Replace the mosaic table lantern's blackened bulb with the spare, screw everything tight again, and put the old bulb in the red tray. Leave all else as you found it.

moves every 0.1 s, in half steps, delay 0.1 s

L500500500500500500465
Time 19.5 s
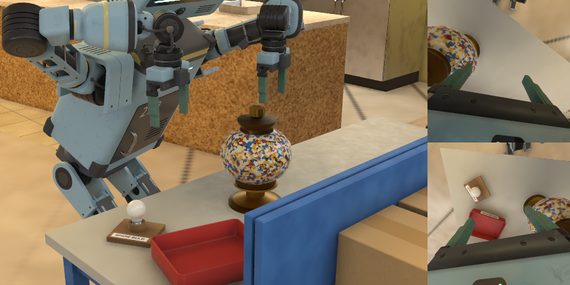C521 R476620596499600500550500586110e400565584 L542625661500600500550500586110e559583735

L504490498500512500500
L508476497500530500500
L514460494500550500500
L517448491500566500500e487476491
L518448492500568500500e484468494
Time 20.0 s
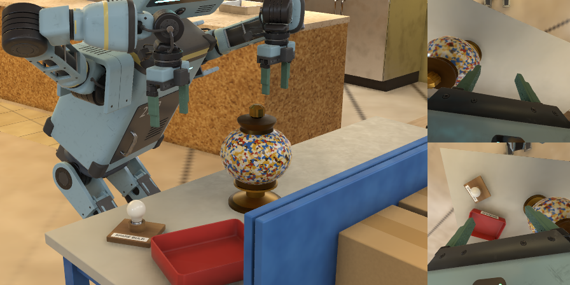C521 R476620596499600500550500586110e400565584 L544617660500600500576500564075e558581734

L517452494500560500500e486474492
L513464495500548500500
L508474497500534500500
L504484498500520500500
hold
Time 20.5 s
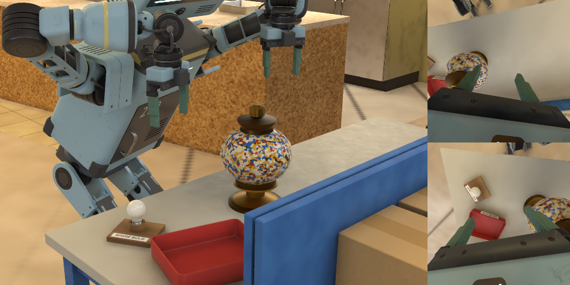C521 R476620596499600500550500586110e400565584 L547608659500600500595500530075e555577732

hold
hold
B501500495
B504498481
L501500499 B508496463
B511495448
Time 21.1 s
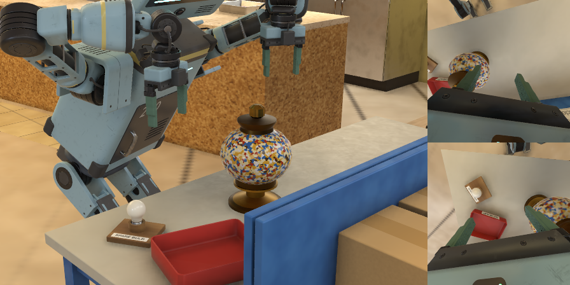C521 R471620593499600500555500584110e394565585 L545608652500600500597500525075e557577724

B513494439
B514494436
B513494439
B511495449
B507497464
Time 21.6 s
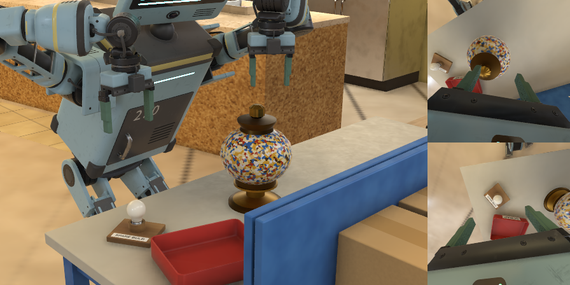C521 R447621581500600500572500570110e371565591 L533608622500600501600500503075e560577691

B503498482
hold
hold
hold
hold
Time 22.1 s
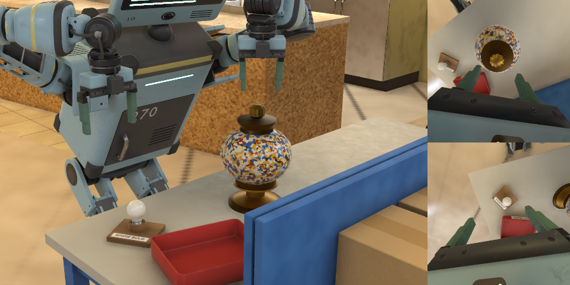C521 R444620580500600500574500567110e367565592 L530608619500600500600500500075e560577686

hold
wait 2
R498500499500502500500
R497500496500504500500
R492500494501508498500
R488498492500510496500
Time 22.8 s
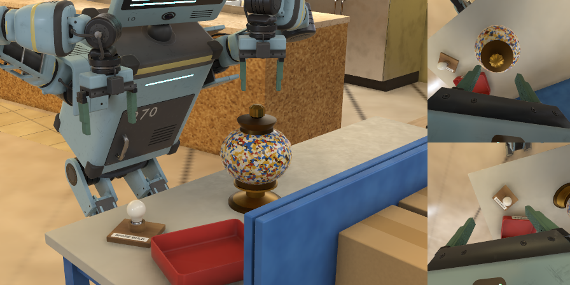C521 R443620580499600500575500566110e367566592 L531608619500600500600500500075e560577686

R485498489500514496500
R482500487502518496500e479510508
R478500485503522495500e475512510
R476500485503524493500e472520509
R475502484503528493500e470526508
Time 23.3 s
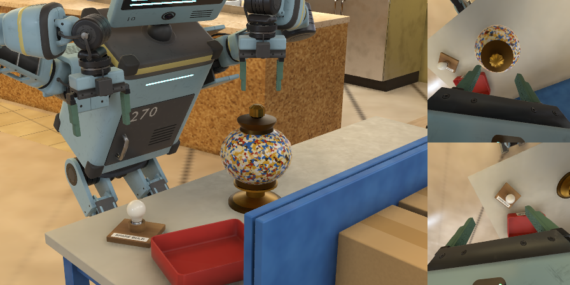C521 R438620576505600502586495551110e360570594 L531608619500600500600500500075e560577686

R474506481505530494500e471530506
R475508482506530492500e469534505
R475510484507532490500e469538505
R475512486509532491500
R480516486511532492500
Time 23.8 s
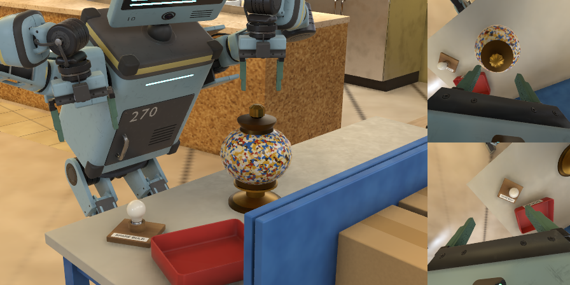C521 R432622572513599505596486526110e351580595 L531608619500600500600500500075e560577686

R484520488512532493500
R487522490513532491500
R495524491515532492500e486558491
R501526494517530492500e493558488
R509528495517528492500e499560484
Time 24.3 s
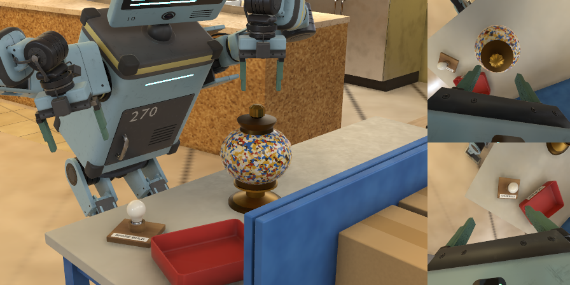C521 R429629569525596512597476491110e347595594 L530608619500600500600500500075e560577686

R516528499516526494500e505560480
R523528502517524497500e514554475
R530524503518522500500e522550473
R536522504518518500500e528548469
R541520506515516500500e533542467 Le500500500
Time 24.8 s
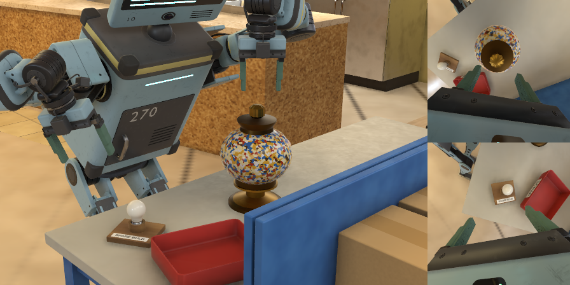C521 R435635570531593521592477467110e351609587 L531608619500600500600500500075e560577686

R547518509514516504500e538534465
R550512512510514507500e546524462
R550510512509512509500e547514465
R549506514507510510500e551510466
R549504514504510511500e550504468
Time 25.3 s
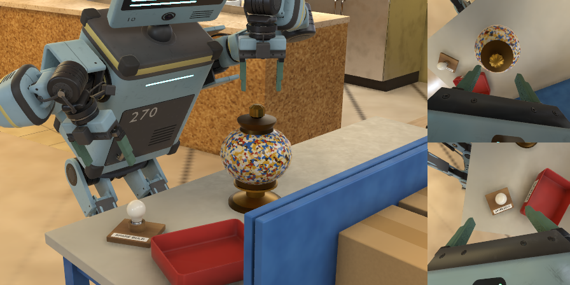C521 R447639572529592526588486455110e363615578 L531608619500600500600500500075e560577686

R549502514503510512500e556496469
R544498514500510513500e550488473
R542494513496510514500e549478476
R539494512493510514500e548480478
R535490510491510514500e546474482
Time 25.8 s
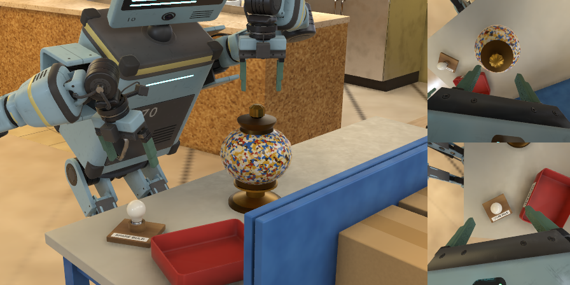C521 R459638576519595524584496447110e378612570 L531608619500600500600500500075e560577686

R531492510491510514500e544468485
R527490508490510513500e541468488
R522492504490510513500e537468491
R519492502489510510500e534468494 Le501496503
R517490501489508510500e528466497
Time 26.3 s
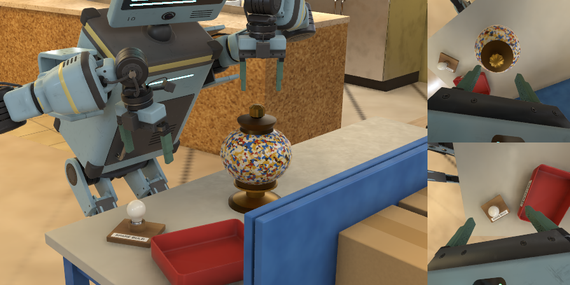C521 R467636578508599512579501438110e388603568 L531608619500600500600500500075e560577686

R514492502489508510500e528472497
R511488501489508508500e522472499
R509490500490508507500e515474500
R507494499491506505500e513478501
R505496498494506504500
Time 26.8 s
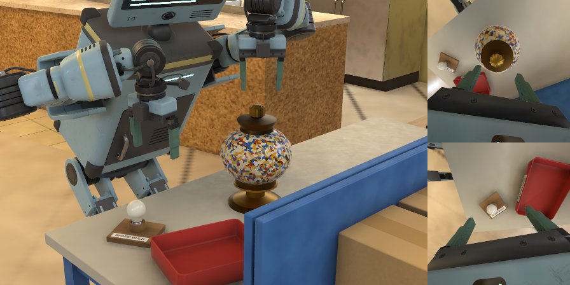C521 R470634578502600503574501433110e394596568 L530608619500600500600500500075e560577686

R503496499496504503500
R503496499496502503500
hold
R500500500
hold
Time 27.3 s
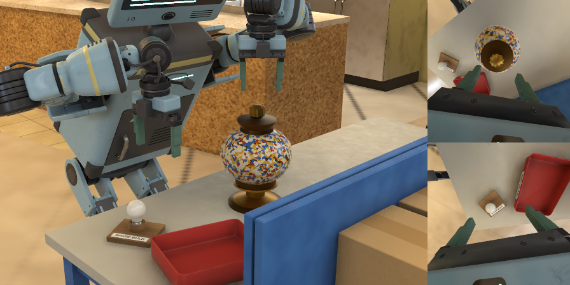C521 R470633578500600500573500431110e396595567 L531608619500600500600500500075e560577686

hold
L499502502500502500500
L494512508500508500500
L487526514500516500500
L490544513500518500500
L496558505500516500500
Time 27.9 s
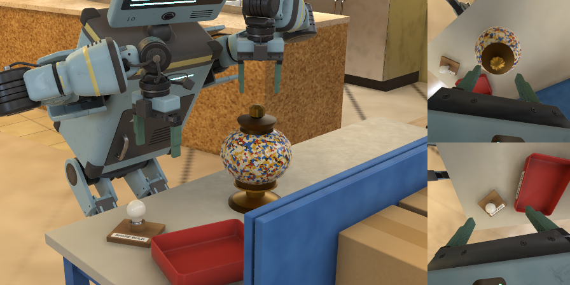C521 R470633578500600500573500431110e396595567 L529612621500600500600500492075e563580687

L500558500500512500500
L500550500500508500500
L500536500500506500500
L500524500
L500512500500502500500
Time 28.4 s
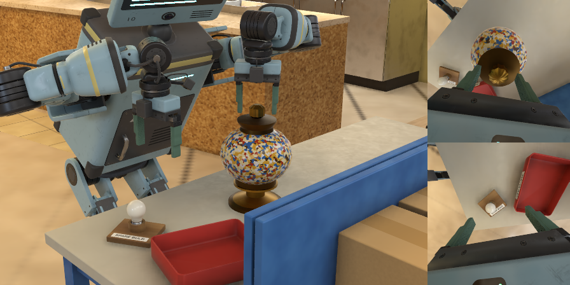C521 R470633578500600500573500431110e396595567 L529625621500600500598500483075e565587687

hold
hold
L500500500500500500460
L500500500500500500460
L500500500500500500460
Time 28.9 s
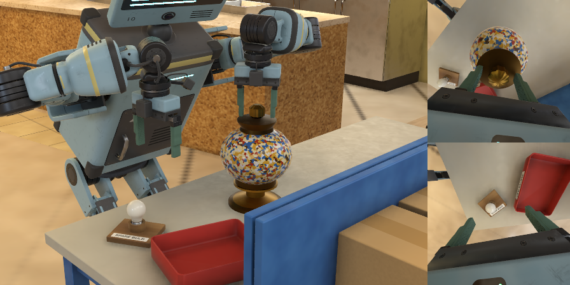C521 R470633578500600500573500431110e396595567 L529626621500600500598500482047e566587687

L500500500500500500473
hold
L500500500
hold
L500504500500498500500
L500508500500494500500
L500510500500482500500
L500510500500468500500
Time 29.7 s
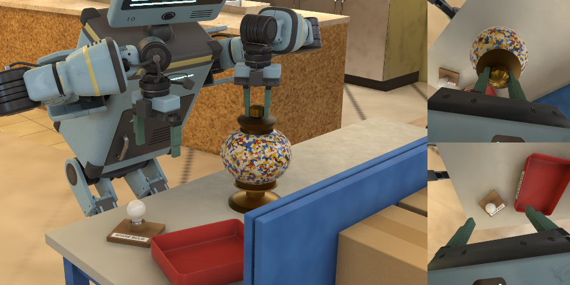C521 R470633578500600500573500431110e396595567 L529626621500600500599500484037e566587687

L500510500500446500500e500492504
L500508500500424500500e500486509
L500508500500406500500e497484505
L500506500500394500500e497482507
L500504500500388500500
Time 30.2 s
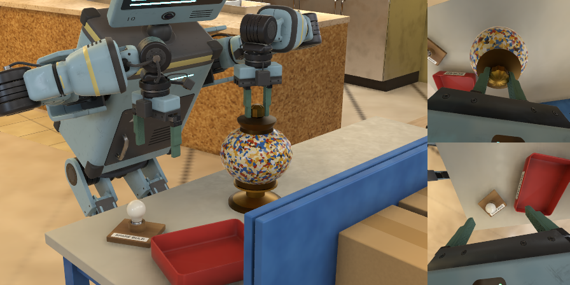C521 R470633578500600500573500431110e396595567 L529626621500600500589500546037e565583689

L500502500500388500500
L500500500500388500500e493476506
L498500499500388500500
L498498499500390500500
L498498499500390500500e490476507
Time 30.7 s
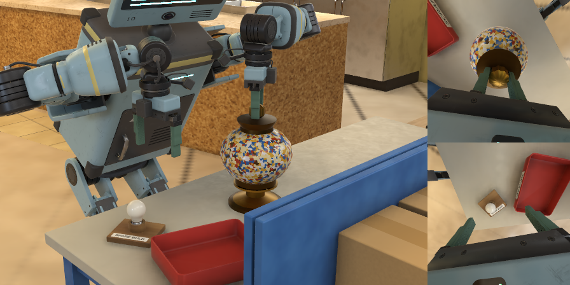C521 R470633578500600500573500431110e396595567 L529626621500600500504500600037e563577690

L498498499500390500500
L498498499500390500500e487470509
L498498499500390500500
L498498499500388500500
L498498499500388500500e484472506
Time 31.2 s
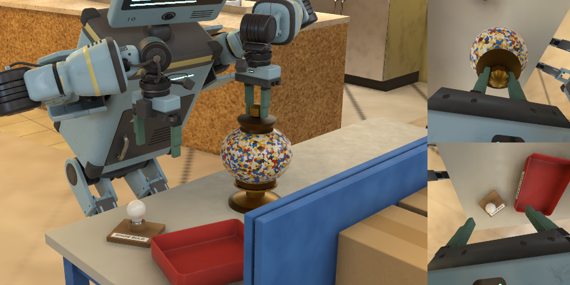C521 R470633578500600500573500431110e396595567 L529626621500600500416500554037e560570692

L498498499499390502500
L498498499499390502500e480468506
L498498499500390500500
L498498499500390500500
L498498499500390500500
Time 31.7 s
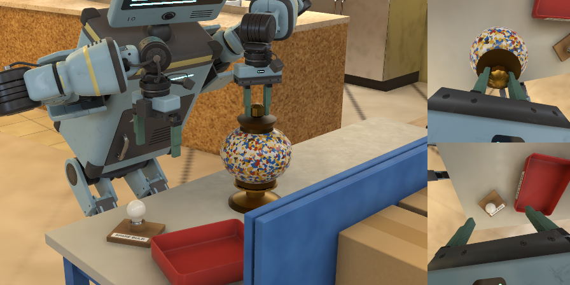C521 R470633578500600500573500431110e396595567 L529625621500600500411500455037e554562694

L498498499500390500500e471468504
L498498499499390502500
L498498499499394502500
L498498499500398500500e481482502
L498498499500400500500e488490501
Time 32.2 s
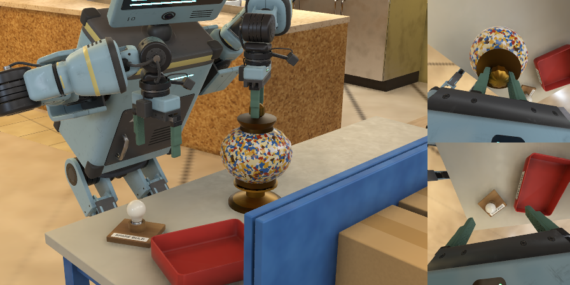C521 R470633578500600500573500431110e396595567 L529625621500600500501500400037e548555694

L498496499500400500500e496496500
L498498499500426500500
L498498499500466500500
hold
hold
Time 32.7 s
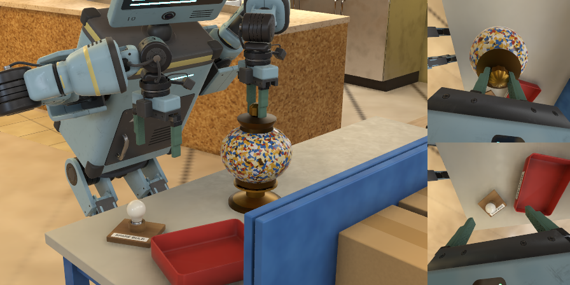C521 R470633578500600500573500431110e396595567 L529625621500600500552500415037e546554695

L498498499500502500515
hold
hold
hold
L500500500500512500500e513512500
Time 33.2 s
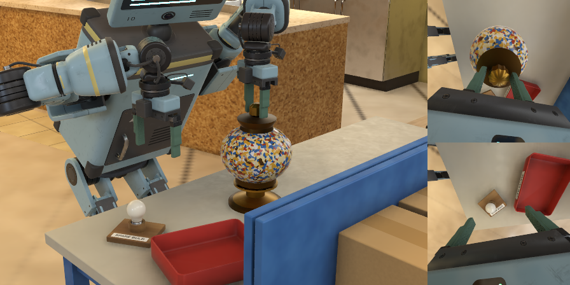C521 R470633578500600500573500431110e396595568 L529625621500600500552500414052e546554694

L499500502500550500500e546546495
L502502501500588500500e573580490
L504502500500606500500e566584487
L504500500500608500500
L502500501500610500500
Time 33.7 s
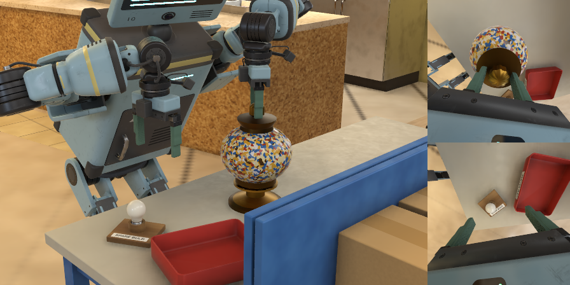C521 R471633578500600500573500431110e396595567 L529625621500600500489500401052e560569692

L499500502500610500500
L500502500500610500500
L500502500500610500500
L500502500500610500500
L500500500498610499500e505512498
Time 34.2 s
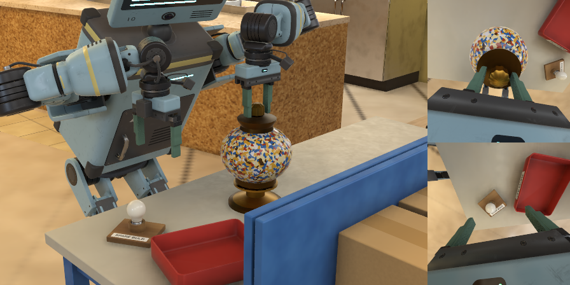C521 R470633578500600500573500431110e396595567 L529625621500600500409500458052e563577690

L500500500498608499500
L500500500500606500500e504510497
L500502500500606500500
L500500500500608500500
L500500500500610500500
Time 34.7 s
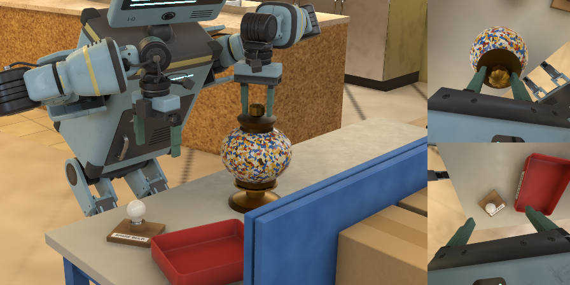C521 R470633578500600500573500431110e396595567 L529625621500600500421500561052e565581689

L500500500500610500500
L500500500501610498500
L500500500500610500500e504514497
L500500500500610500500
L500500500500610500500
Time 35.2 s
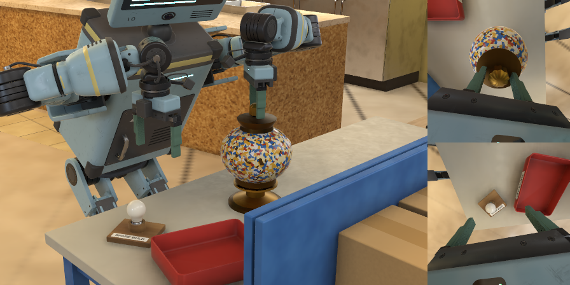C521 R470633578500600500573500431110e396595567 L529625621500600500501500600052e566586688

L500502500500612500500
L500500500500604500500
L500500500500564500500
L498500499500524500500
hold
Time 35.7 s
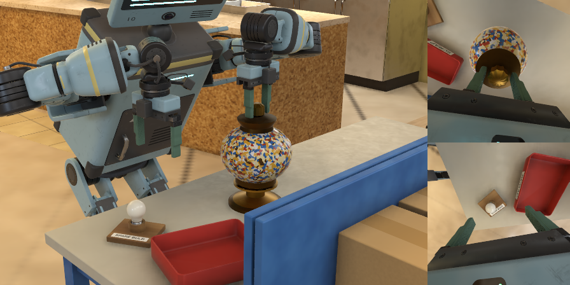C521 R470633578500600500573500431110e396595567 L529625621500600500572500569052e566590686

L500500500
L500500500500498500475
hold
hold
hold
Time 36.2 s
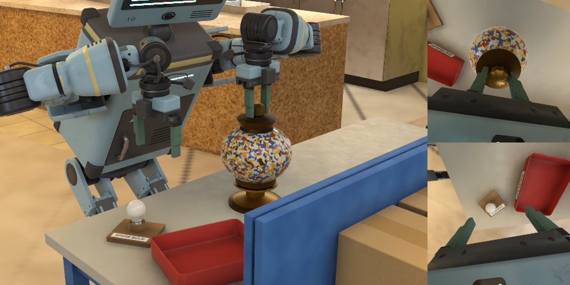C521 R470633578500600500573500431110e396595567 L529625621500600500572500569038e566590686

L502500501500494500500e499486506
L502500501500456500500e496462514
L502500501500414500500
L502500501500394500500
L502498501500390500500e495478506
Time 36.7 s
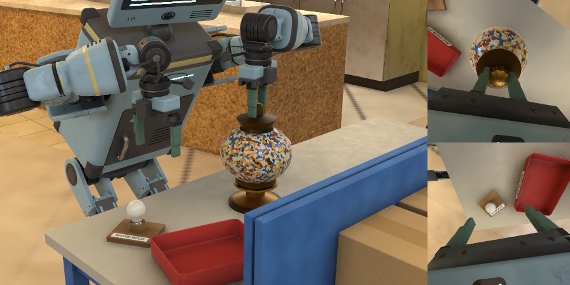C521 R470633578500600500573500431110e396595567 L529625621500600500528500596038e565584688

L500498500500390500500
L500498500500392500500
L500498500500392500500e492474507
L500498500500392500500
L502498501500394500500
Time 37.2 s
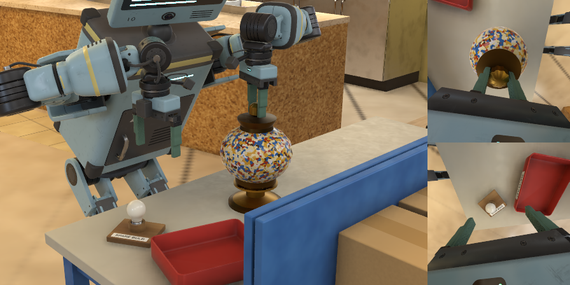C521 R470633578500600500573500431110e396595567 L529625621500600500440500580038e563578690

L502498501500396500500
L500498500500394500500
L500498500500392500500
L500498500500392500500
L500498500500392500500
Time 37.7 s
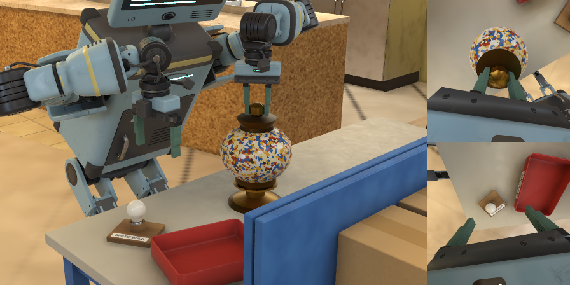C521 R470633578500600500573500431110e396595567 L529625621500600500402500482038e561573691

L500498500499392502500
L500498500499392502500
L500498500499392502500e483470508
L500498500499392502500
L500498500499392502500
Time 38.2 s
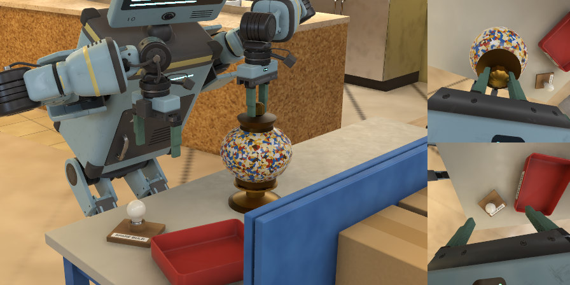C521 R470633578500600500573500431110e396595567 L529625621500600500454500411037e557566693

L500498500499392502500
L500498500499392502500e477468507
L500496500500396500500
L500496500500432500500
L500496500500474500500
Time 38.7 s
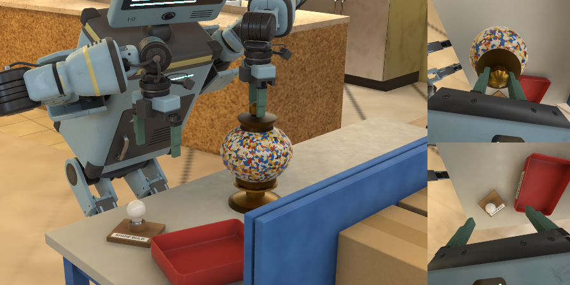C521 R470633578500600500573500431110e396595567 L529625621500600500547500412037e552559694

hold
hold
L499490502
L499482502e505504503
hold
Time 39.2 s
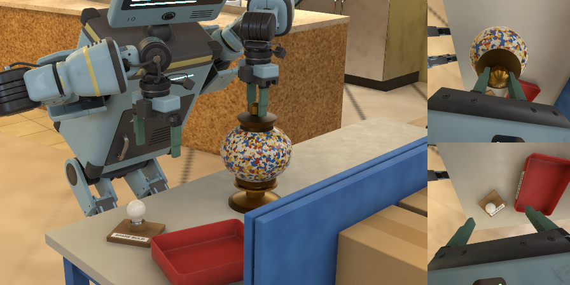C521 R471633577500600500573500431110e396595567 L529623621500600500551500414037e552559694

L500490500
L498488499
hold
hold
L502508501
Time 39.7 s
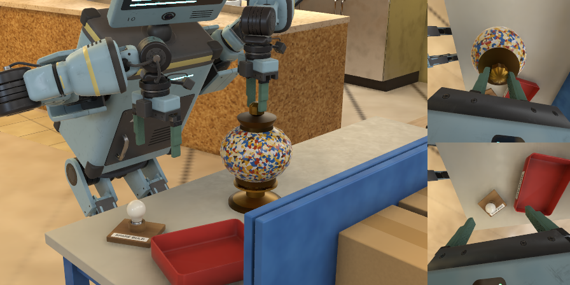C521 R470633578500600500573500431110e396595567 L529621621500600500551500414039e552559695

hold
hold
R500500500500500500465 L500498500
L500482500500502500500e507506499
L499460502500504500500e511510501
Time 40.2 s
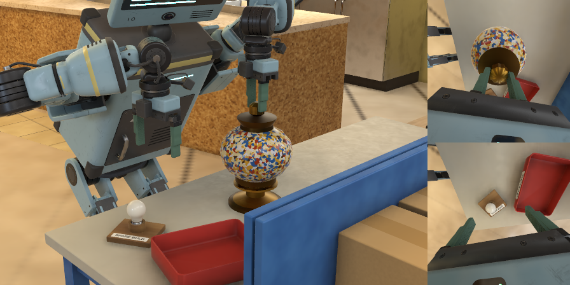C521 R471633577500600500573500431088e396595568 L529621621500600500550500414037e553560694

L499428502500508500500e509510500
R500498504 L501402503498508499500e506506501
R515500516500498500500 L515384516497508501500e507498512
R537506529500496500500 L535412534499506502500e512492530
R563508545500494500500e563486498 L562446556500500500500e528492557
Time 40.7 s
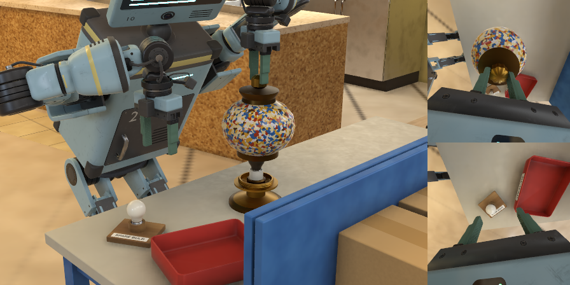C521 R476634581500600500574500433075e400594567 L534599626500600500545500410037e556561697

R579506559500492500500e581482501 L581474573500492500500e541498577
R589506568501490498500e599484506 L588488581500488500500e544506585
R598510574501490498500e610488514 L588496581500486500500e542514586
R601510576500490500500 L590496577500476500500e536516583
R601510576498490499500 L591496574500468500500e530516578
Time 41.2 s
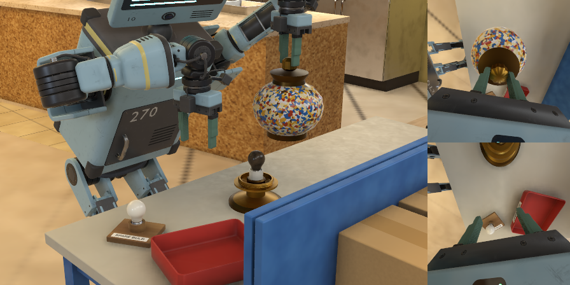C521 R498636598500600500579501439075e427590570 L555597645500600500556500417037e567563719

R600510575499490497500 L586494567500466500500e521516567
R596510574501490498500 L576496560500470500500e517518559
R589510566500488500500 L566494553500474500500e513516548
R578514559500488500500 L558494547500478500500e507510541
R558524545 L548494538500482500500
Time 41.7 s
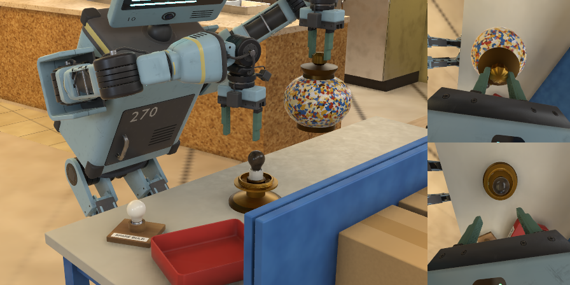C521 R525640618499600500585501448075e454590583 L577597661500600500577500436037e572568734

R539534529 L539494529500484500500
R520534514 L527494522500488500500
R508528506 L517494515500492500500
R502516501
L502494501
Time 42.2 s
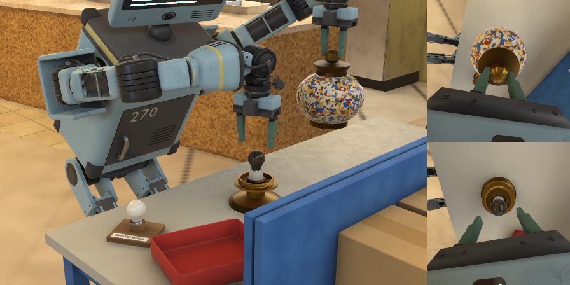C521 R529646621500600500585500448075e460594586 L583597666500600500582500443037e572569738

hold
hold
L497496501
hold
hold
hold
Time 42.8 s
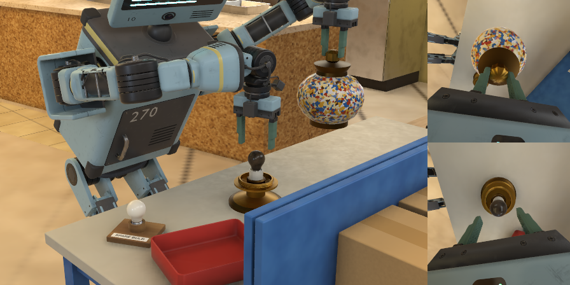C521 R529646621500600500585500448075e460594586 L583597666500600500582500442037e573569738

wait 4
R499520502 L497492501
R501542503500502500500
R501554503500504500500
R501554503 L500496500
R500544500498502499500
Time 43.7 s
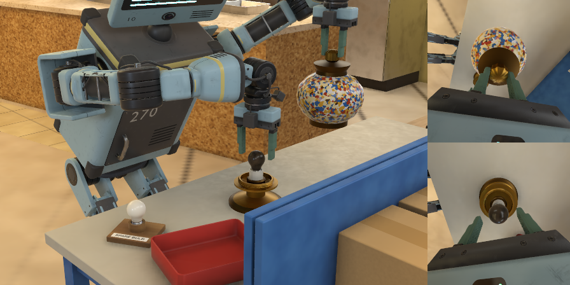C521 R529657622500600500584500446075e461599585 L583597666500600500582500442037e572569738

R500530500
R499516502
hold
hold
hold
R498498499500502500461
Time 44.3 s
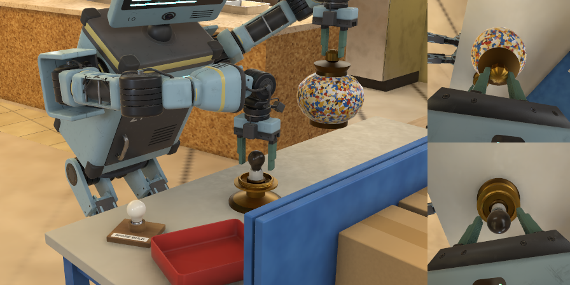C521 R529661622500600500584500446075e461602585 L583597666500600500582500442037e573569738

Re496494498
hold
hold
hold
hold
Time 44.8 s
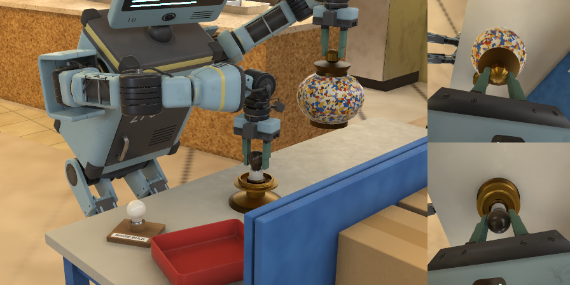C521 R529661622500600500584500445044e461601585 L583597666500600500582500442037e572570738

R500500500500498500500
R500504500500496500490
R500506500500488500500
R500506500500476500500
R500506500500458500500
R500506500500436500500e500502500
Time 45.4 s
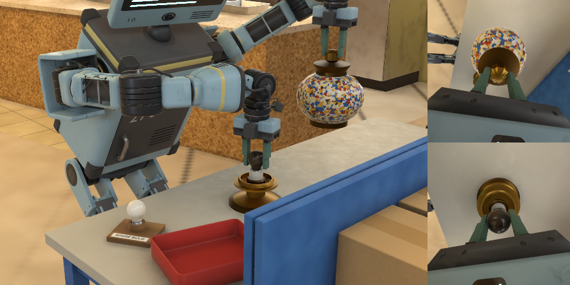C521 R529661622500600500591500459044e461602585 L583597666500600500582500442037e572570738

R500506500500414500500
R500504500500398500500
R500502500500390500500
R500500500500386500500e502504501
R500500500499386502500
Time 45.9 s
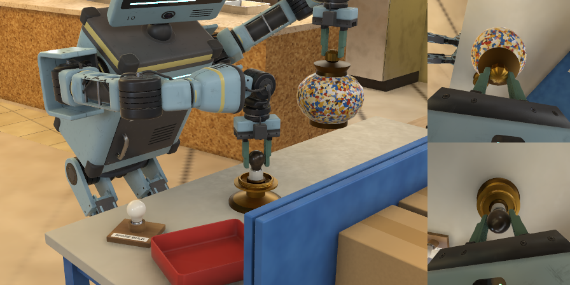C521 R529661622500600500588499548044e461603585 L583597666500600500582500442037e573569738

R500498500499386502500
R500498500499388502500
R498498499497388501500e504500502
R498498499497388501500
R498498499497388501500
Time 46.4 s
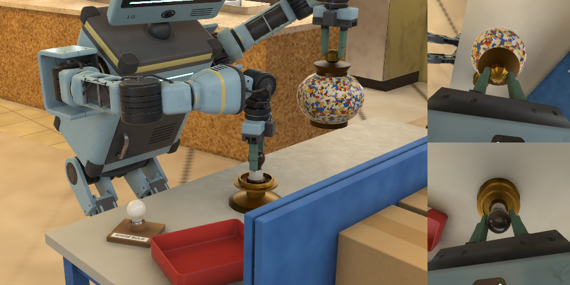C521 R529660622500600501503499600044e461605585 L583598666500600500582500442037e573569738

R500498500498386499500e500502500
R500498500498386499500
R500498500498388499500
R500498500498388499500e498500499
R500498500498388499500
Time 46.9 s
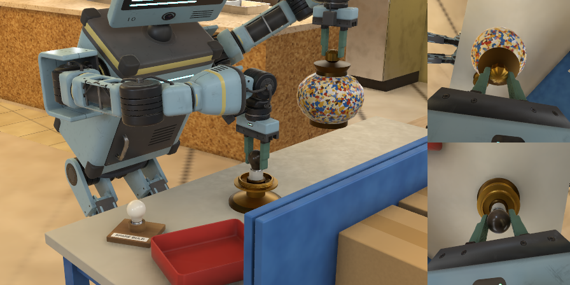C521 R529660622499600501421499562044e462606585 L583597666500600500582500442037e573569738

R500498500498388499500
R500498500498388499500e498500499
R500498500498386499500
R500498500500386500500
R500498500500388500500e500498500
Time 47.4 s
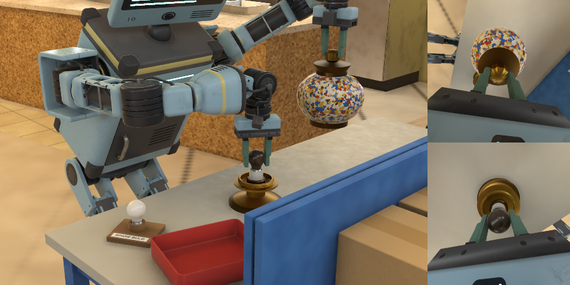C521 R529660622499600499407499463044e462607585 L583597666500600500582500442037e573569738

R500498500500388500500
R500500500500388500500
R500500500500388500500e500500500
R500500500500388500500
R500500500500412500500
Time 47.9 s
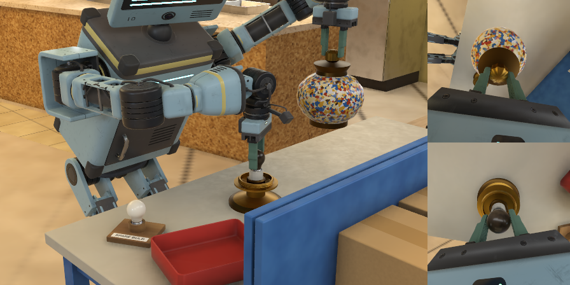C521 R529660622500600500495500400044e462607585 L583597666500600500582500442037e573569738

R500500500500456500500
R500500500500488500500
hold
hold
R500500500500500500515
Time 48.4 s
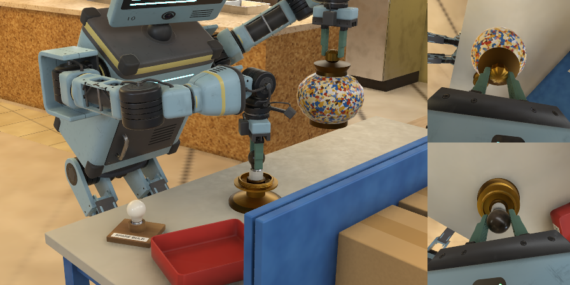C521 R529660622500600500514500401044e462608585 L583597666500600500582500442037e573569738

hold
hold
hold
R498500499500526500500
R500500500500570500500
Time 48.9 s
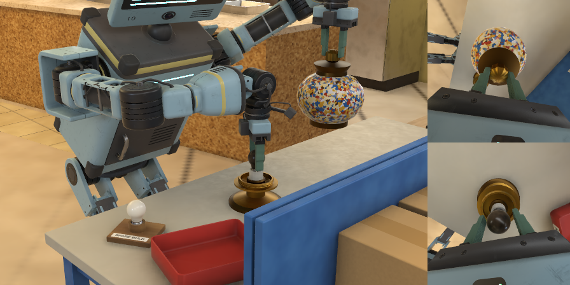C521 R529660622500600500512500401059e462608585 L583597666500600500582500442037e573569738

R500498500500600500500e498496499
R499498502500610500500
R498498499500612500500e500494500
R500500500500614500500
R500500500500614500500e498494499
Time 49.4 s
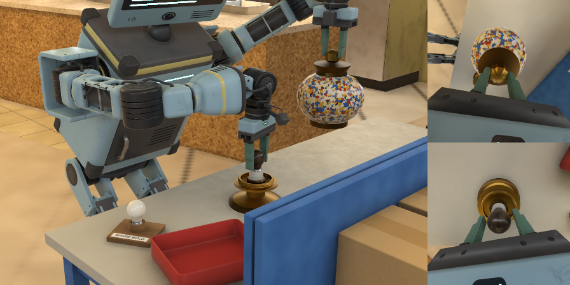C521 R530660622500600500421499439059e462607585 L583597666500600500582500442037e573569738

R499500502500612500500
R498498499500612500500
R499498502501614498500e496494498
R499500502500614500500
R500500500500612500500
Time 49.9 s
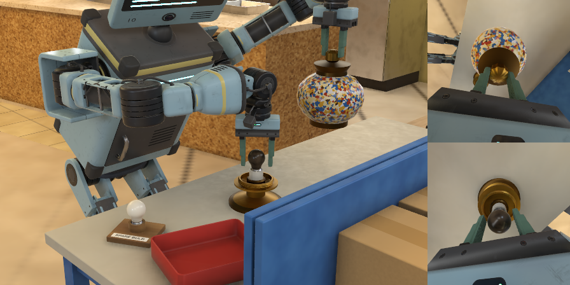C521 R530660622500600500404500529059e462606585 L583597666500600500582500442037e572569738

R498500499500612500500e498494499
R498500499500614500500
R500498500500614500500
R499500502500612500500e498496499
R500500500500612500500
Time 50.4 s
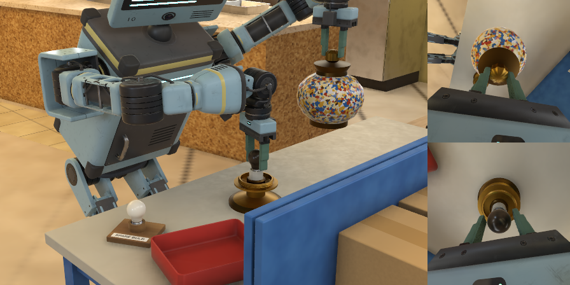C521 R530660622499600500477500597059e462605585 L583597666500600500582500442037e572570738

R498500499500612500500e496492498
R499498502501614498500
R499498502501614498500e496492498
R500500500500612500500
R498500499500612500500e501488503
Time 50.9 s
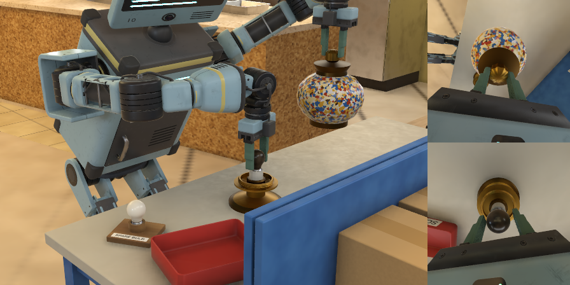C521 R530660622500600500579500561059e461603585 L583597666500600500582500442037e572570738

R500500500500614500500
R500500500501614498500
R497502501501612498500e500492500
R498498499500612500500
R500498500500588500500
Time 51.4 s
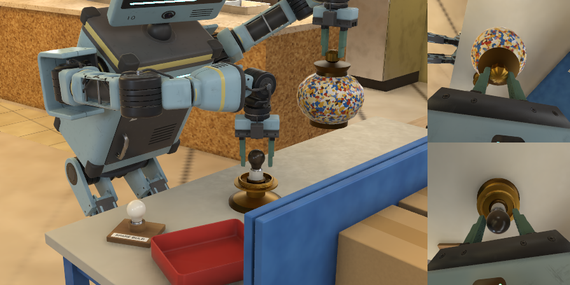C521 R529660622500600500596500472059e461601585 L583598666500600500582500442037e573570738

R500498500501544498500
hold
hold
hold
R500500500500500500477
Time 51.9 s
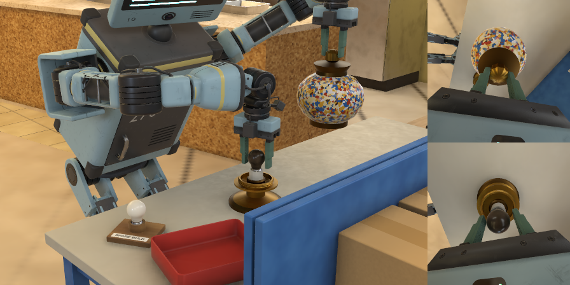C521 R530660622501600500584500445059e461601585 L583597666500600500582500442037e572569738

hold
hold
hold
hold
hold
R500498500500474500500
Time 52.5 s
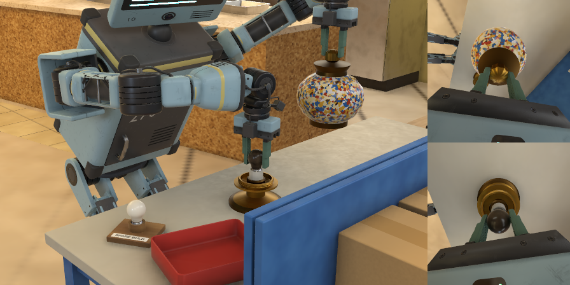C521 R529660622500600500584500445044e461601585 L583597666500600500582500442037e573569738

R500498500500430500500e502502501
R500498500498398499500
R500498500498390499500
R500498500499388502500e502506501
R500498500500386500500
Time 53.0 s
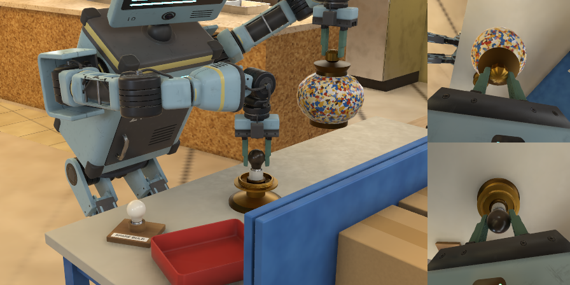C521 R529660622500600501596500527044e461602585 L583597666500600500582500442037e573569738

R500498500500386500500e502504501
R500498500497388501500
R500498500498388499500
R500498500499386502500e500506500
R500498500499386502500
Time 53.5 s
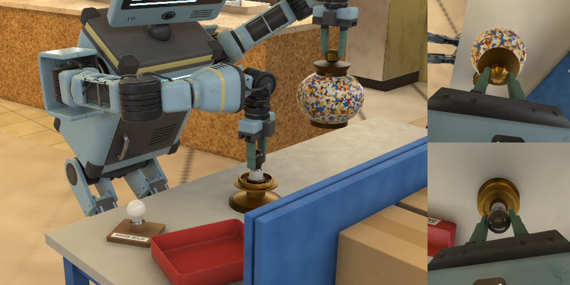C521 R529660622500600501535499594044e461605585 L583597666500600500582500442037e573569738

R500498500498386499500e500502500
R500498500498386499500
R501498498498388499500e500500500
R501500498498388499500
R501500498498386499500e500502500
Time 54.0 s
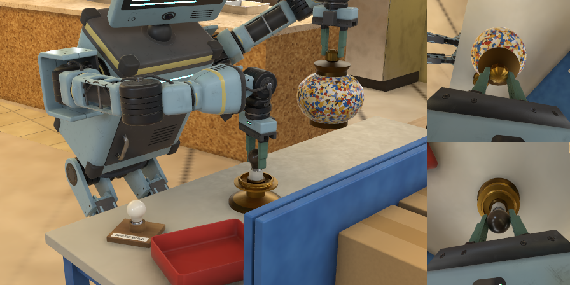C521 R529660622499600501437499577044e462606585 L583597666500600500582500442037e573570738

R501500498498386499500
R501500498498386499500
R501500498498388499500e498500499
R501500498498388499500
R501500498498388499500
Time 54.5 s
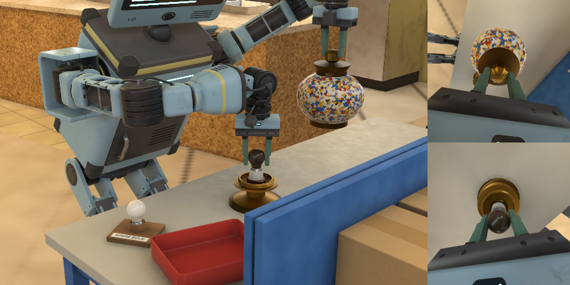C521 R529659622499600500401499484044e462606585 L583597666500600500582500442037e573569738

R500500500500386500500e500498500
R500500500500386500500
R500500500500386500500
R500500500500386500500
R500500500500388500500e500498500
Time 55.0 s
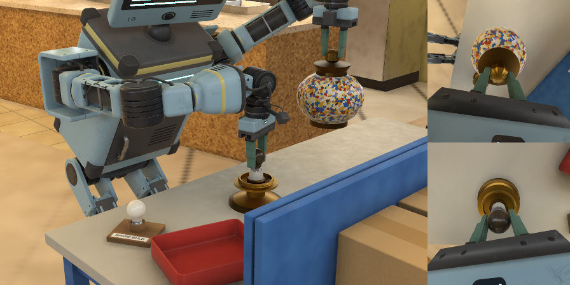C521 R529659622500600500465500406044e462608585 L583597666500600500582500442037e573569738

R500500500500412500500
R500500500500456500500
hold
hold
R500500500500500500514
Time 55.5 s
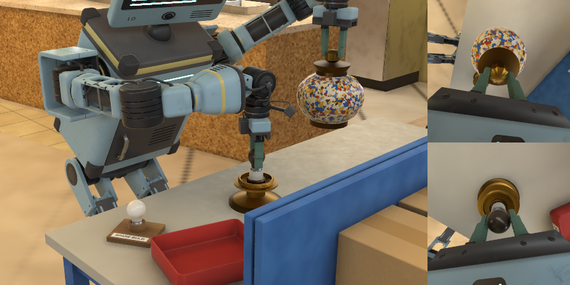C521 R529659622500600500514500401044e462607585 L583597666500600500582500442037e573569738

hold
hold
R500500500
R500500500500508500500
R500500500500546500500
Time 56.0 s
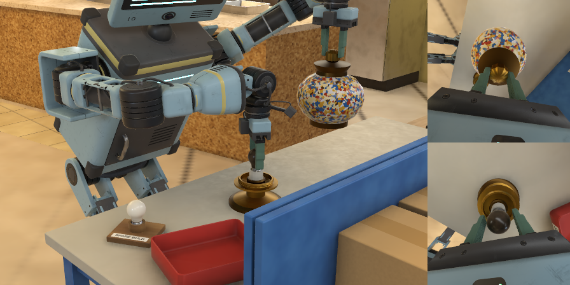C521 R530659622500600500514500401058e462607585 L583597666500600500582500442037e573569738

R497500501500588500500
R497498501500608500500e500494500
R500498500500612500500
R500498500500614500500
R500500500500612500500e498498499
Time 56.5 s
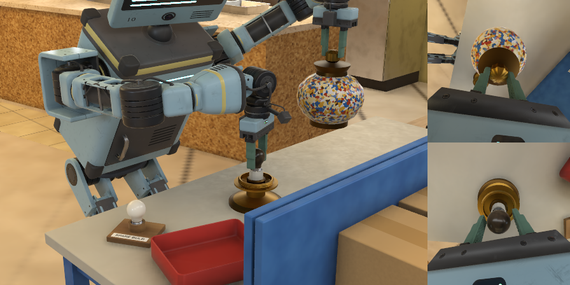C521 R530659622500600500435500424058e462607585 L583597666500600500582500442037e572569738

R498500499500612500500
R498500499500614500500e498494499
R499500502500612500500
R499500502500612500500
R499500502500612500500e501492503
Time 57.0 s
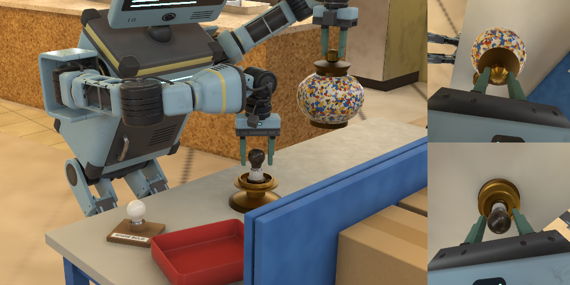C521 R530659622499600500404499528058e462606585 L583597666500600500582500442037e572570738

R500498500500612500500
R500498500499614497500
R497504501500614500500e497500496
R498500499500612500500 Le496502498
R500498500500612500500
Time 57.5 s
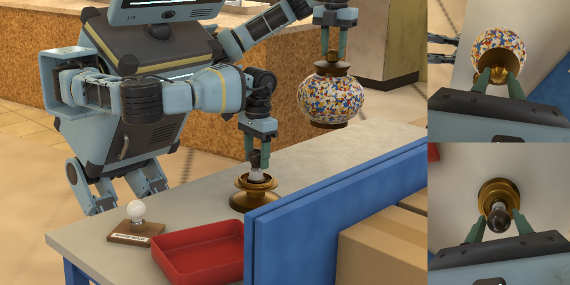C521 R529660622499600500466500594058e462605585 L583598666499600500582500442037e572570738

R502494501501612498500
R497502501501612498500
R498500499500612500500e496492498
R500500500500614500500
R500498500500614500500
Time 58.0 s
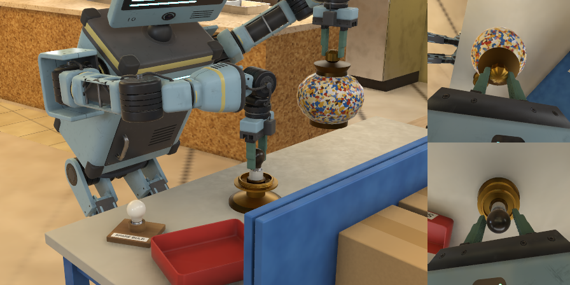C521 R530659622500600500572500570058e462603585 L583597666500600500582500442037e572569738

R500498500501612498500e496492498
R498500499501612498500
R497500501500612500500e501488503
R499498502500612500500
R500498500501606498500
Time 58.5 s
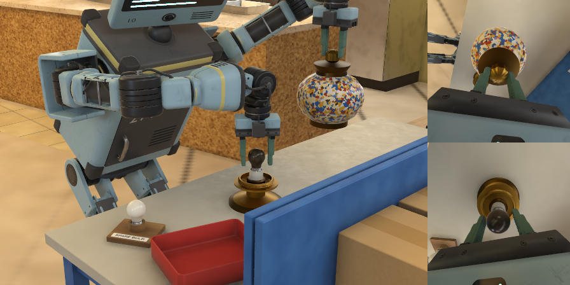C521 R530659622500600500596500474058e461600585 L583597666500600500582500442037e572569738

R500502500501568498500
Re500490500
hold
hold
R498498499500500500478
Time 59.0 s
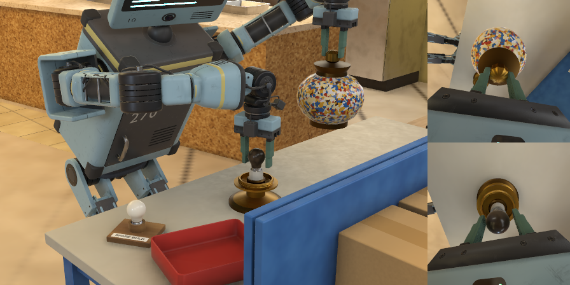C521 R530659622501600500584499446058e461599585 L583597666500600500582500442037e572570738

R498500499
hold
R501500498500500500500
R501500498500492500500
R501500498500454500500
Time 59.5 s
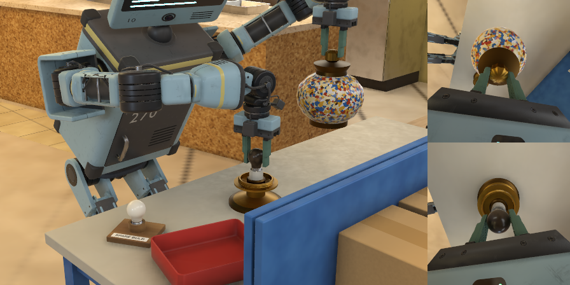C521 R529659622500600500585500448044e461600585 L583597666500600500582500442037e572570738

R500500500500412500500
R500500500500390500490e504506502
R501500498500386500500
R501500498500388500500
R501500498497388501500
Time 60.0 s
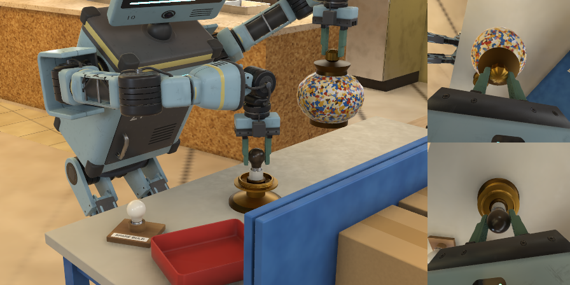C521 R529659622500600501596499528044e461602585 L583597666500600500582500442037e572568738

R501500498497386501500e504504502
R500500500499388502500
R500500500499388502500
R501500498497388501500e500506500
R501500498497386501500
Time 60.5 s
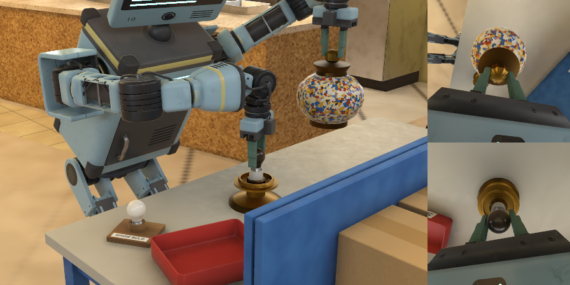C521 R529659622500600501524499597044e461604585 L583597666500600500582500442037e572569738

R501500498497386501500e505500504
R501500498498388499500
R501500498498388499500
R501500498498388499500e504500502
R501500498498386499500
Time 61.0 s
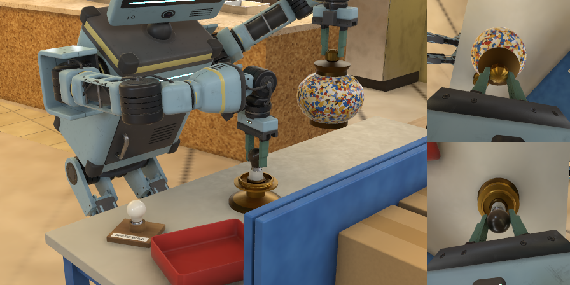C521 R529659622499600501428499570044e462605585 L583597666500600500582500442037e572569738

R501500498498386499500
R501500498498388499500e500502500
R501500498498388499500
R501498498498388499500
R501498498499388497500e500498500
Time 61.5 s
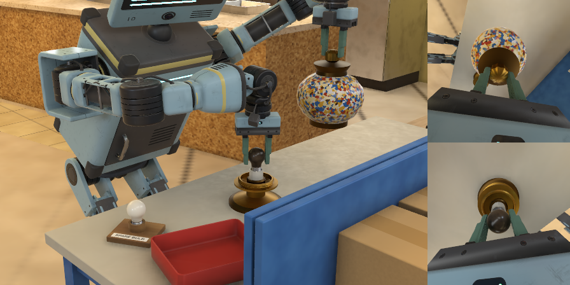C521 R529659622499600500404499473044e462607585 L583597666500600500582500442037e572569738

R501498498501388498500
R501496498500386500500
R501496498500386500500
R501494498500388500500e500498500
R500494500500394500500
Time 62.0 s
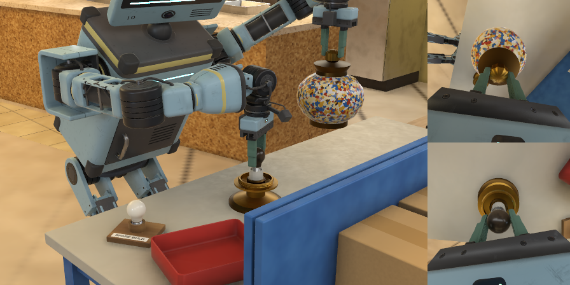C521 R529658622500600500474500403044e462607585 L583597666500600500582500442037e572568738

R500496500498434499500
R499498502500476500500
hold
hold
hold
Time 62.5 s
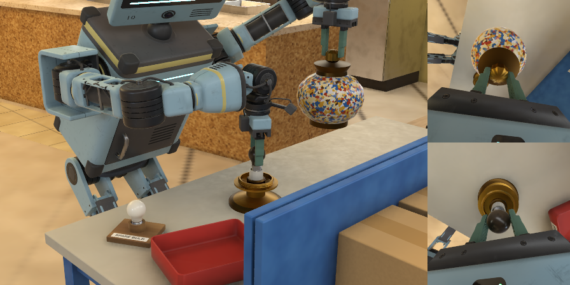C521 R530657622500600500514500401044e462607585 L583597666500600500582500442037e572568738

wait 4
R497478501500504500500
R497454496501510498500
R492440479501516498500e485464491
R484442453500524496500
R477462421500538491500
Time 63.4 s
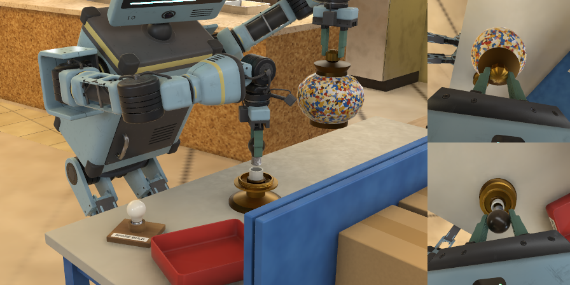C521 R529648619501600500505500400044e458601583 L583597666500600500582500442037e572569738

R473484397499548484500
R468500379498552481500 L498494499
R465502371495552482500e413506455
R463504368492552483500e418502464
R463502366491550482500e423506471
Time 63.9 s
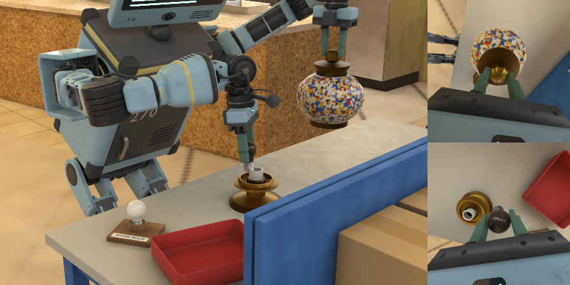C521 R520645585516598492456500410044e437602571 L583597666500600500582500442037e572569738

R463502366490550484500e433508478
R462502365489552486500e441508484
R461504367484558486500e452502489
R461508371483560485500
R467524387484548488500
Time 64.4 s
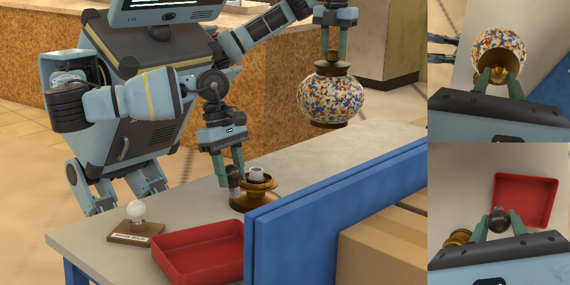C521 R511646553520594474421500438044e422604566 L583597666500600500582500442037e572569738

R473538408487534494500
R481548436493518497500
R487554461
R493548481
R496538494
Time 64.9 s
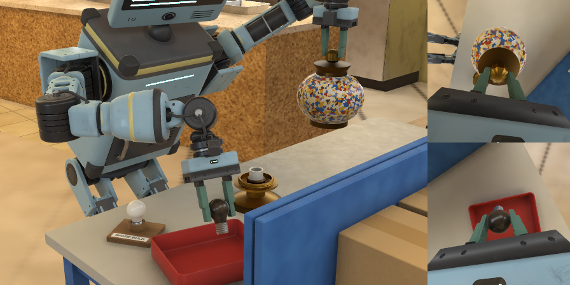C521 R505659534518591463410500457044e419610566 L583597666500600500582500442037e572569738

R498520499
hold
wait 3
R500500500
hold
R500500500
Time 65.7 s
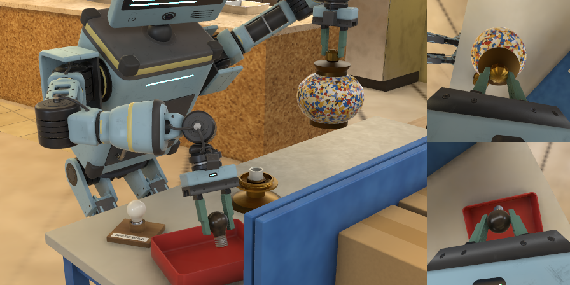C521 R505662533518591463410500457044e419612566 L583597666500600500582500442037e572569738

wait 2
R499520506
R497542512
R495560515e496518500
R496562518
R496558518
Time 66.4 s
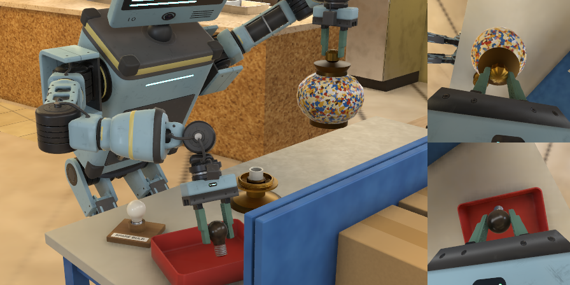C521 R505673537518591463410500456044e418616566 L583597666500600500582500442037e572569738

R494546517
R491532520
R489524524
R486528525
R487530523
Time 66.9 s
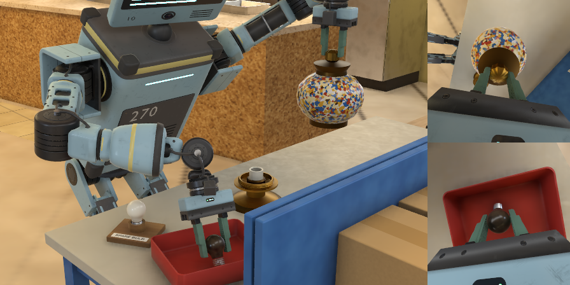C521 R503680542519591462410500456044e416619566 L583597666500600500582500442037e572569738

R488526521
R489518519
hold
R496504505
hold
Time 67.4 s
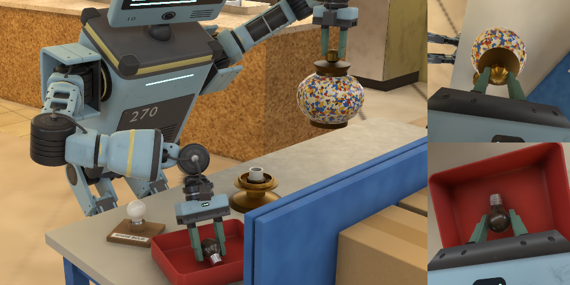C521 R501684546518591463410500456044e414621566 L583597666500600500582500442037e572569738

hold
R500500500502500501531
hold
hold
hold
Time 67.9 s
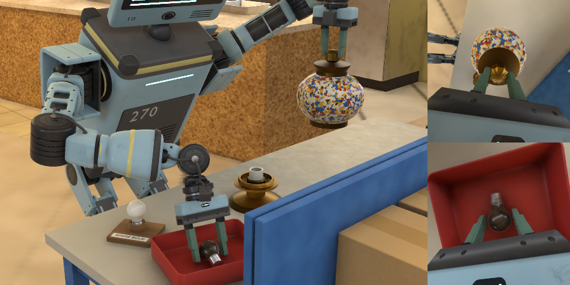C521 R501684546518591464410500456070e415621566 L583597666500600500582500442037e572569738

hold
hold
R500488500
R499466502504500502500
R496438503507500503500
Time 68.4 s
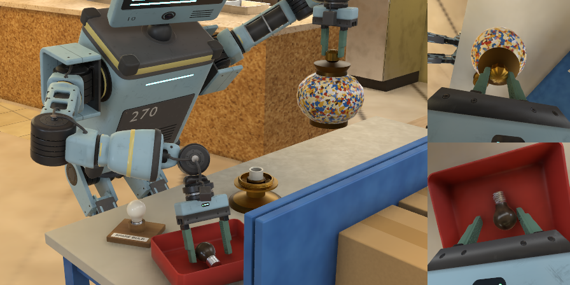C521 R501681546517592465410500456075e415620566 L583597666500600500582500442037e572569738

R496414503509500504500
R486398511513498506500e495448497
R465390528515492509500e477444498
R436410547519478511500e450458499
R405448566522460515500e418476501
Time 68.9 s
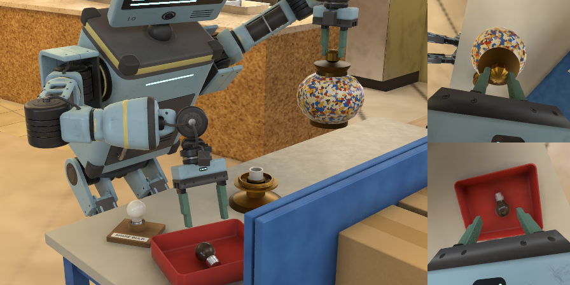C521 R496658550514596475412500452075e409608565 L583597666500600500582500442037e572569738

R387478575521450516500
R384492578519450516500
R392500575517452517500
R403504565516454518500
R423514550512462517500
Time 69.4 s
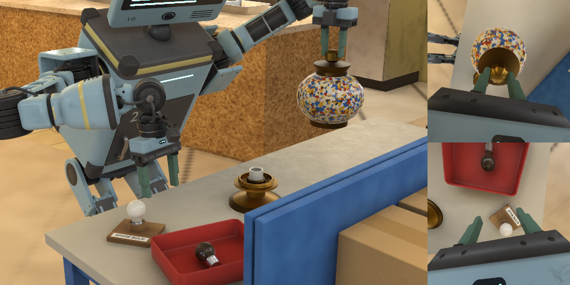C521 R468653569506600495440500420075e386608568 L583597666500600500582500442037e572569738

R446532535507480510500
R467540522
R484536510
R494524504
R497512501e497494501
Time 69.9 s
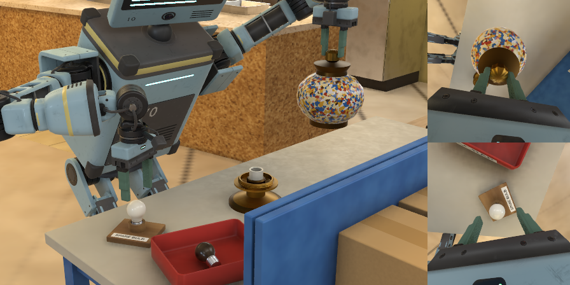C521 R457661576500600500451500413075e380611570 L583597666500600500582500442037e572569738

Re497492501
hold
hold
hold
hold
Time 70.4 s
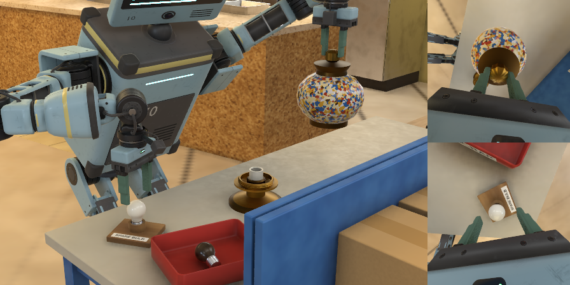C521 R457661576500600500451500413075e380610570 L583597666500600500582500442037e572569738

R496518509
R493536519
R495550515
R498554504
R500546500
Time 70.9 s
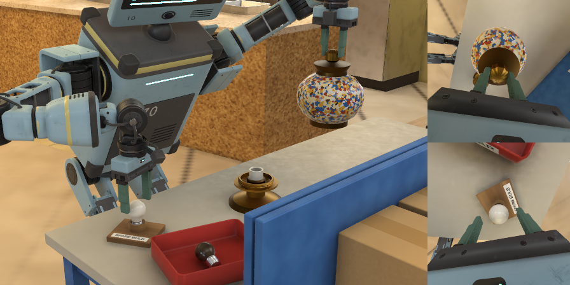C521 R456672578500600500451500413075e380613570 L583597666500600500582500442037e572569738

R498530499
R497514501
hold
R500502500
hold
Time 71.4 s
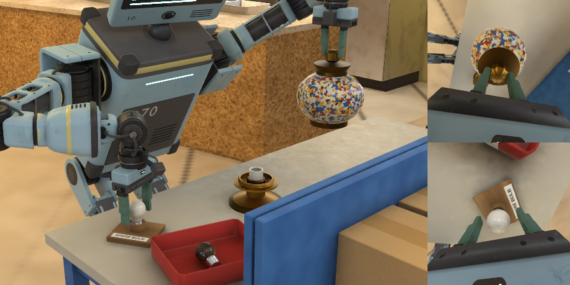C521 R456675578500600500451500413075e379615570 L583597666500600500582500442037e572569738

R500500500500500500461
hold
hold
hold
hold
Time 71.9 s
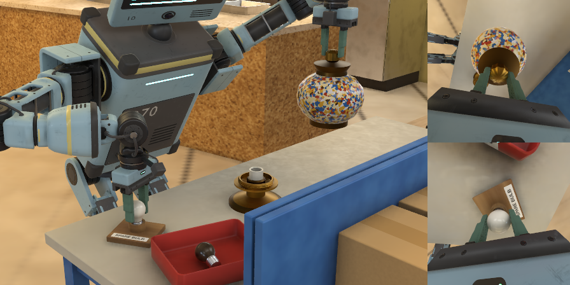C521 R456675578500600500451500413043e380615570 L583597666500600500582500442037e572569738

hold
R499496502
R499478502500500500490
R500458500
R498442499
R500432500
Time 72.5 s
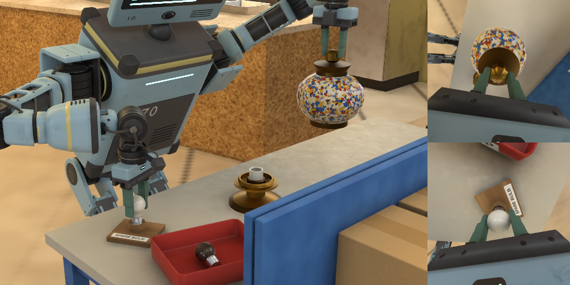C521 R456669578500600500451500413043e379613570 L583597666500600500582500442037e572569738

R505414504e511468496
R515402511500498500500e528458493
R548412529500490500500
R582434547500480500500
R602464561502472501500
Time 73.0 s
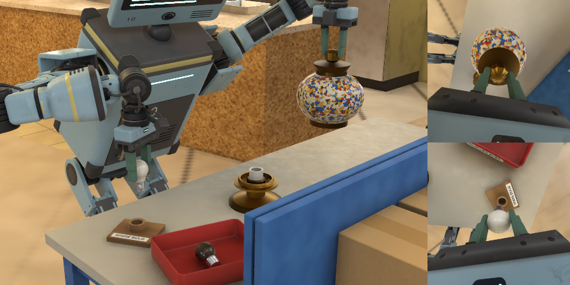C521 R463647583500600500455500411043e392604567 L582597666500600500582500442037e572569738

R609482564500470500500e630478492
R611494565500472500500e632482502
R611496565501472498500e631486513
R608498566501472498500e624490523
R609496564499472497500e622490533
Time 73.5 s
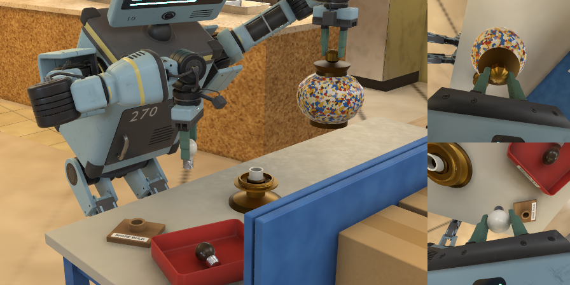C521 R493643600499600500481500402043e427599568 L583597666500600500582500442037e572569738

R609496564498472499500e619492542
R607494563500472500500e611494550
R598498559501472498500e595496551
R585502551501472498500e580500551
R566516538499482497500e562506542
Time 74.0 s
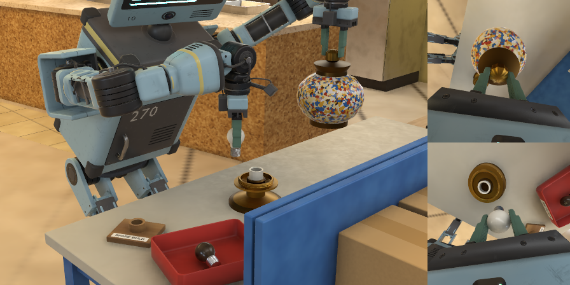C521 R521642617499600500507500400043e456598581 L583597666500600500582500442037e572569738

R547530526499492497500e542512528
R526532515
R509526504500500500500
R502514501
hold
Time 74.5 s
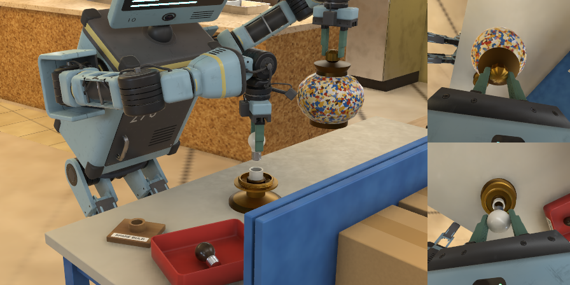C521 R530649622500600500513500401043e462601586 L583597666500600500582500442037e572569738

R498500499
hold
hold
hold
R497514501500494500500
R497528501500490500500
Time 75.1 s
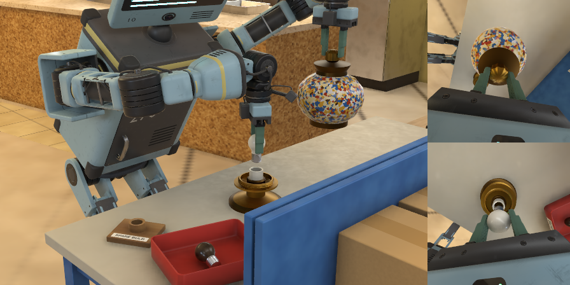C521 R530650622500600500515500401043e462602585 L583597666500600500582500442037e572569738

R498530499500492500500
R498524499
R499520502500498500500
R499518502
R498518499
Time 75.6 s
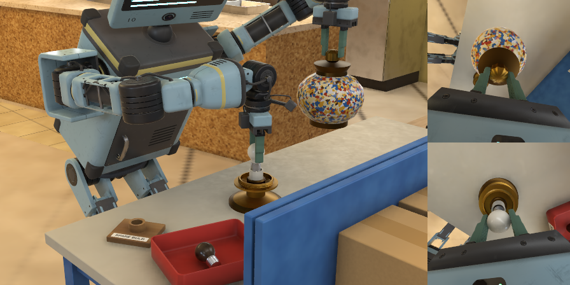C521 R529657622500600500519500402043e462606585 L583597666500600500582500442037e572569738

R498516499
hold
hold
R498506499500500500500
hold
R498506499500508500500
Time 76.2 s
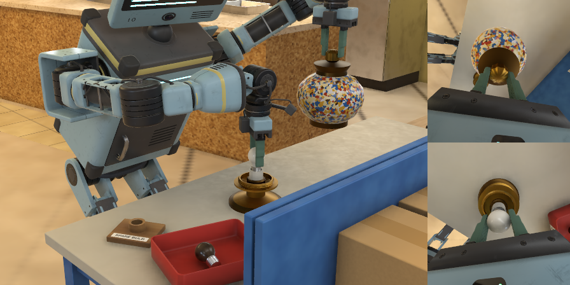C521 R530658622500600500518500402043e462606585 L583597666500600500582500442037e572569738

R498506499500546500500
R498506499500588500500e496496498
R498506499500610500500
R499506502500614500500
R499506502500614500500e498500499
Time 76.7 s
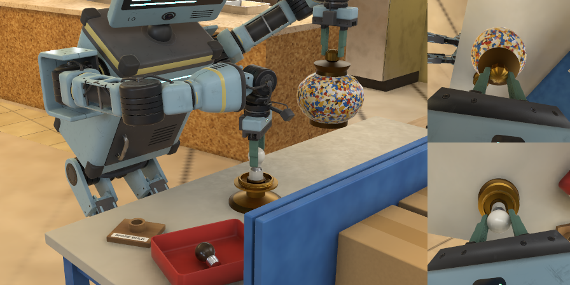C521 R530658622500600500439500421043e462606585 L583597666500600500582500442037e572569738

R501506503501614498500
R501506503501614498500e498496499
R501506503501614498500
R501506503501614498500e498496499
R503506504501614498500
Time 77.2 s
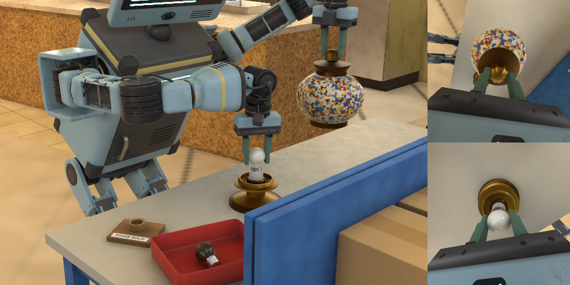C521 R529658622499600500400499503043e462604585 L583597666500600500582500442037e572569738

R503506504501616498500e500496500
R503506504499616497500
R503506504499614497500
R504506502499614497500e503492504
R505506503499614497500
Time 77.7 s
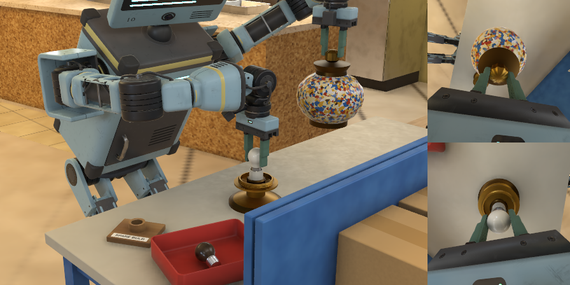C521 R529659622499600500452499588043e461603585 L583597666500600500582500442037e572569738

R505506503499614497500
R504506502499614497500e502496501
R504506502498614499500
R504506500498614499500e503490504
R504506500500614500500
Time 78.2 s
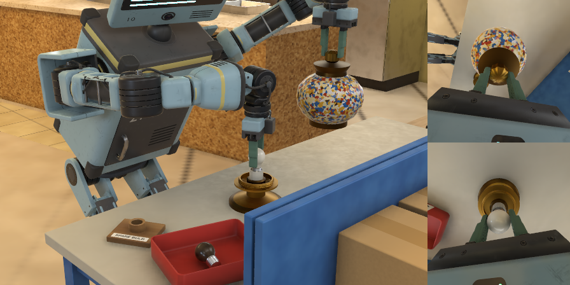C521 R529659622500600500560500580043e461601585 L582597666500600500582500442037e572569738

R504506500500614500500
R504506500498616499500e501490503
R504506500500616500500
R503506499501614498500
R503506499501614498500e502490501
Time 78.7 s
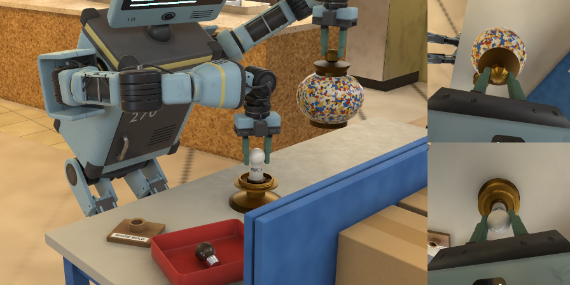C521 R529659622500600500600500498043e461599586 L583597666500600500582500442037e572569738

R503506499500608500500
R503506499500568500500
R503504499501526498500
hold
hold
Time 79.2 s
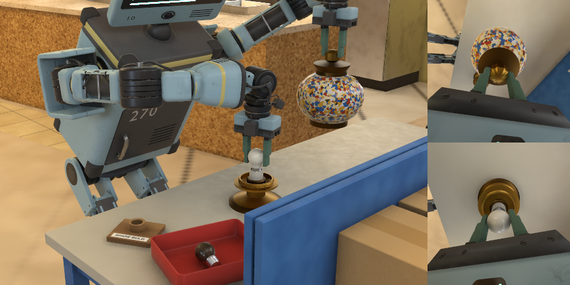C521 R530659622500600500586501449043e461598586 L583597666500600500582500442037e572569738

R500500500500500500500
hold
hold
hold
R500500500500500500515
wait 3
R500500500500496500500
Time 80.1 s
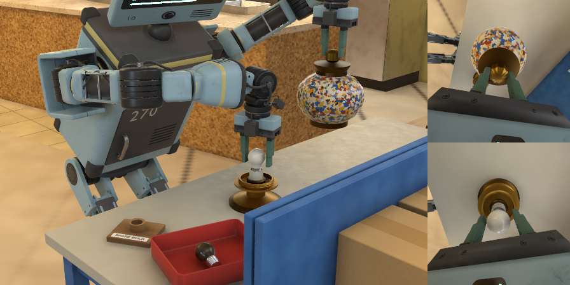C521 R530659622500600500586501449058e461598586 L583597666500600500582500442037e572569738

R500502500500462500500
R500504500498420499500
R500502500498394499500e499510497
R498502499500388500500
R498498499500388500500e501508498
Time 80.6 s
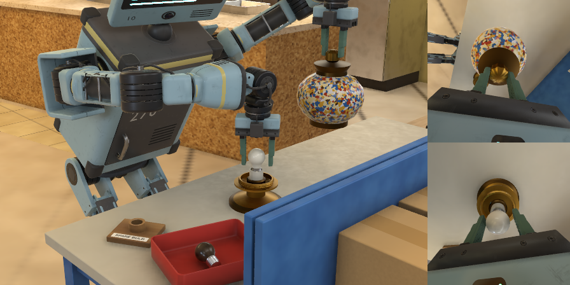C521 R530660622500600500600500507058e461600585 L583597666500600500582500442037e572569738

R500496500500386500500
R499496502499386502500e501502503
R499498502499388502500
R499498502500388500500
R498504499500388500500e503510499
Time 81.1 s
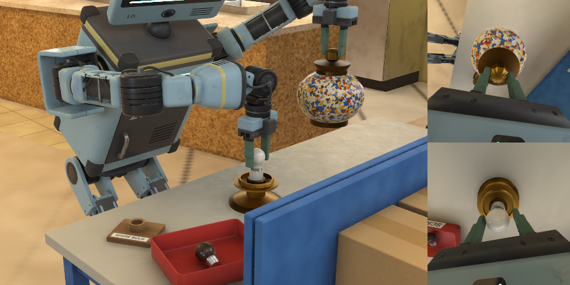C521 R530659622500600500535500594058e462602585 L583597666500600500582500442037e573568738

R501498498500386500500
R497500501500386500500
R499496502498386499500e500502500
R498500499498388499500
R500500500499388502500e500504500
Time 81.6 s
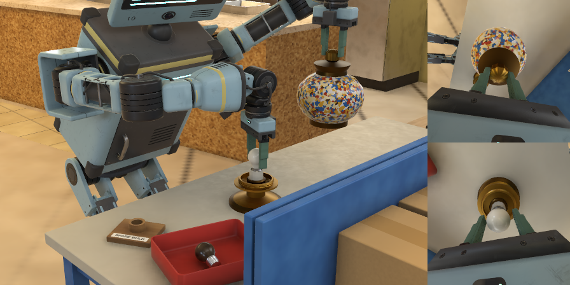C521 R530659622500600500445500583058e462604585 L583597666500600500582500442037e572569738

R500502500499388502500
R500500500500386500500e500502500
R499498502500386500500
R497500501500388500500
R500502500500388500500e500504500
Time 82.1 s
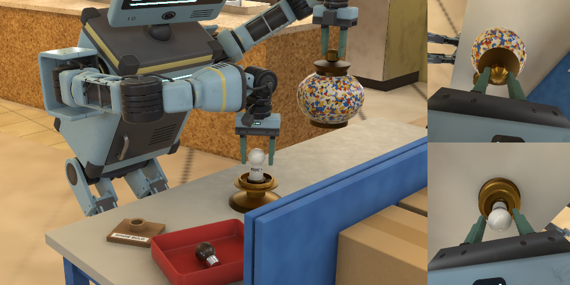C521 R530659622500600500400500494058e462606585 L583597666500600500582500442037e572569738

R501498498500386500500
R500498500498386499500
R497500501500388500500e502500501
R497500501500388500500
R500500500500388500500
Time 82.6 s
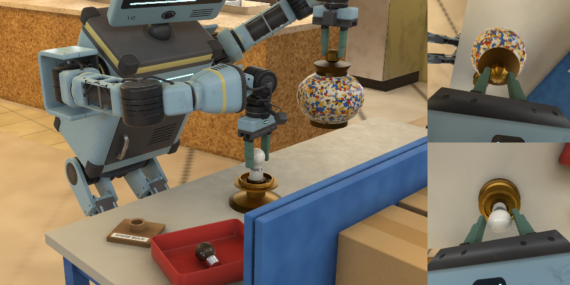C521 R530659622500600500455500411058e462606585 L583597666500600500582500442037e572569738

R500500500500390500500
R500500500500424500500e500498500
R498500499500468500500
hold
hold
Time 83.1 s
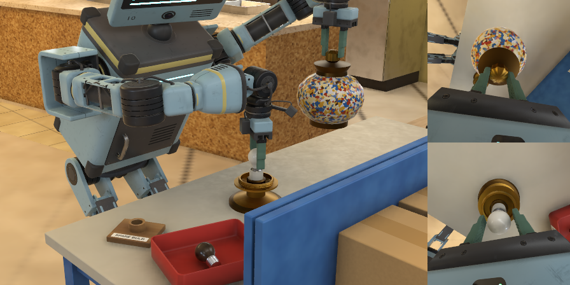C521 R530659622500600500519500402058e462606585 L583597666500600500582500442037e572569738

R499500502
hold
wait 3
R497500501500500500477
hold
hold
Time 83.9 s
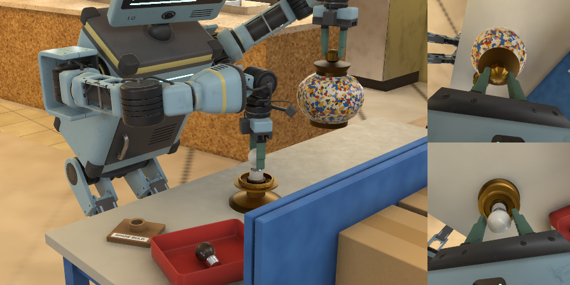C521 R530659622500600500518500402044e462606585 L583597666500600500582500442037e572569738

R499500502
R499500502500516500500
R499500502500560500500
R499500502500596500500
R499500502501612498500e502496501
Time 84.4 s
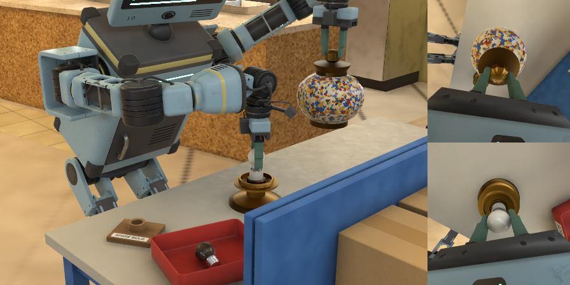C521 R530659622500600500480500402043e462607585 L583597666500600500582500442037e572569738

R499500502501614498500
R500500504500614500500
R500500504500614500500e503494504
R500500504501614498500
R500500504501614498500
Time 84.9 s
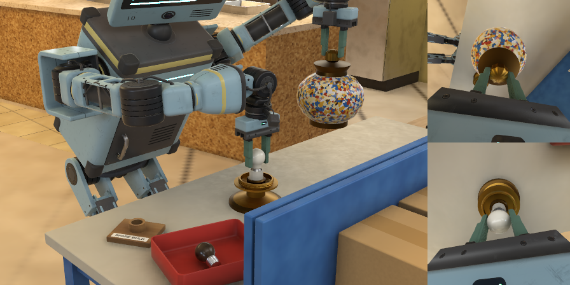C521 R529659622500600500405500468043e462605585 L583597666500600500582500442037e572568738

R500500504501614498500e502494501
R502500505501614498500
R502500505501614498500
R502500505501614498500e500496500
R503500504501614498500
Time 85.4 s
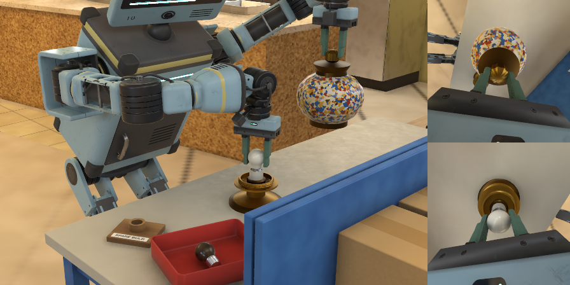C521 R529660622499600500419499558043e462604585 L583597666500600500582500442037e572569738

R505500504499614497500e503488504
R505500504499614497500
R503500504499614497500
R501500503500614500500e503492504
R501500503500614500500
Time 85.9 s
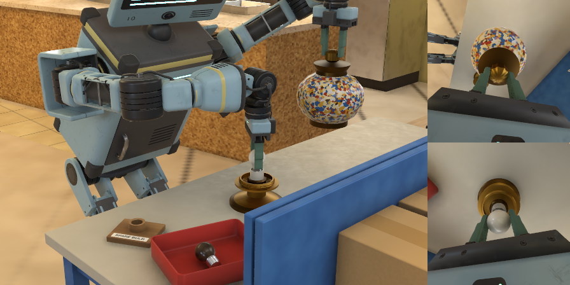C521 R529660622500600500509500600043e462603585 L583597666500600500582500442037e572568738

R501500503501614498500
R501498503499614497500e500494500
R501498503500612500500
R501498503501612498500e501486503
R500498500501614498500
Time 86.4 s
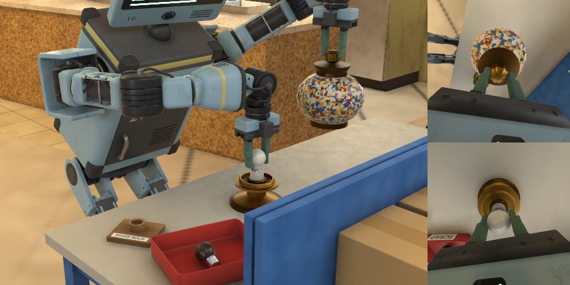C521 R530660622500600500591500542043e462601586 L583597666500600500582500442037e572569738

R500498500501614498500
R500498500501612498500e498492499
R499498502501596498500
R499498502500554500500
hold
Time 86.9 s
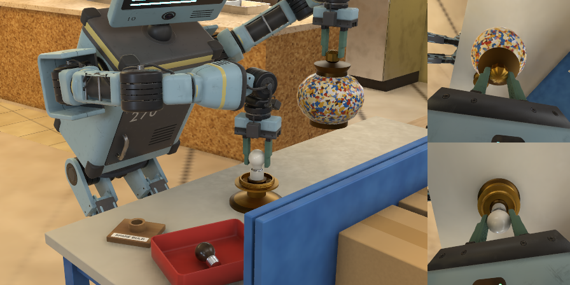C521 R530660622500600500587500451043e462599586 L583597666500600500582500442037e572569738

R497498501
hold
R497498501500500500515
hold
hold
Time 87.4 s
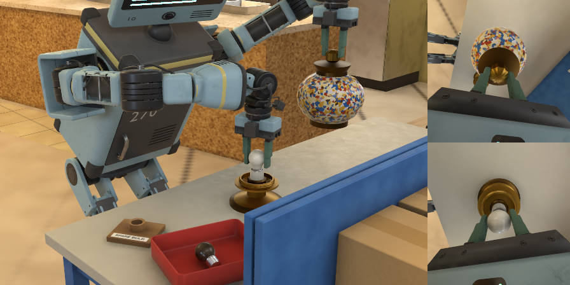C521 R530660622500600500586501449058e462599586 L583597666500600500582500442037e572569738

hold
R500500500498482499500
R500500500498440499500
R500500500500404500500e502504501
R498500499500390500500
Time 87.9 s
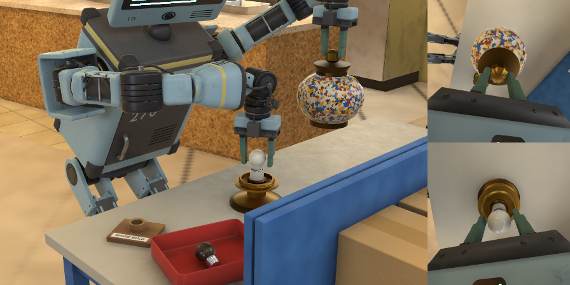C521 R530660622500600500599500486058e462600586 L583597666500600500582500442037e572568738

R500500500500386500500
R499504502499386502500
R500498500500388500500e504502502
R500498500500388500500
R498498499500386500500
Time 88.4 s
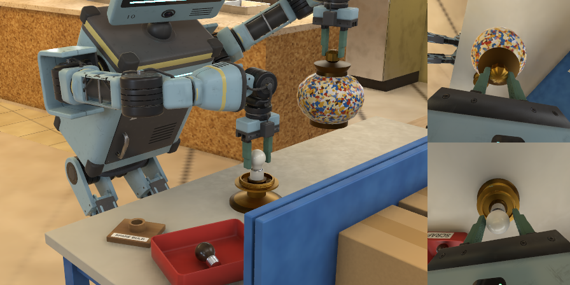C521 R530660622500600500562500578058e462602585 L583597666500600500582500442037e573568738

R497500501500386500500
R500500500500388500500e504500502
R500500500497388501500
R499498502498386499500
R499498502500386500500
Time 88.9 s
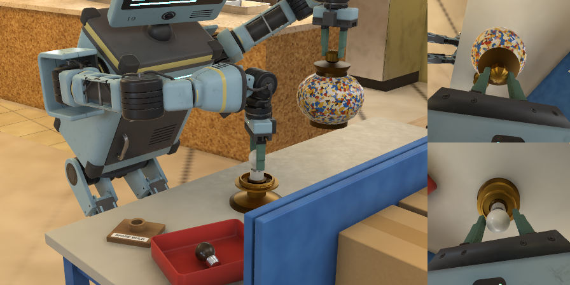C521 R530660622500600500463500593058e462604585 L583597666500600500582500442037e572569738

R498502499499388502500e500504500
R500500500500388500500
R500500500500386500500
R498500499500386500500e502500501
R498500499500388500500
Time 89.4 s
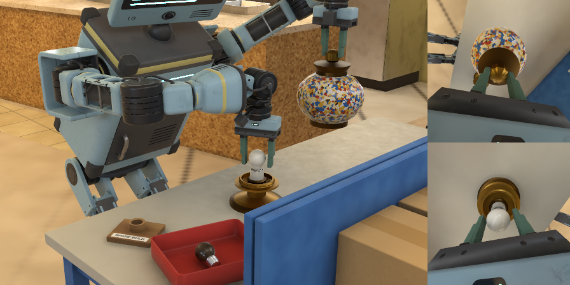C521 R530660622500600500400500504058e462605585 L583597666500600500582500442037e572569738

R500498500498388499500
R499500502498388499500
R499500502500386500500e500500500
R498500499500386500500
R498498499500388500500
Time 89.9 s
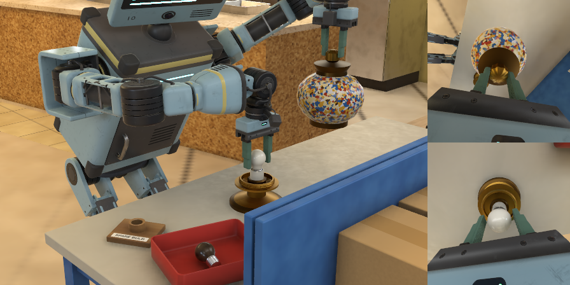C521 R530660622500600500446500416058e462606585 L583597666500600500582500442037e572569738

R499500502500406500500
R500500500500448500500
R500500500500484500500
R500500500500498500500
hold
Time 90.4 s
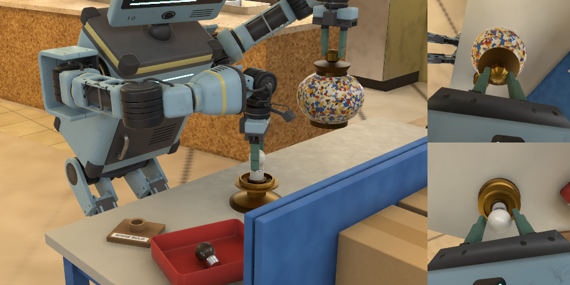C521 R530660622500600500477500403058e462607585 L583597666500600500582500442037e572569738

hold
R497498501500500500477
hold
hold
R501500503
R501500503500516500500e502494501
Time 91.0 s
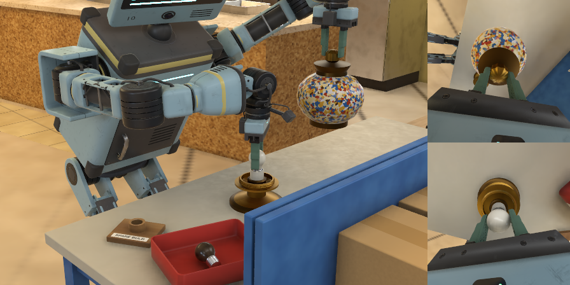C521 R530660622500600500477500403044e462607585 L583597666500600500582500442037e572569738

R501500503500556500500
R501500503500590500500
R501500503500606500500e501490503
R501500503500608500500
R501500503500608500500
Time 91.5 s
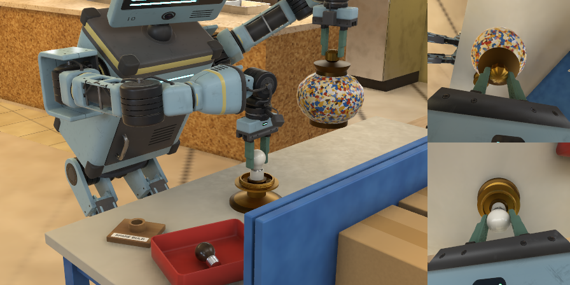C521 R530660622500600500417500445044e462606585 L583597666500600500582500442037e572568738

R501500503501608498500
R501500503501608498500e500494500
R501500503500606500500
R501500503501606498500
R499500502501608498500e500494500
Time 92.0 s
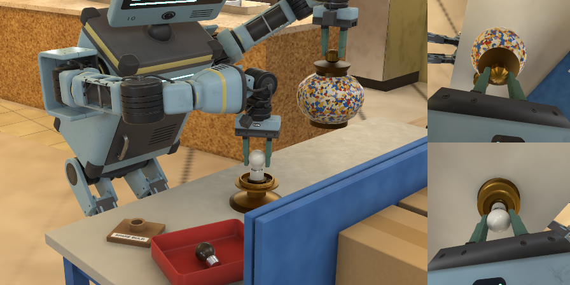C521 R530660622500600500408500539044e462605585 L583597666500600500582500442037e572569738

R499500502500608500500
R499500502500606500500
R499500502500606500500
R498500504500606500500e498494499
R498500504498606499500
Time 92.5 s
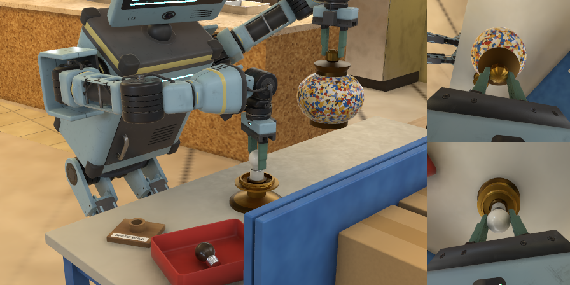C521 R530660622500600500491500600044e462604585 L583597666500600500582500442037e572569738

R498500504500606500500
R498500504500606500500e499488502
R498500504498606499500
R498500504500606500500
R498500504500606500500
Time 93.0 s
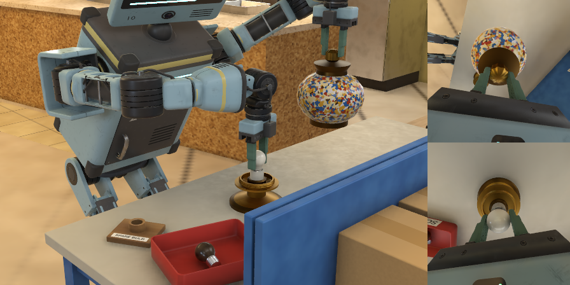C521 R530660622500600500578500563044e462602585 L583597666500600500582500442037e572569738

R500502504500606500500e501490503
R500502504501602498500
R500504504501592498500
R500506504501580498500
R500506504501564498500
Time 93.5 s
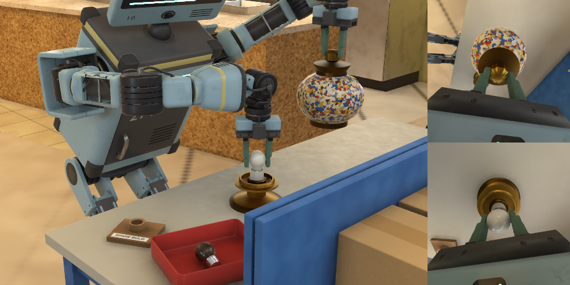C521 R530661622500600500599500489044e462601586 L583597666500600500582500442037e572569738

R500506504501550498500e500498500
R500506504501540498500
R500506504501532498500
R501506503500526500500
R499506502500520500500
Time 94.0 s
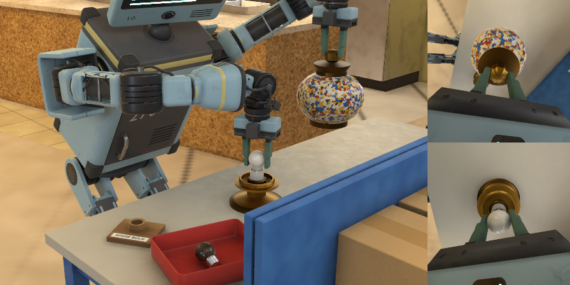C521 R530661622500600500590500456044e462600586 L583597666500600500582500442037e572569738

R500506500500512500500
R498506499
hold
hold
R498506499501506503500
R498506499501510503500
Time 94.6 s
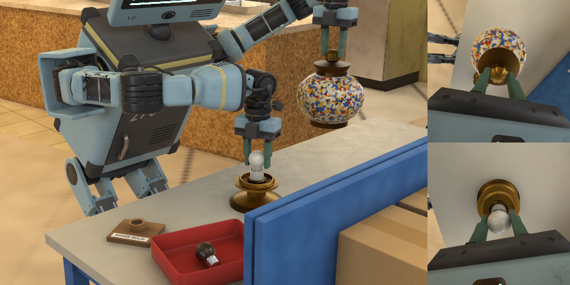C521 R530661622501600500588499453044e462600586 L583597666500600500582500442037e572569738

R498506499500512500500
R498506499500510500500
hold
hold
R500500500500500500500
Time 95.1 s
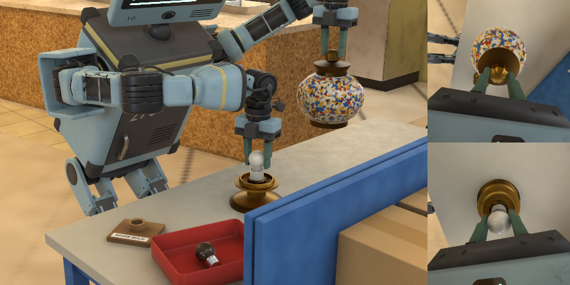C521 R530661622500600500585500448043e462600586 L583597666500600500582500442037e572569738

R500500500500500500490
hold
hold
R498500499500500500518
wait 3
R500498500
R500482500
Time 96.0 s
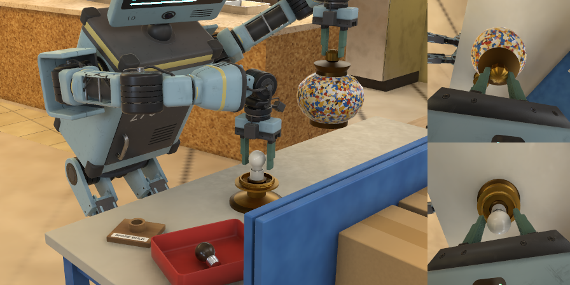C521 R530661622500600500585500447061e462600586 L583597666500600500582500442037e572569738

R497462501500498500500 L498494499
R494432499500494500500 L485494491500504500500
R491410496500490500500 L469492477500508500500
R469408472500486500500e467450487 L451492459500512500500
R440424448500484500500 L436492448500516500500
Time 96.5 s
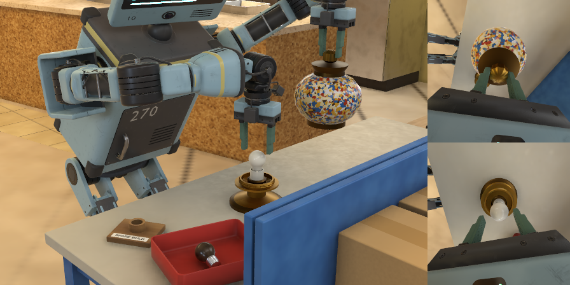C521 R527643620500600500589500454061e458591585 L577597661500600500579500438037e572567734

R418452426500486500500 L419490433500520500500
R407478417500490500500 L408490424501522498500
R404492413500490500500 L403490419500524500500
R404494413501490503500e392508456 L402490421500526500500e464476421
R405494416501490503500e392506467 L407490426498524499500e459476423
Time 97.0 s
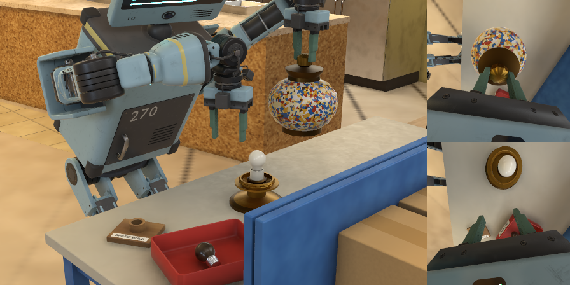C521 R506636600501600500593499463061e431591571 L556596643499600500566501425037e565562715

R405492416500490500500e391510473 L415490432498522499500e457482427
R411494421500492500500e400514482 L425492438500518500500e461490433
R422494430499492502500e414512491 L436492448500516500500e462492440
R435496441499494502500 L447492458500514500500e465492453
R447496453500496500500 L458494467500512500500
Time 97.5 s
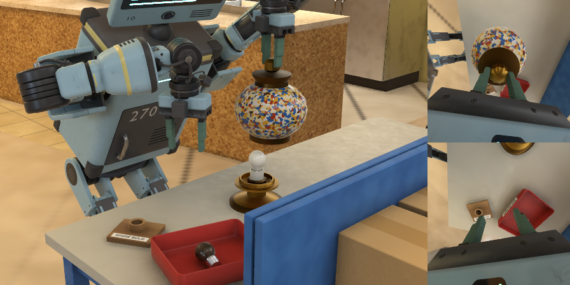C521 R483634579500600500596500471061e406594567 L535595627500600500551500414037e555559698

R461496466500496500500 L470494475500508500500
R472498476 L479494484500504500500
R486500487 L488492492
R495500496 L496494498
hold
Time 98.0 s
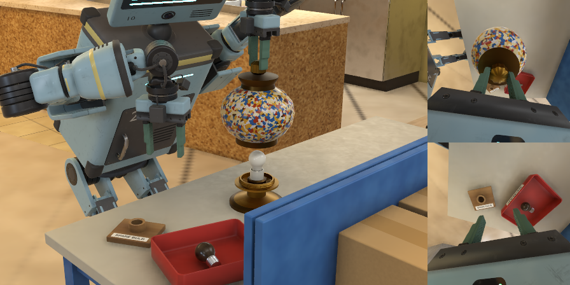C521 R475634572500600500596500473061e399595567 L529595621500600500546500411037e551559693

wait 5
R500498500
hold
hold
hold
L500512500
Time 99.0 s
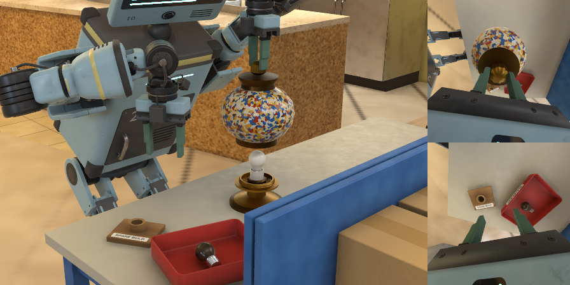C521 R475634572500600500596500473061e400595567 L529595621500600500547500411037e551559693

L500534500
L500554500
L500562500
L502558501501502498500
L502552501
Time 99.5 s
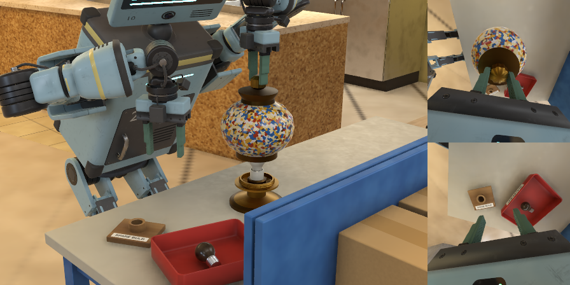C521 R475634572500600500596500473061e400595567 L529608621500600500546500411037e556564694

L499538502500500500500
L499530502
L500518500
L500514500
L500510500
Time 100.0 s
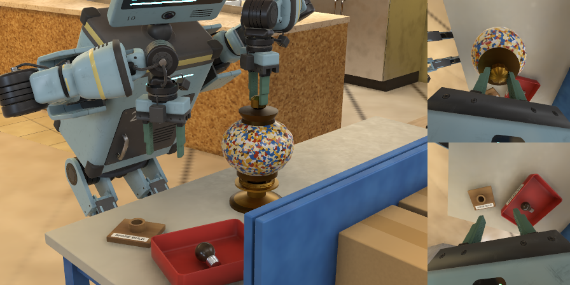C521 R475634572500600500596500473061e400595567 L529618621500600500546500411037e559567693

L499510502
L497510501
L498510499
L500504500
hold
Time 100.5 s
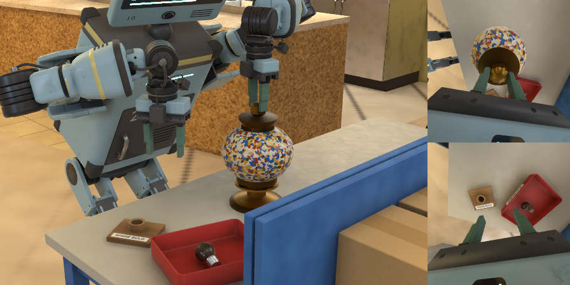C521 R475634572500600500596500473061e400595567 L529621621500600500546500411037e559568693

hold
L499502502500546500500
L499504502500592500500e511520496
L499504502500612500500
L499504502500612500500
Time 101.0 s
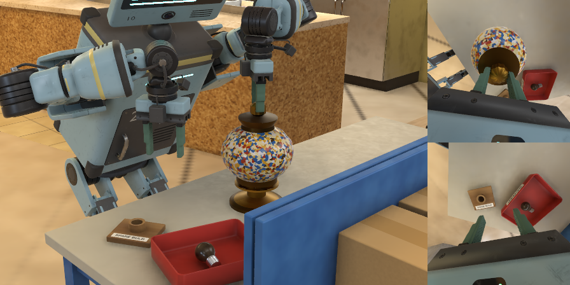C521 R475634572500600500596500473061e400595567 L529621621500600500493500400037e561572692

L499504502500612500500
L499504502500612500500
L499504502500612500500e510524493
L497504501500612500500
L498504499500612500500
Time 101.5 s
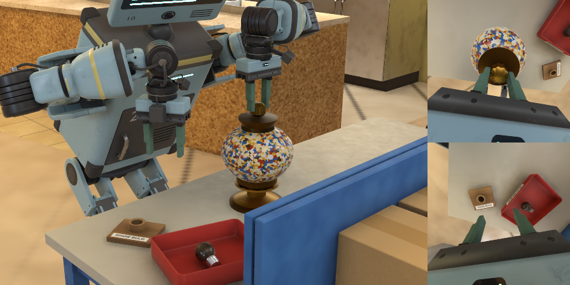C521 R475634572500600500596500473061e400595567 L529622621500600500406500466037e564578690

L498504499500610500500e507524494
R500500500 L497504501500610500500
L497504501500612500500
L497504501500612500500e504518495
L497504501500612500500
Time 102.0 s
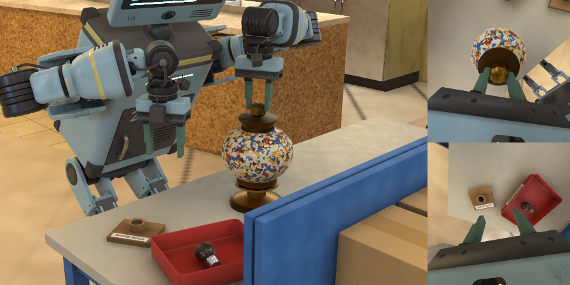C521 R475634572500600500596500473061e400595567 L529622621500600500417500555037e565584688

L497504501500612500500
L497504501500612500500
L497504501500612500500
L497504501500612500500e501514494
L497504501500612500500
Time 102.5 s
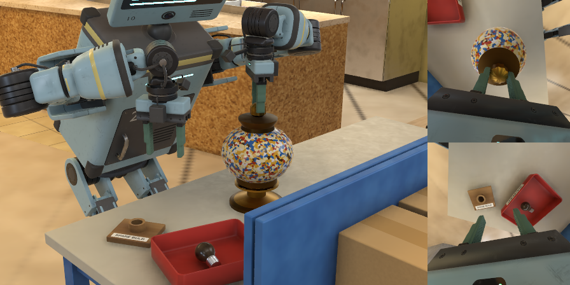C521 R475634572500600500596500473061e400595567 L529622621500600500517500599037e566589686

L497504501500610500500
L497504501500608500500e502506501
L497504501500608500500e499492502
L496504503500610500500
L498504504501610498500
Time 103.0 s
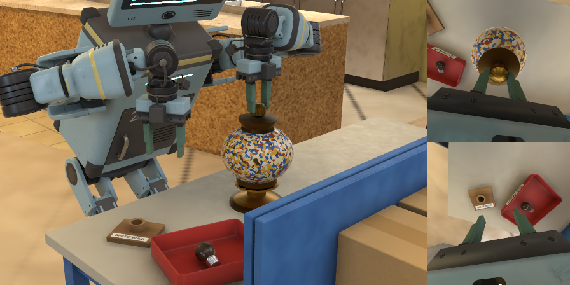C521 R475634572500600500596500473061e400595567 L529622621500600499588500547037e566590686

L498506504503610499500e502516496
L498506504503606499500
L499504502503570499500
L499504502501528498500
hold
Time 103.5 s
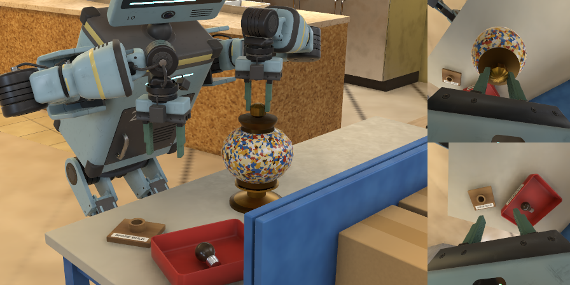C521 R475634572500600500596500473061e400595567 L529622621500600500597500476037e566593685

hold
L500494500500500500500
hold
hold
hold
L500500500500500500516
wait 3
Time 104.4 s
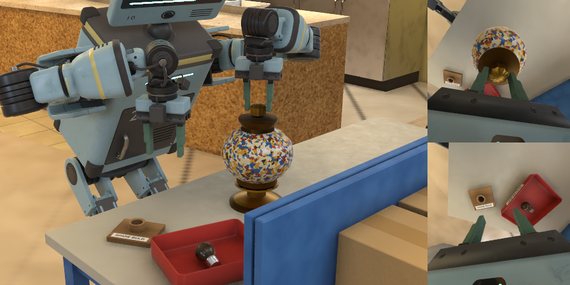C521 R475634572500600500596500473061e400595567 L529622621500600500597500475053e566593685

L500502500500498500500
L499504502501466498500e501488507
L498508504501420498500
L499506502500394500500e500480509
L499504502499388502500
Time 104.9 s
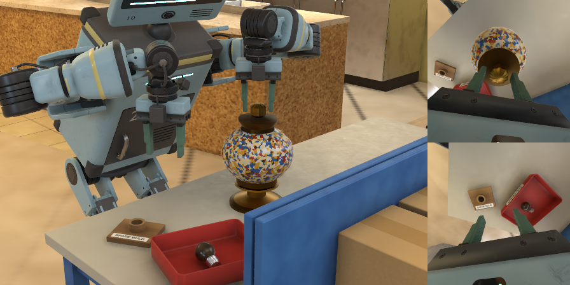C521 R475634572500600500596500473061e400595567 L529623621501600500599499513053e566590686

L500502500499388502500
L500504500502388501500
L500502500500386500500
L498502499500386500500e498480508
L500504500500388500500
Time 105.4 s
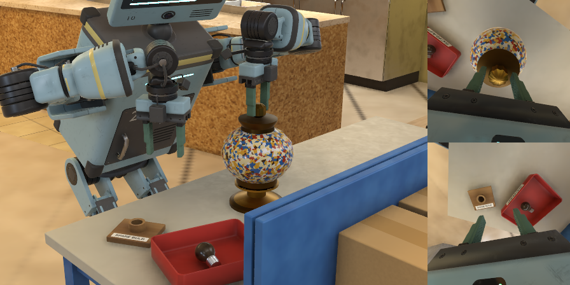C521 R475634572500600500596500473061e400595567 L529624621500600500538500592053e566586687

L500504500500388500500
L500506500500388500500
L500504500499386502500e497480507
L500502500500386500500
L500500500500388500500
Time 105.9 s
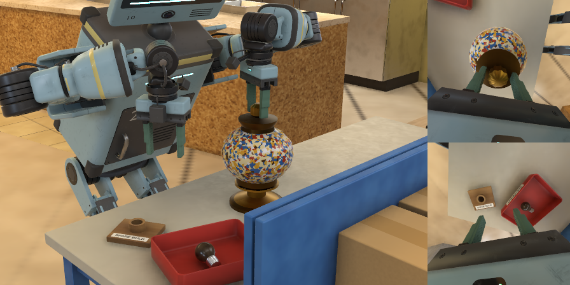C521 R475634572500600500596500473061e400595567 L529625621500600500439500580053e565581689

L498498499500388500500
L500500500500388500500e493474510
L500500500500388500500
L500500500500386500500
L500500500500386500500
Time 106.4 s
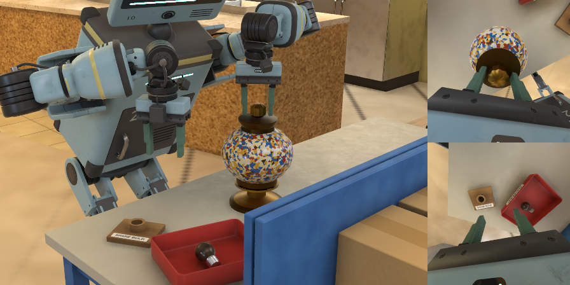C521 R475634572500600500596500473061e400595567 L529625621500600500401500488053e563575691

L500498500500388500500e489472508
L500500500500422500500
L498500499500466500500
hold
L500498500
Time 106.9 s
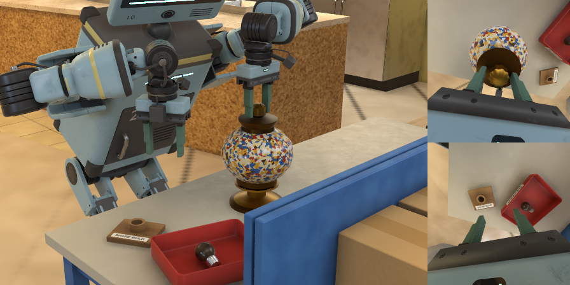C521 R475634572500600500596500473061e400595567 L529625621500600500430500428053e561571692

hold
hold
L500500500500500500474
hold
hold
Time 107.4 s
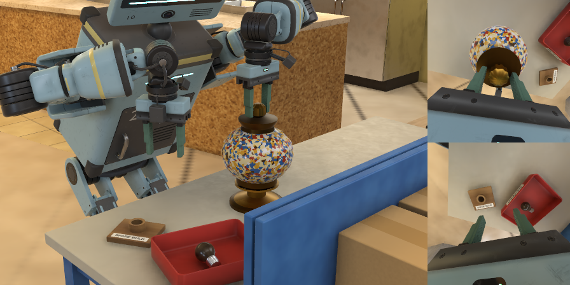C521 R475634572500600500596500473061e400595567 L529625621500600500430500428039e561571692

hold
L500500500500512500500
L500502500500550500500
L500502500500586500500
L498502499500600500500
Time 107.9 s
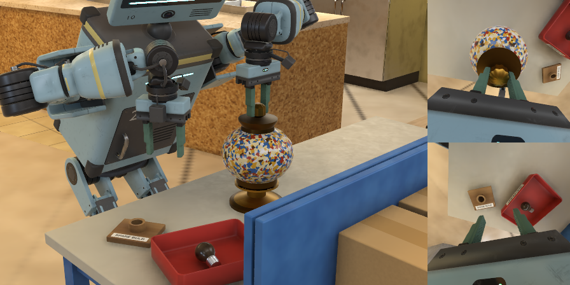C521 R475634572500600500596500473061e400595567 L529625622500600500415500448038e562574691

L498502499500602500500e507520494
L498502499500602500500
L498502499500600500500
L496502498500600500500
L496502498500602500500
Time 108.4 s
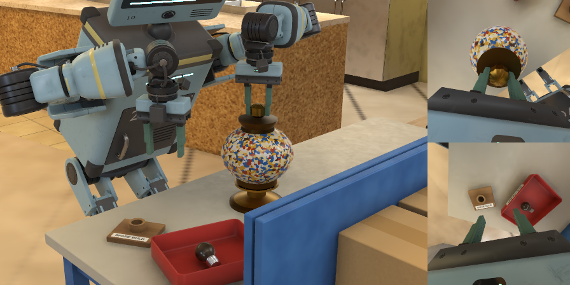C521 R475634572500600500596500473061e400595567 L529625622500600500412500547038e564580690

L496502498500602500500e503514495
L496502500500602500500
L496502500500602500500
L495502502499602502500
L495502502499602502500
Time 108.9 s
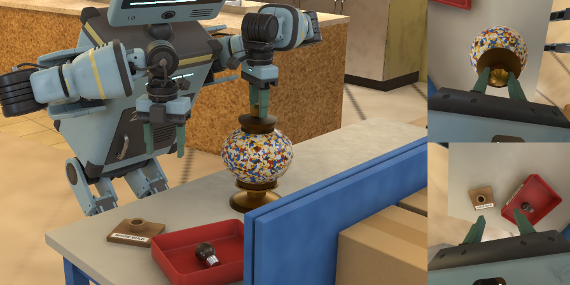C521 R475634572500600500596500473061e400595567 L530625621500600500488500599038e566585688

L495502502500602500500
L496502503500602500500e502512496
L498502504500602500500e501498503
L497504505500602500500e500490504
L497506505500598500500
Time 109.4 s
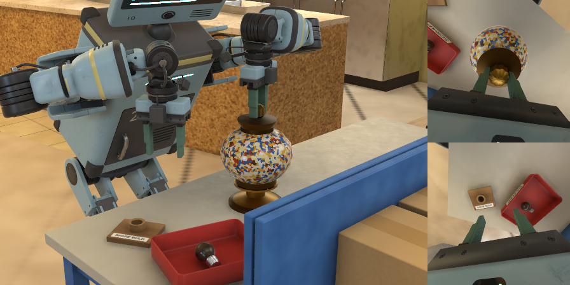C521 R475634572500600500596500473061e400595567 L529625621500600500567500574038e566586688

L500508504502590501500
L500510504502580501500
L500510504502564501500
L501510507502552501500
L505510504500540500500
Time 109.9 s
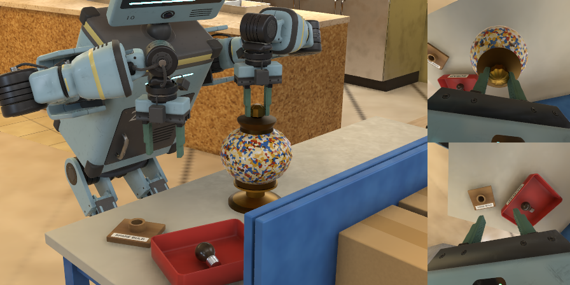C521 R475634572500600500596500473061e400595567 L528625621500600500599500510038e566589686

L505510504501532498500
L505510503501524498500
L507510503501520498500
hold
hold
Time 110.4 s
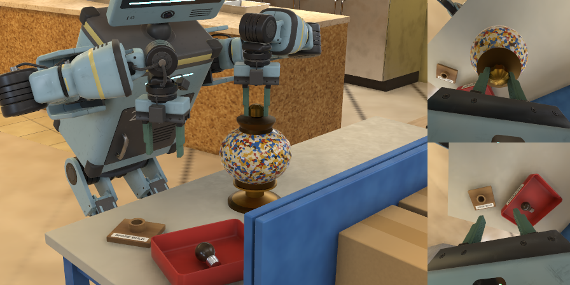C521 R475634572500600500596500473061e400595567 L528625621500600500599500486038e566591686

L502500501500500500500
hold
hold
hold
hold
L500500500
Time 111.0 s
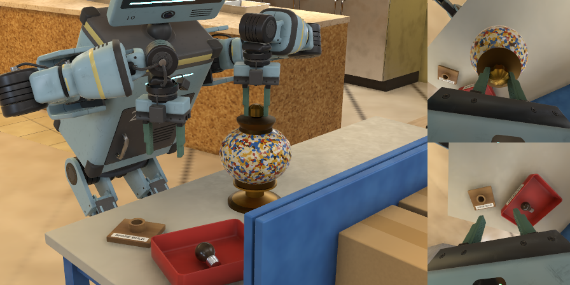C521 R475634572500600500596500473061e400595567 L528625621500600500599500486038e566591686

hold
hold
hold
L500500500500500500528
hold
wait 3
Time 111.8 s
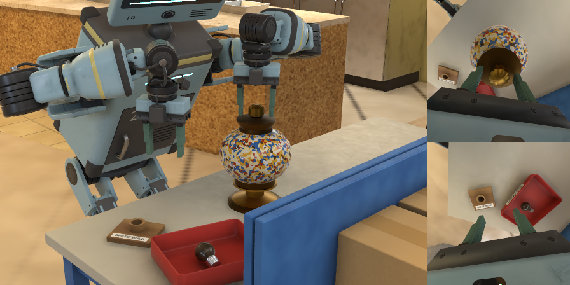C521 R475634572500600500596500473061e400595567 L528625621500600500599500486066e566590686

hold
L502494501
L504478502501498498500e495472506
L507454503501494498500e490452511
L508428506500490500500e487450509
L516420514501476503500e488442521
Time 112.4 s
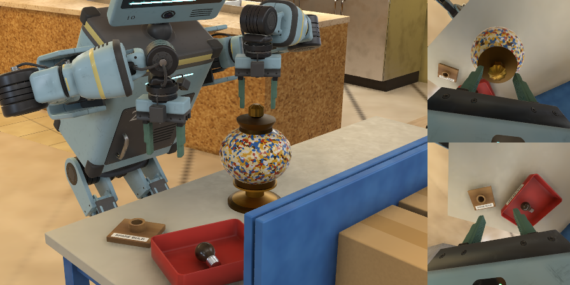C521 R475634572500600500596500473061e400595567 L529616622501600500600499490066e564583688

L530436530502450501500e498442541
L550458548500426500500e517456563
L569482565500410500500
L579496572500402500500
L580500575500400500500
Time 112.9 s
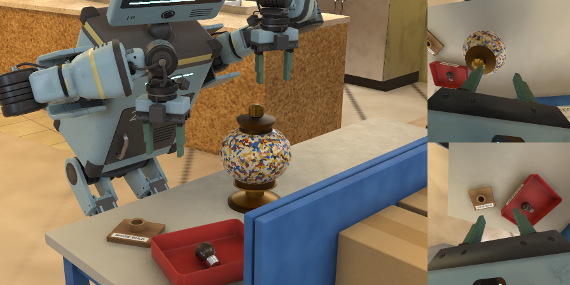C521 R475634572500600500596500473061e400595567 L546606637500600500578500563066e570574705

L577500571500404500500e527496588
L569500565502414501500e519496577
L558500556502426501500e513500566
L548500544500440500500e510506549
L539500534500452500500e510512536
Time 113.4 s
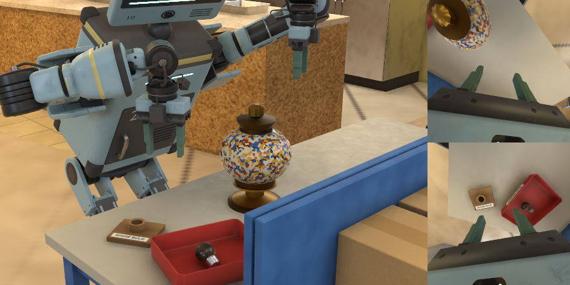C521 R475634572500600500596500473061e400595567 L562606652500600500519500598066e575574724

L528500526501466498500e509512524
L517500517501478498500e504504515
L508500506500490500500
L502500501
hold
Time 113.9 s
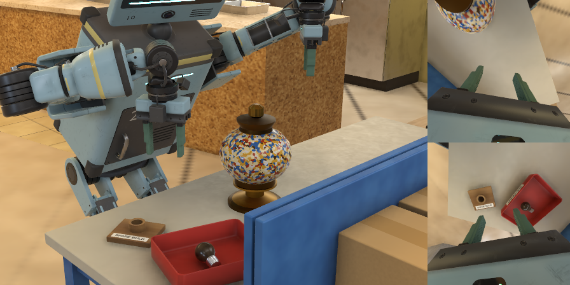C521 R475634572500600500596500473061e400595567 L565606655500600500505500600066e576576728

hold
hold
hold
L501500498
hold
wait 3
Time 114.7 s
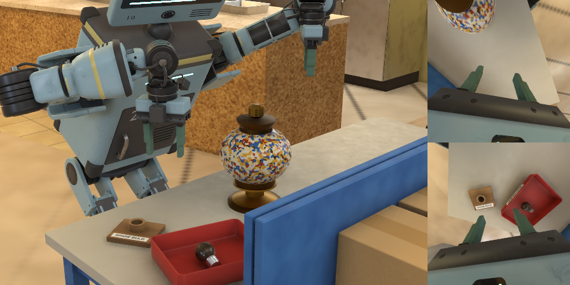C521 R475634572500600500596500473061e400595567 L565606655500600500505500600066e576576728

hold
hold
hold
hold
hold
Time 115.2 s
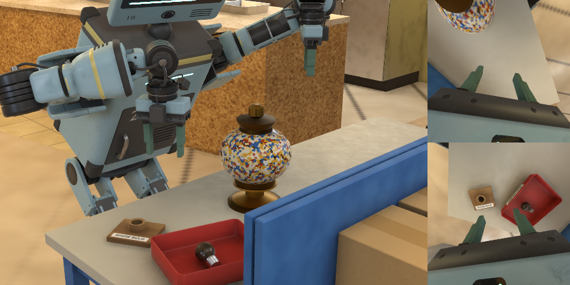C521 R475634572500600500596500473061e400595567 L565606655500600500505500600066e576576728

done
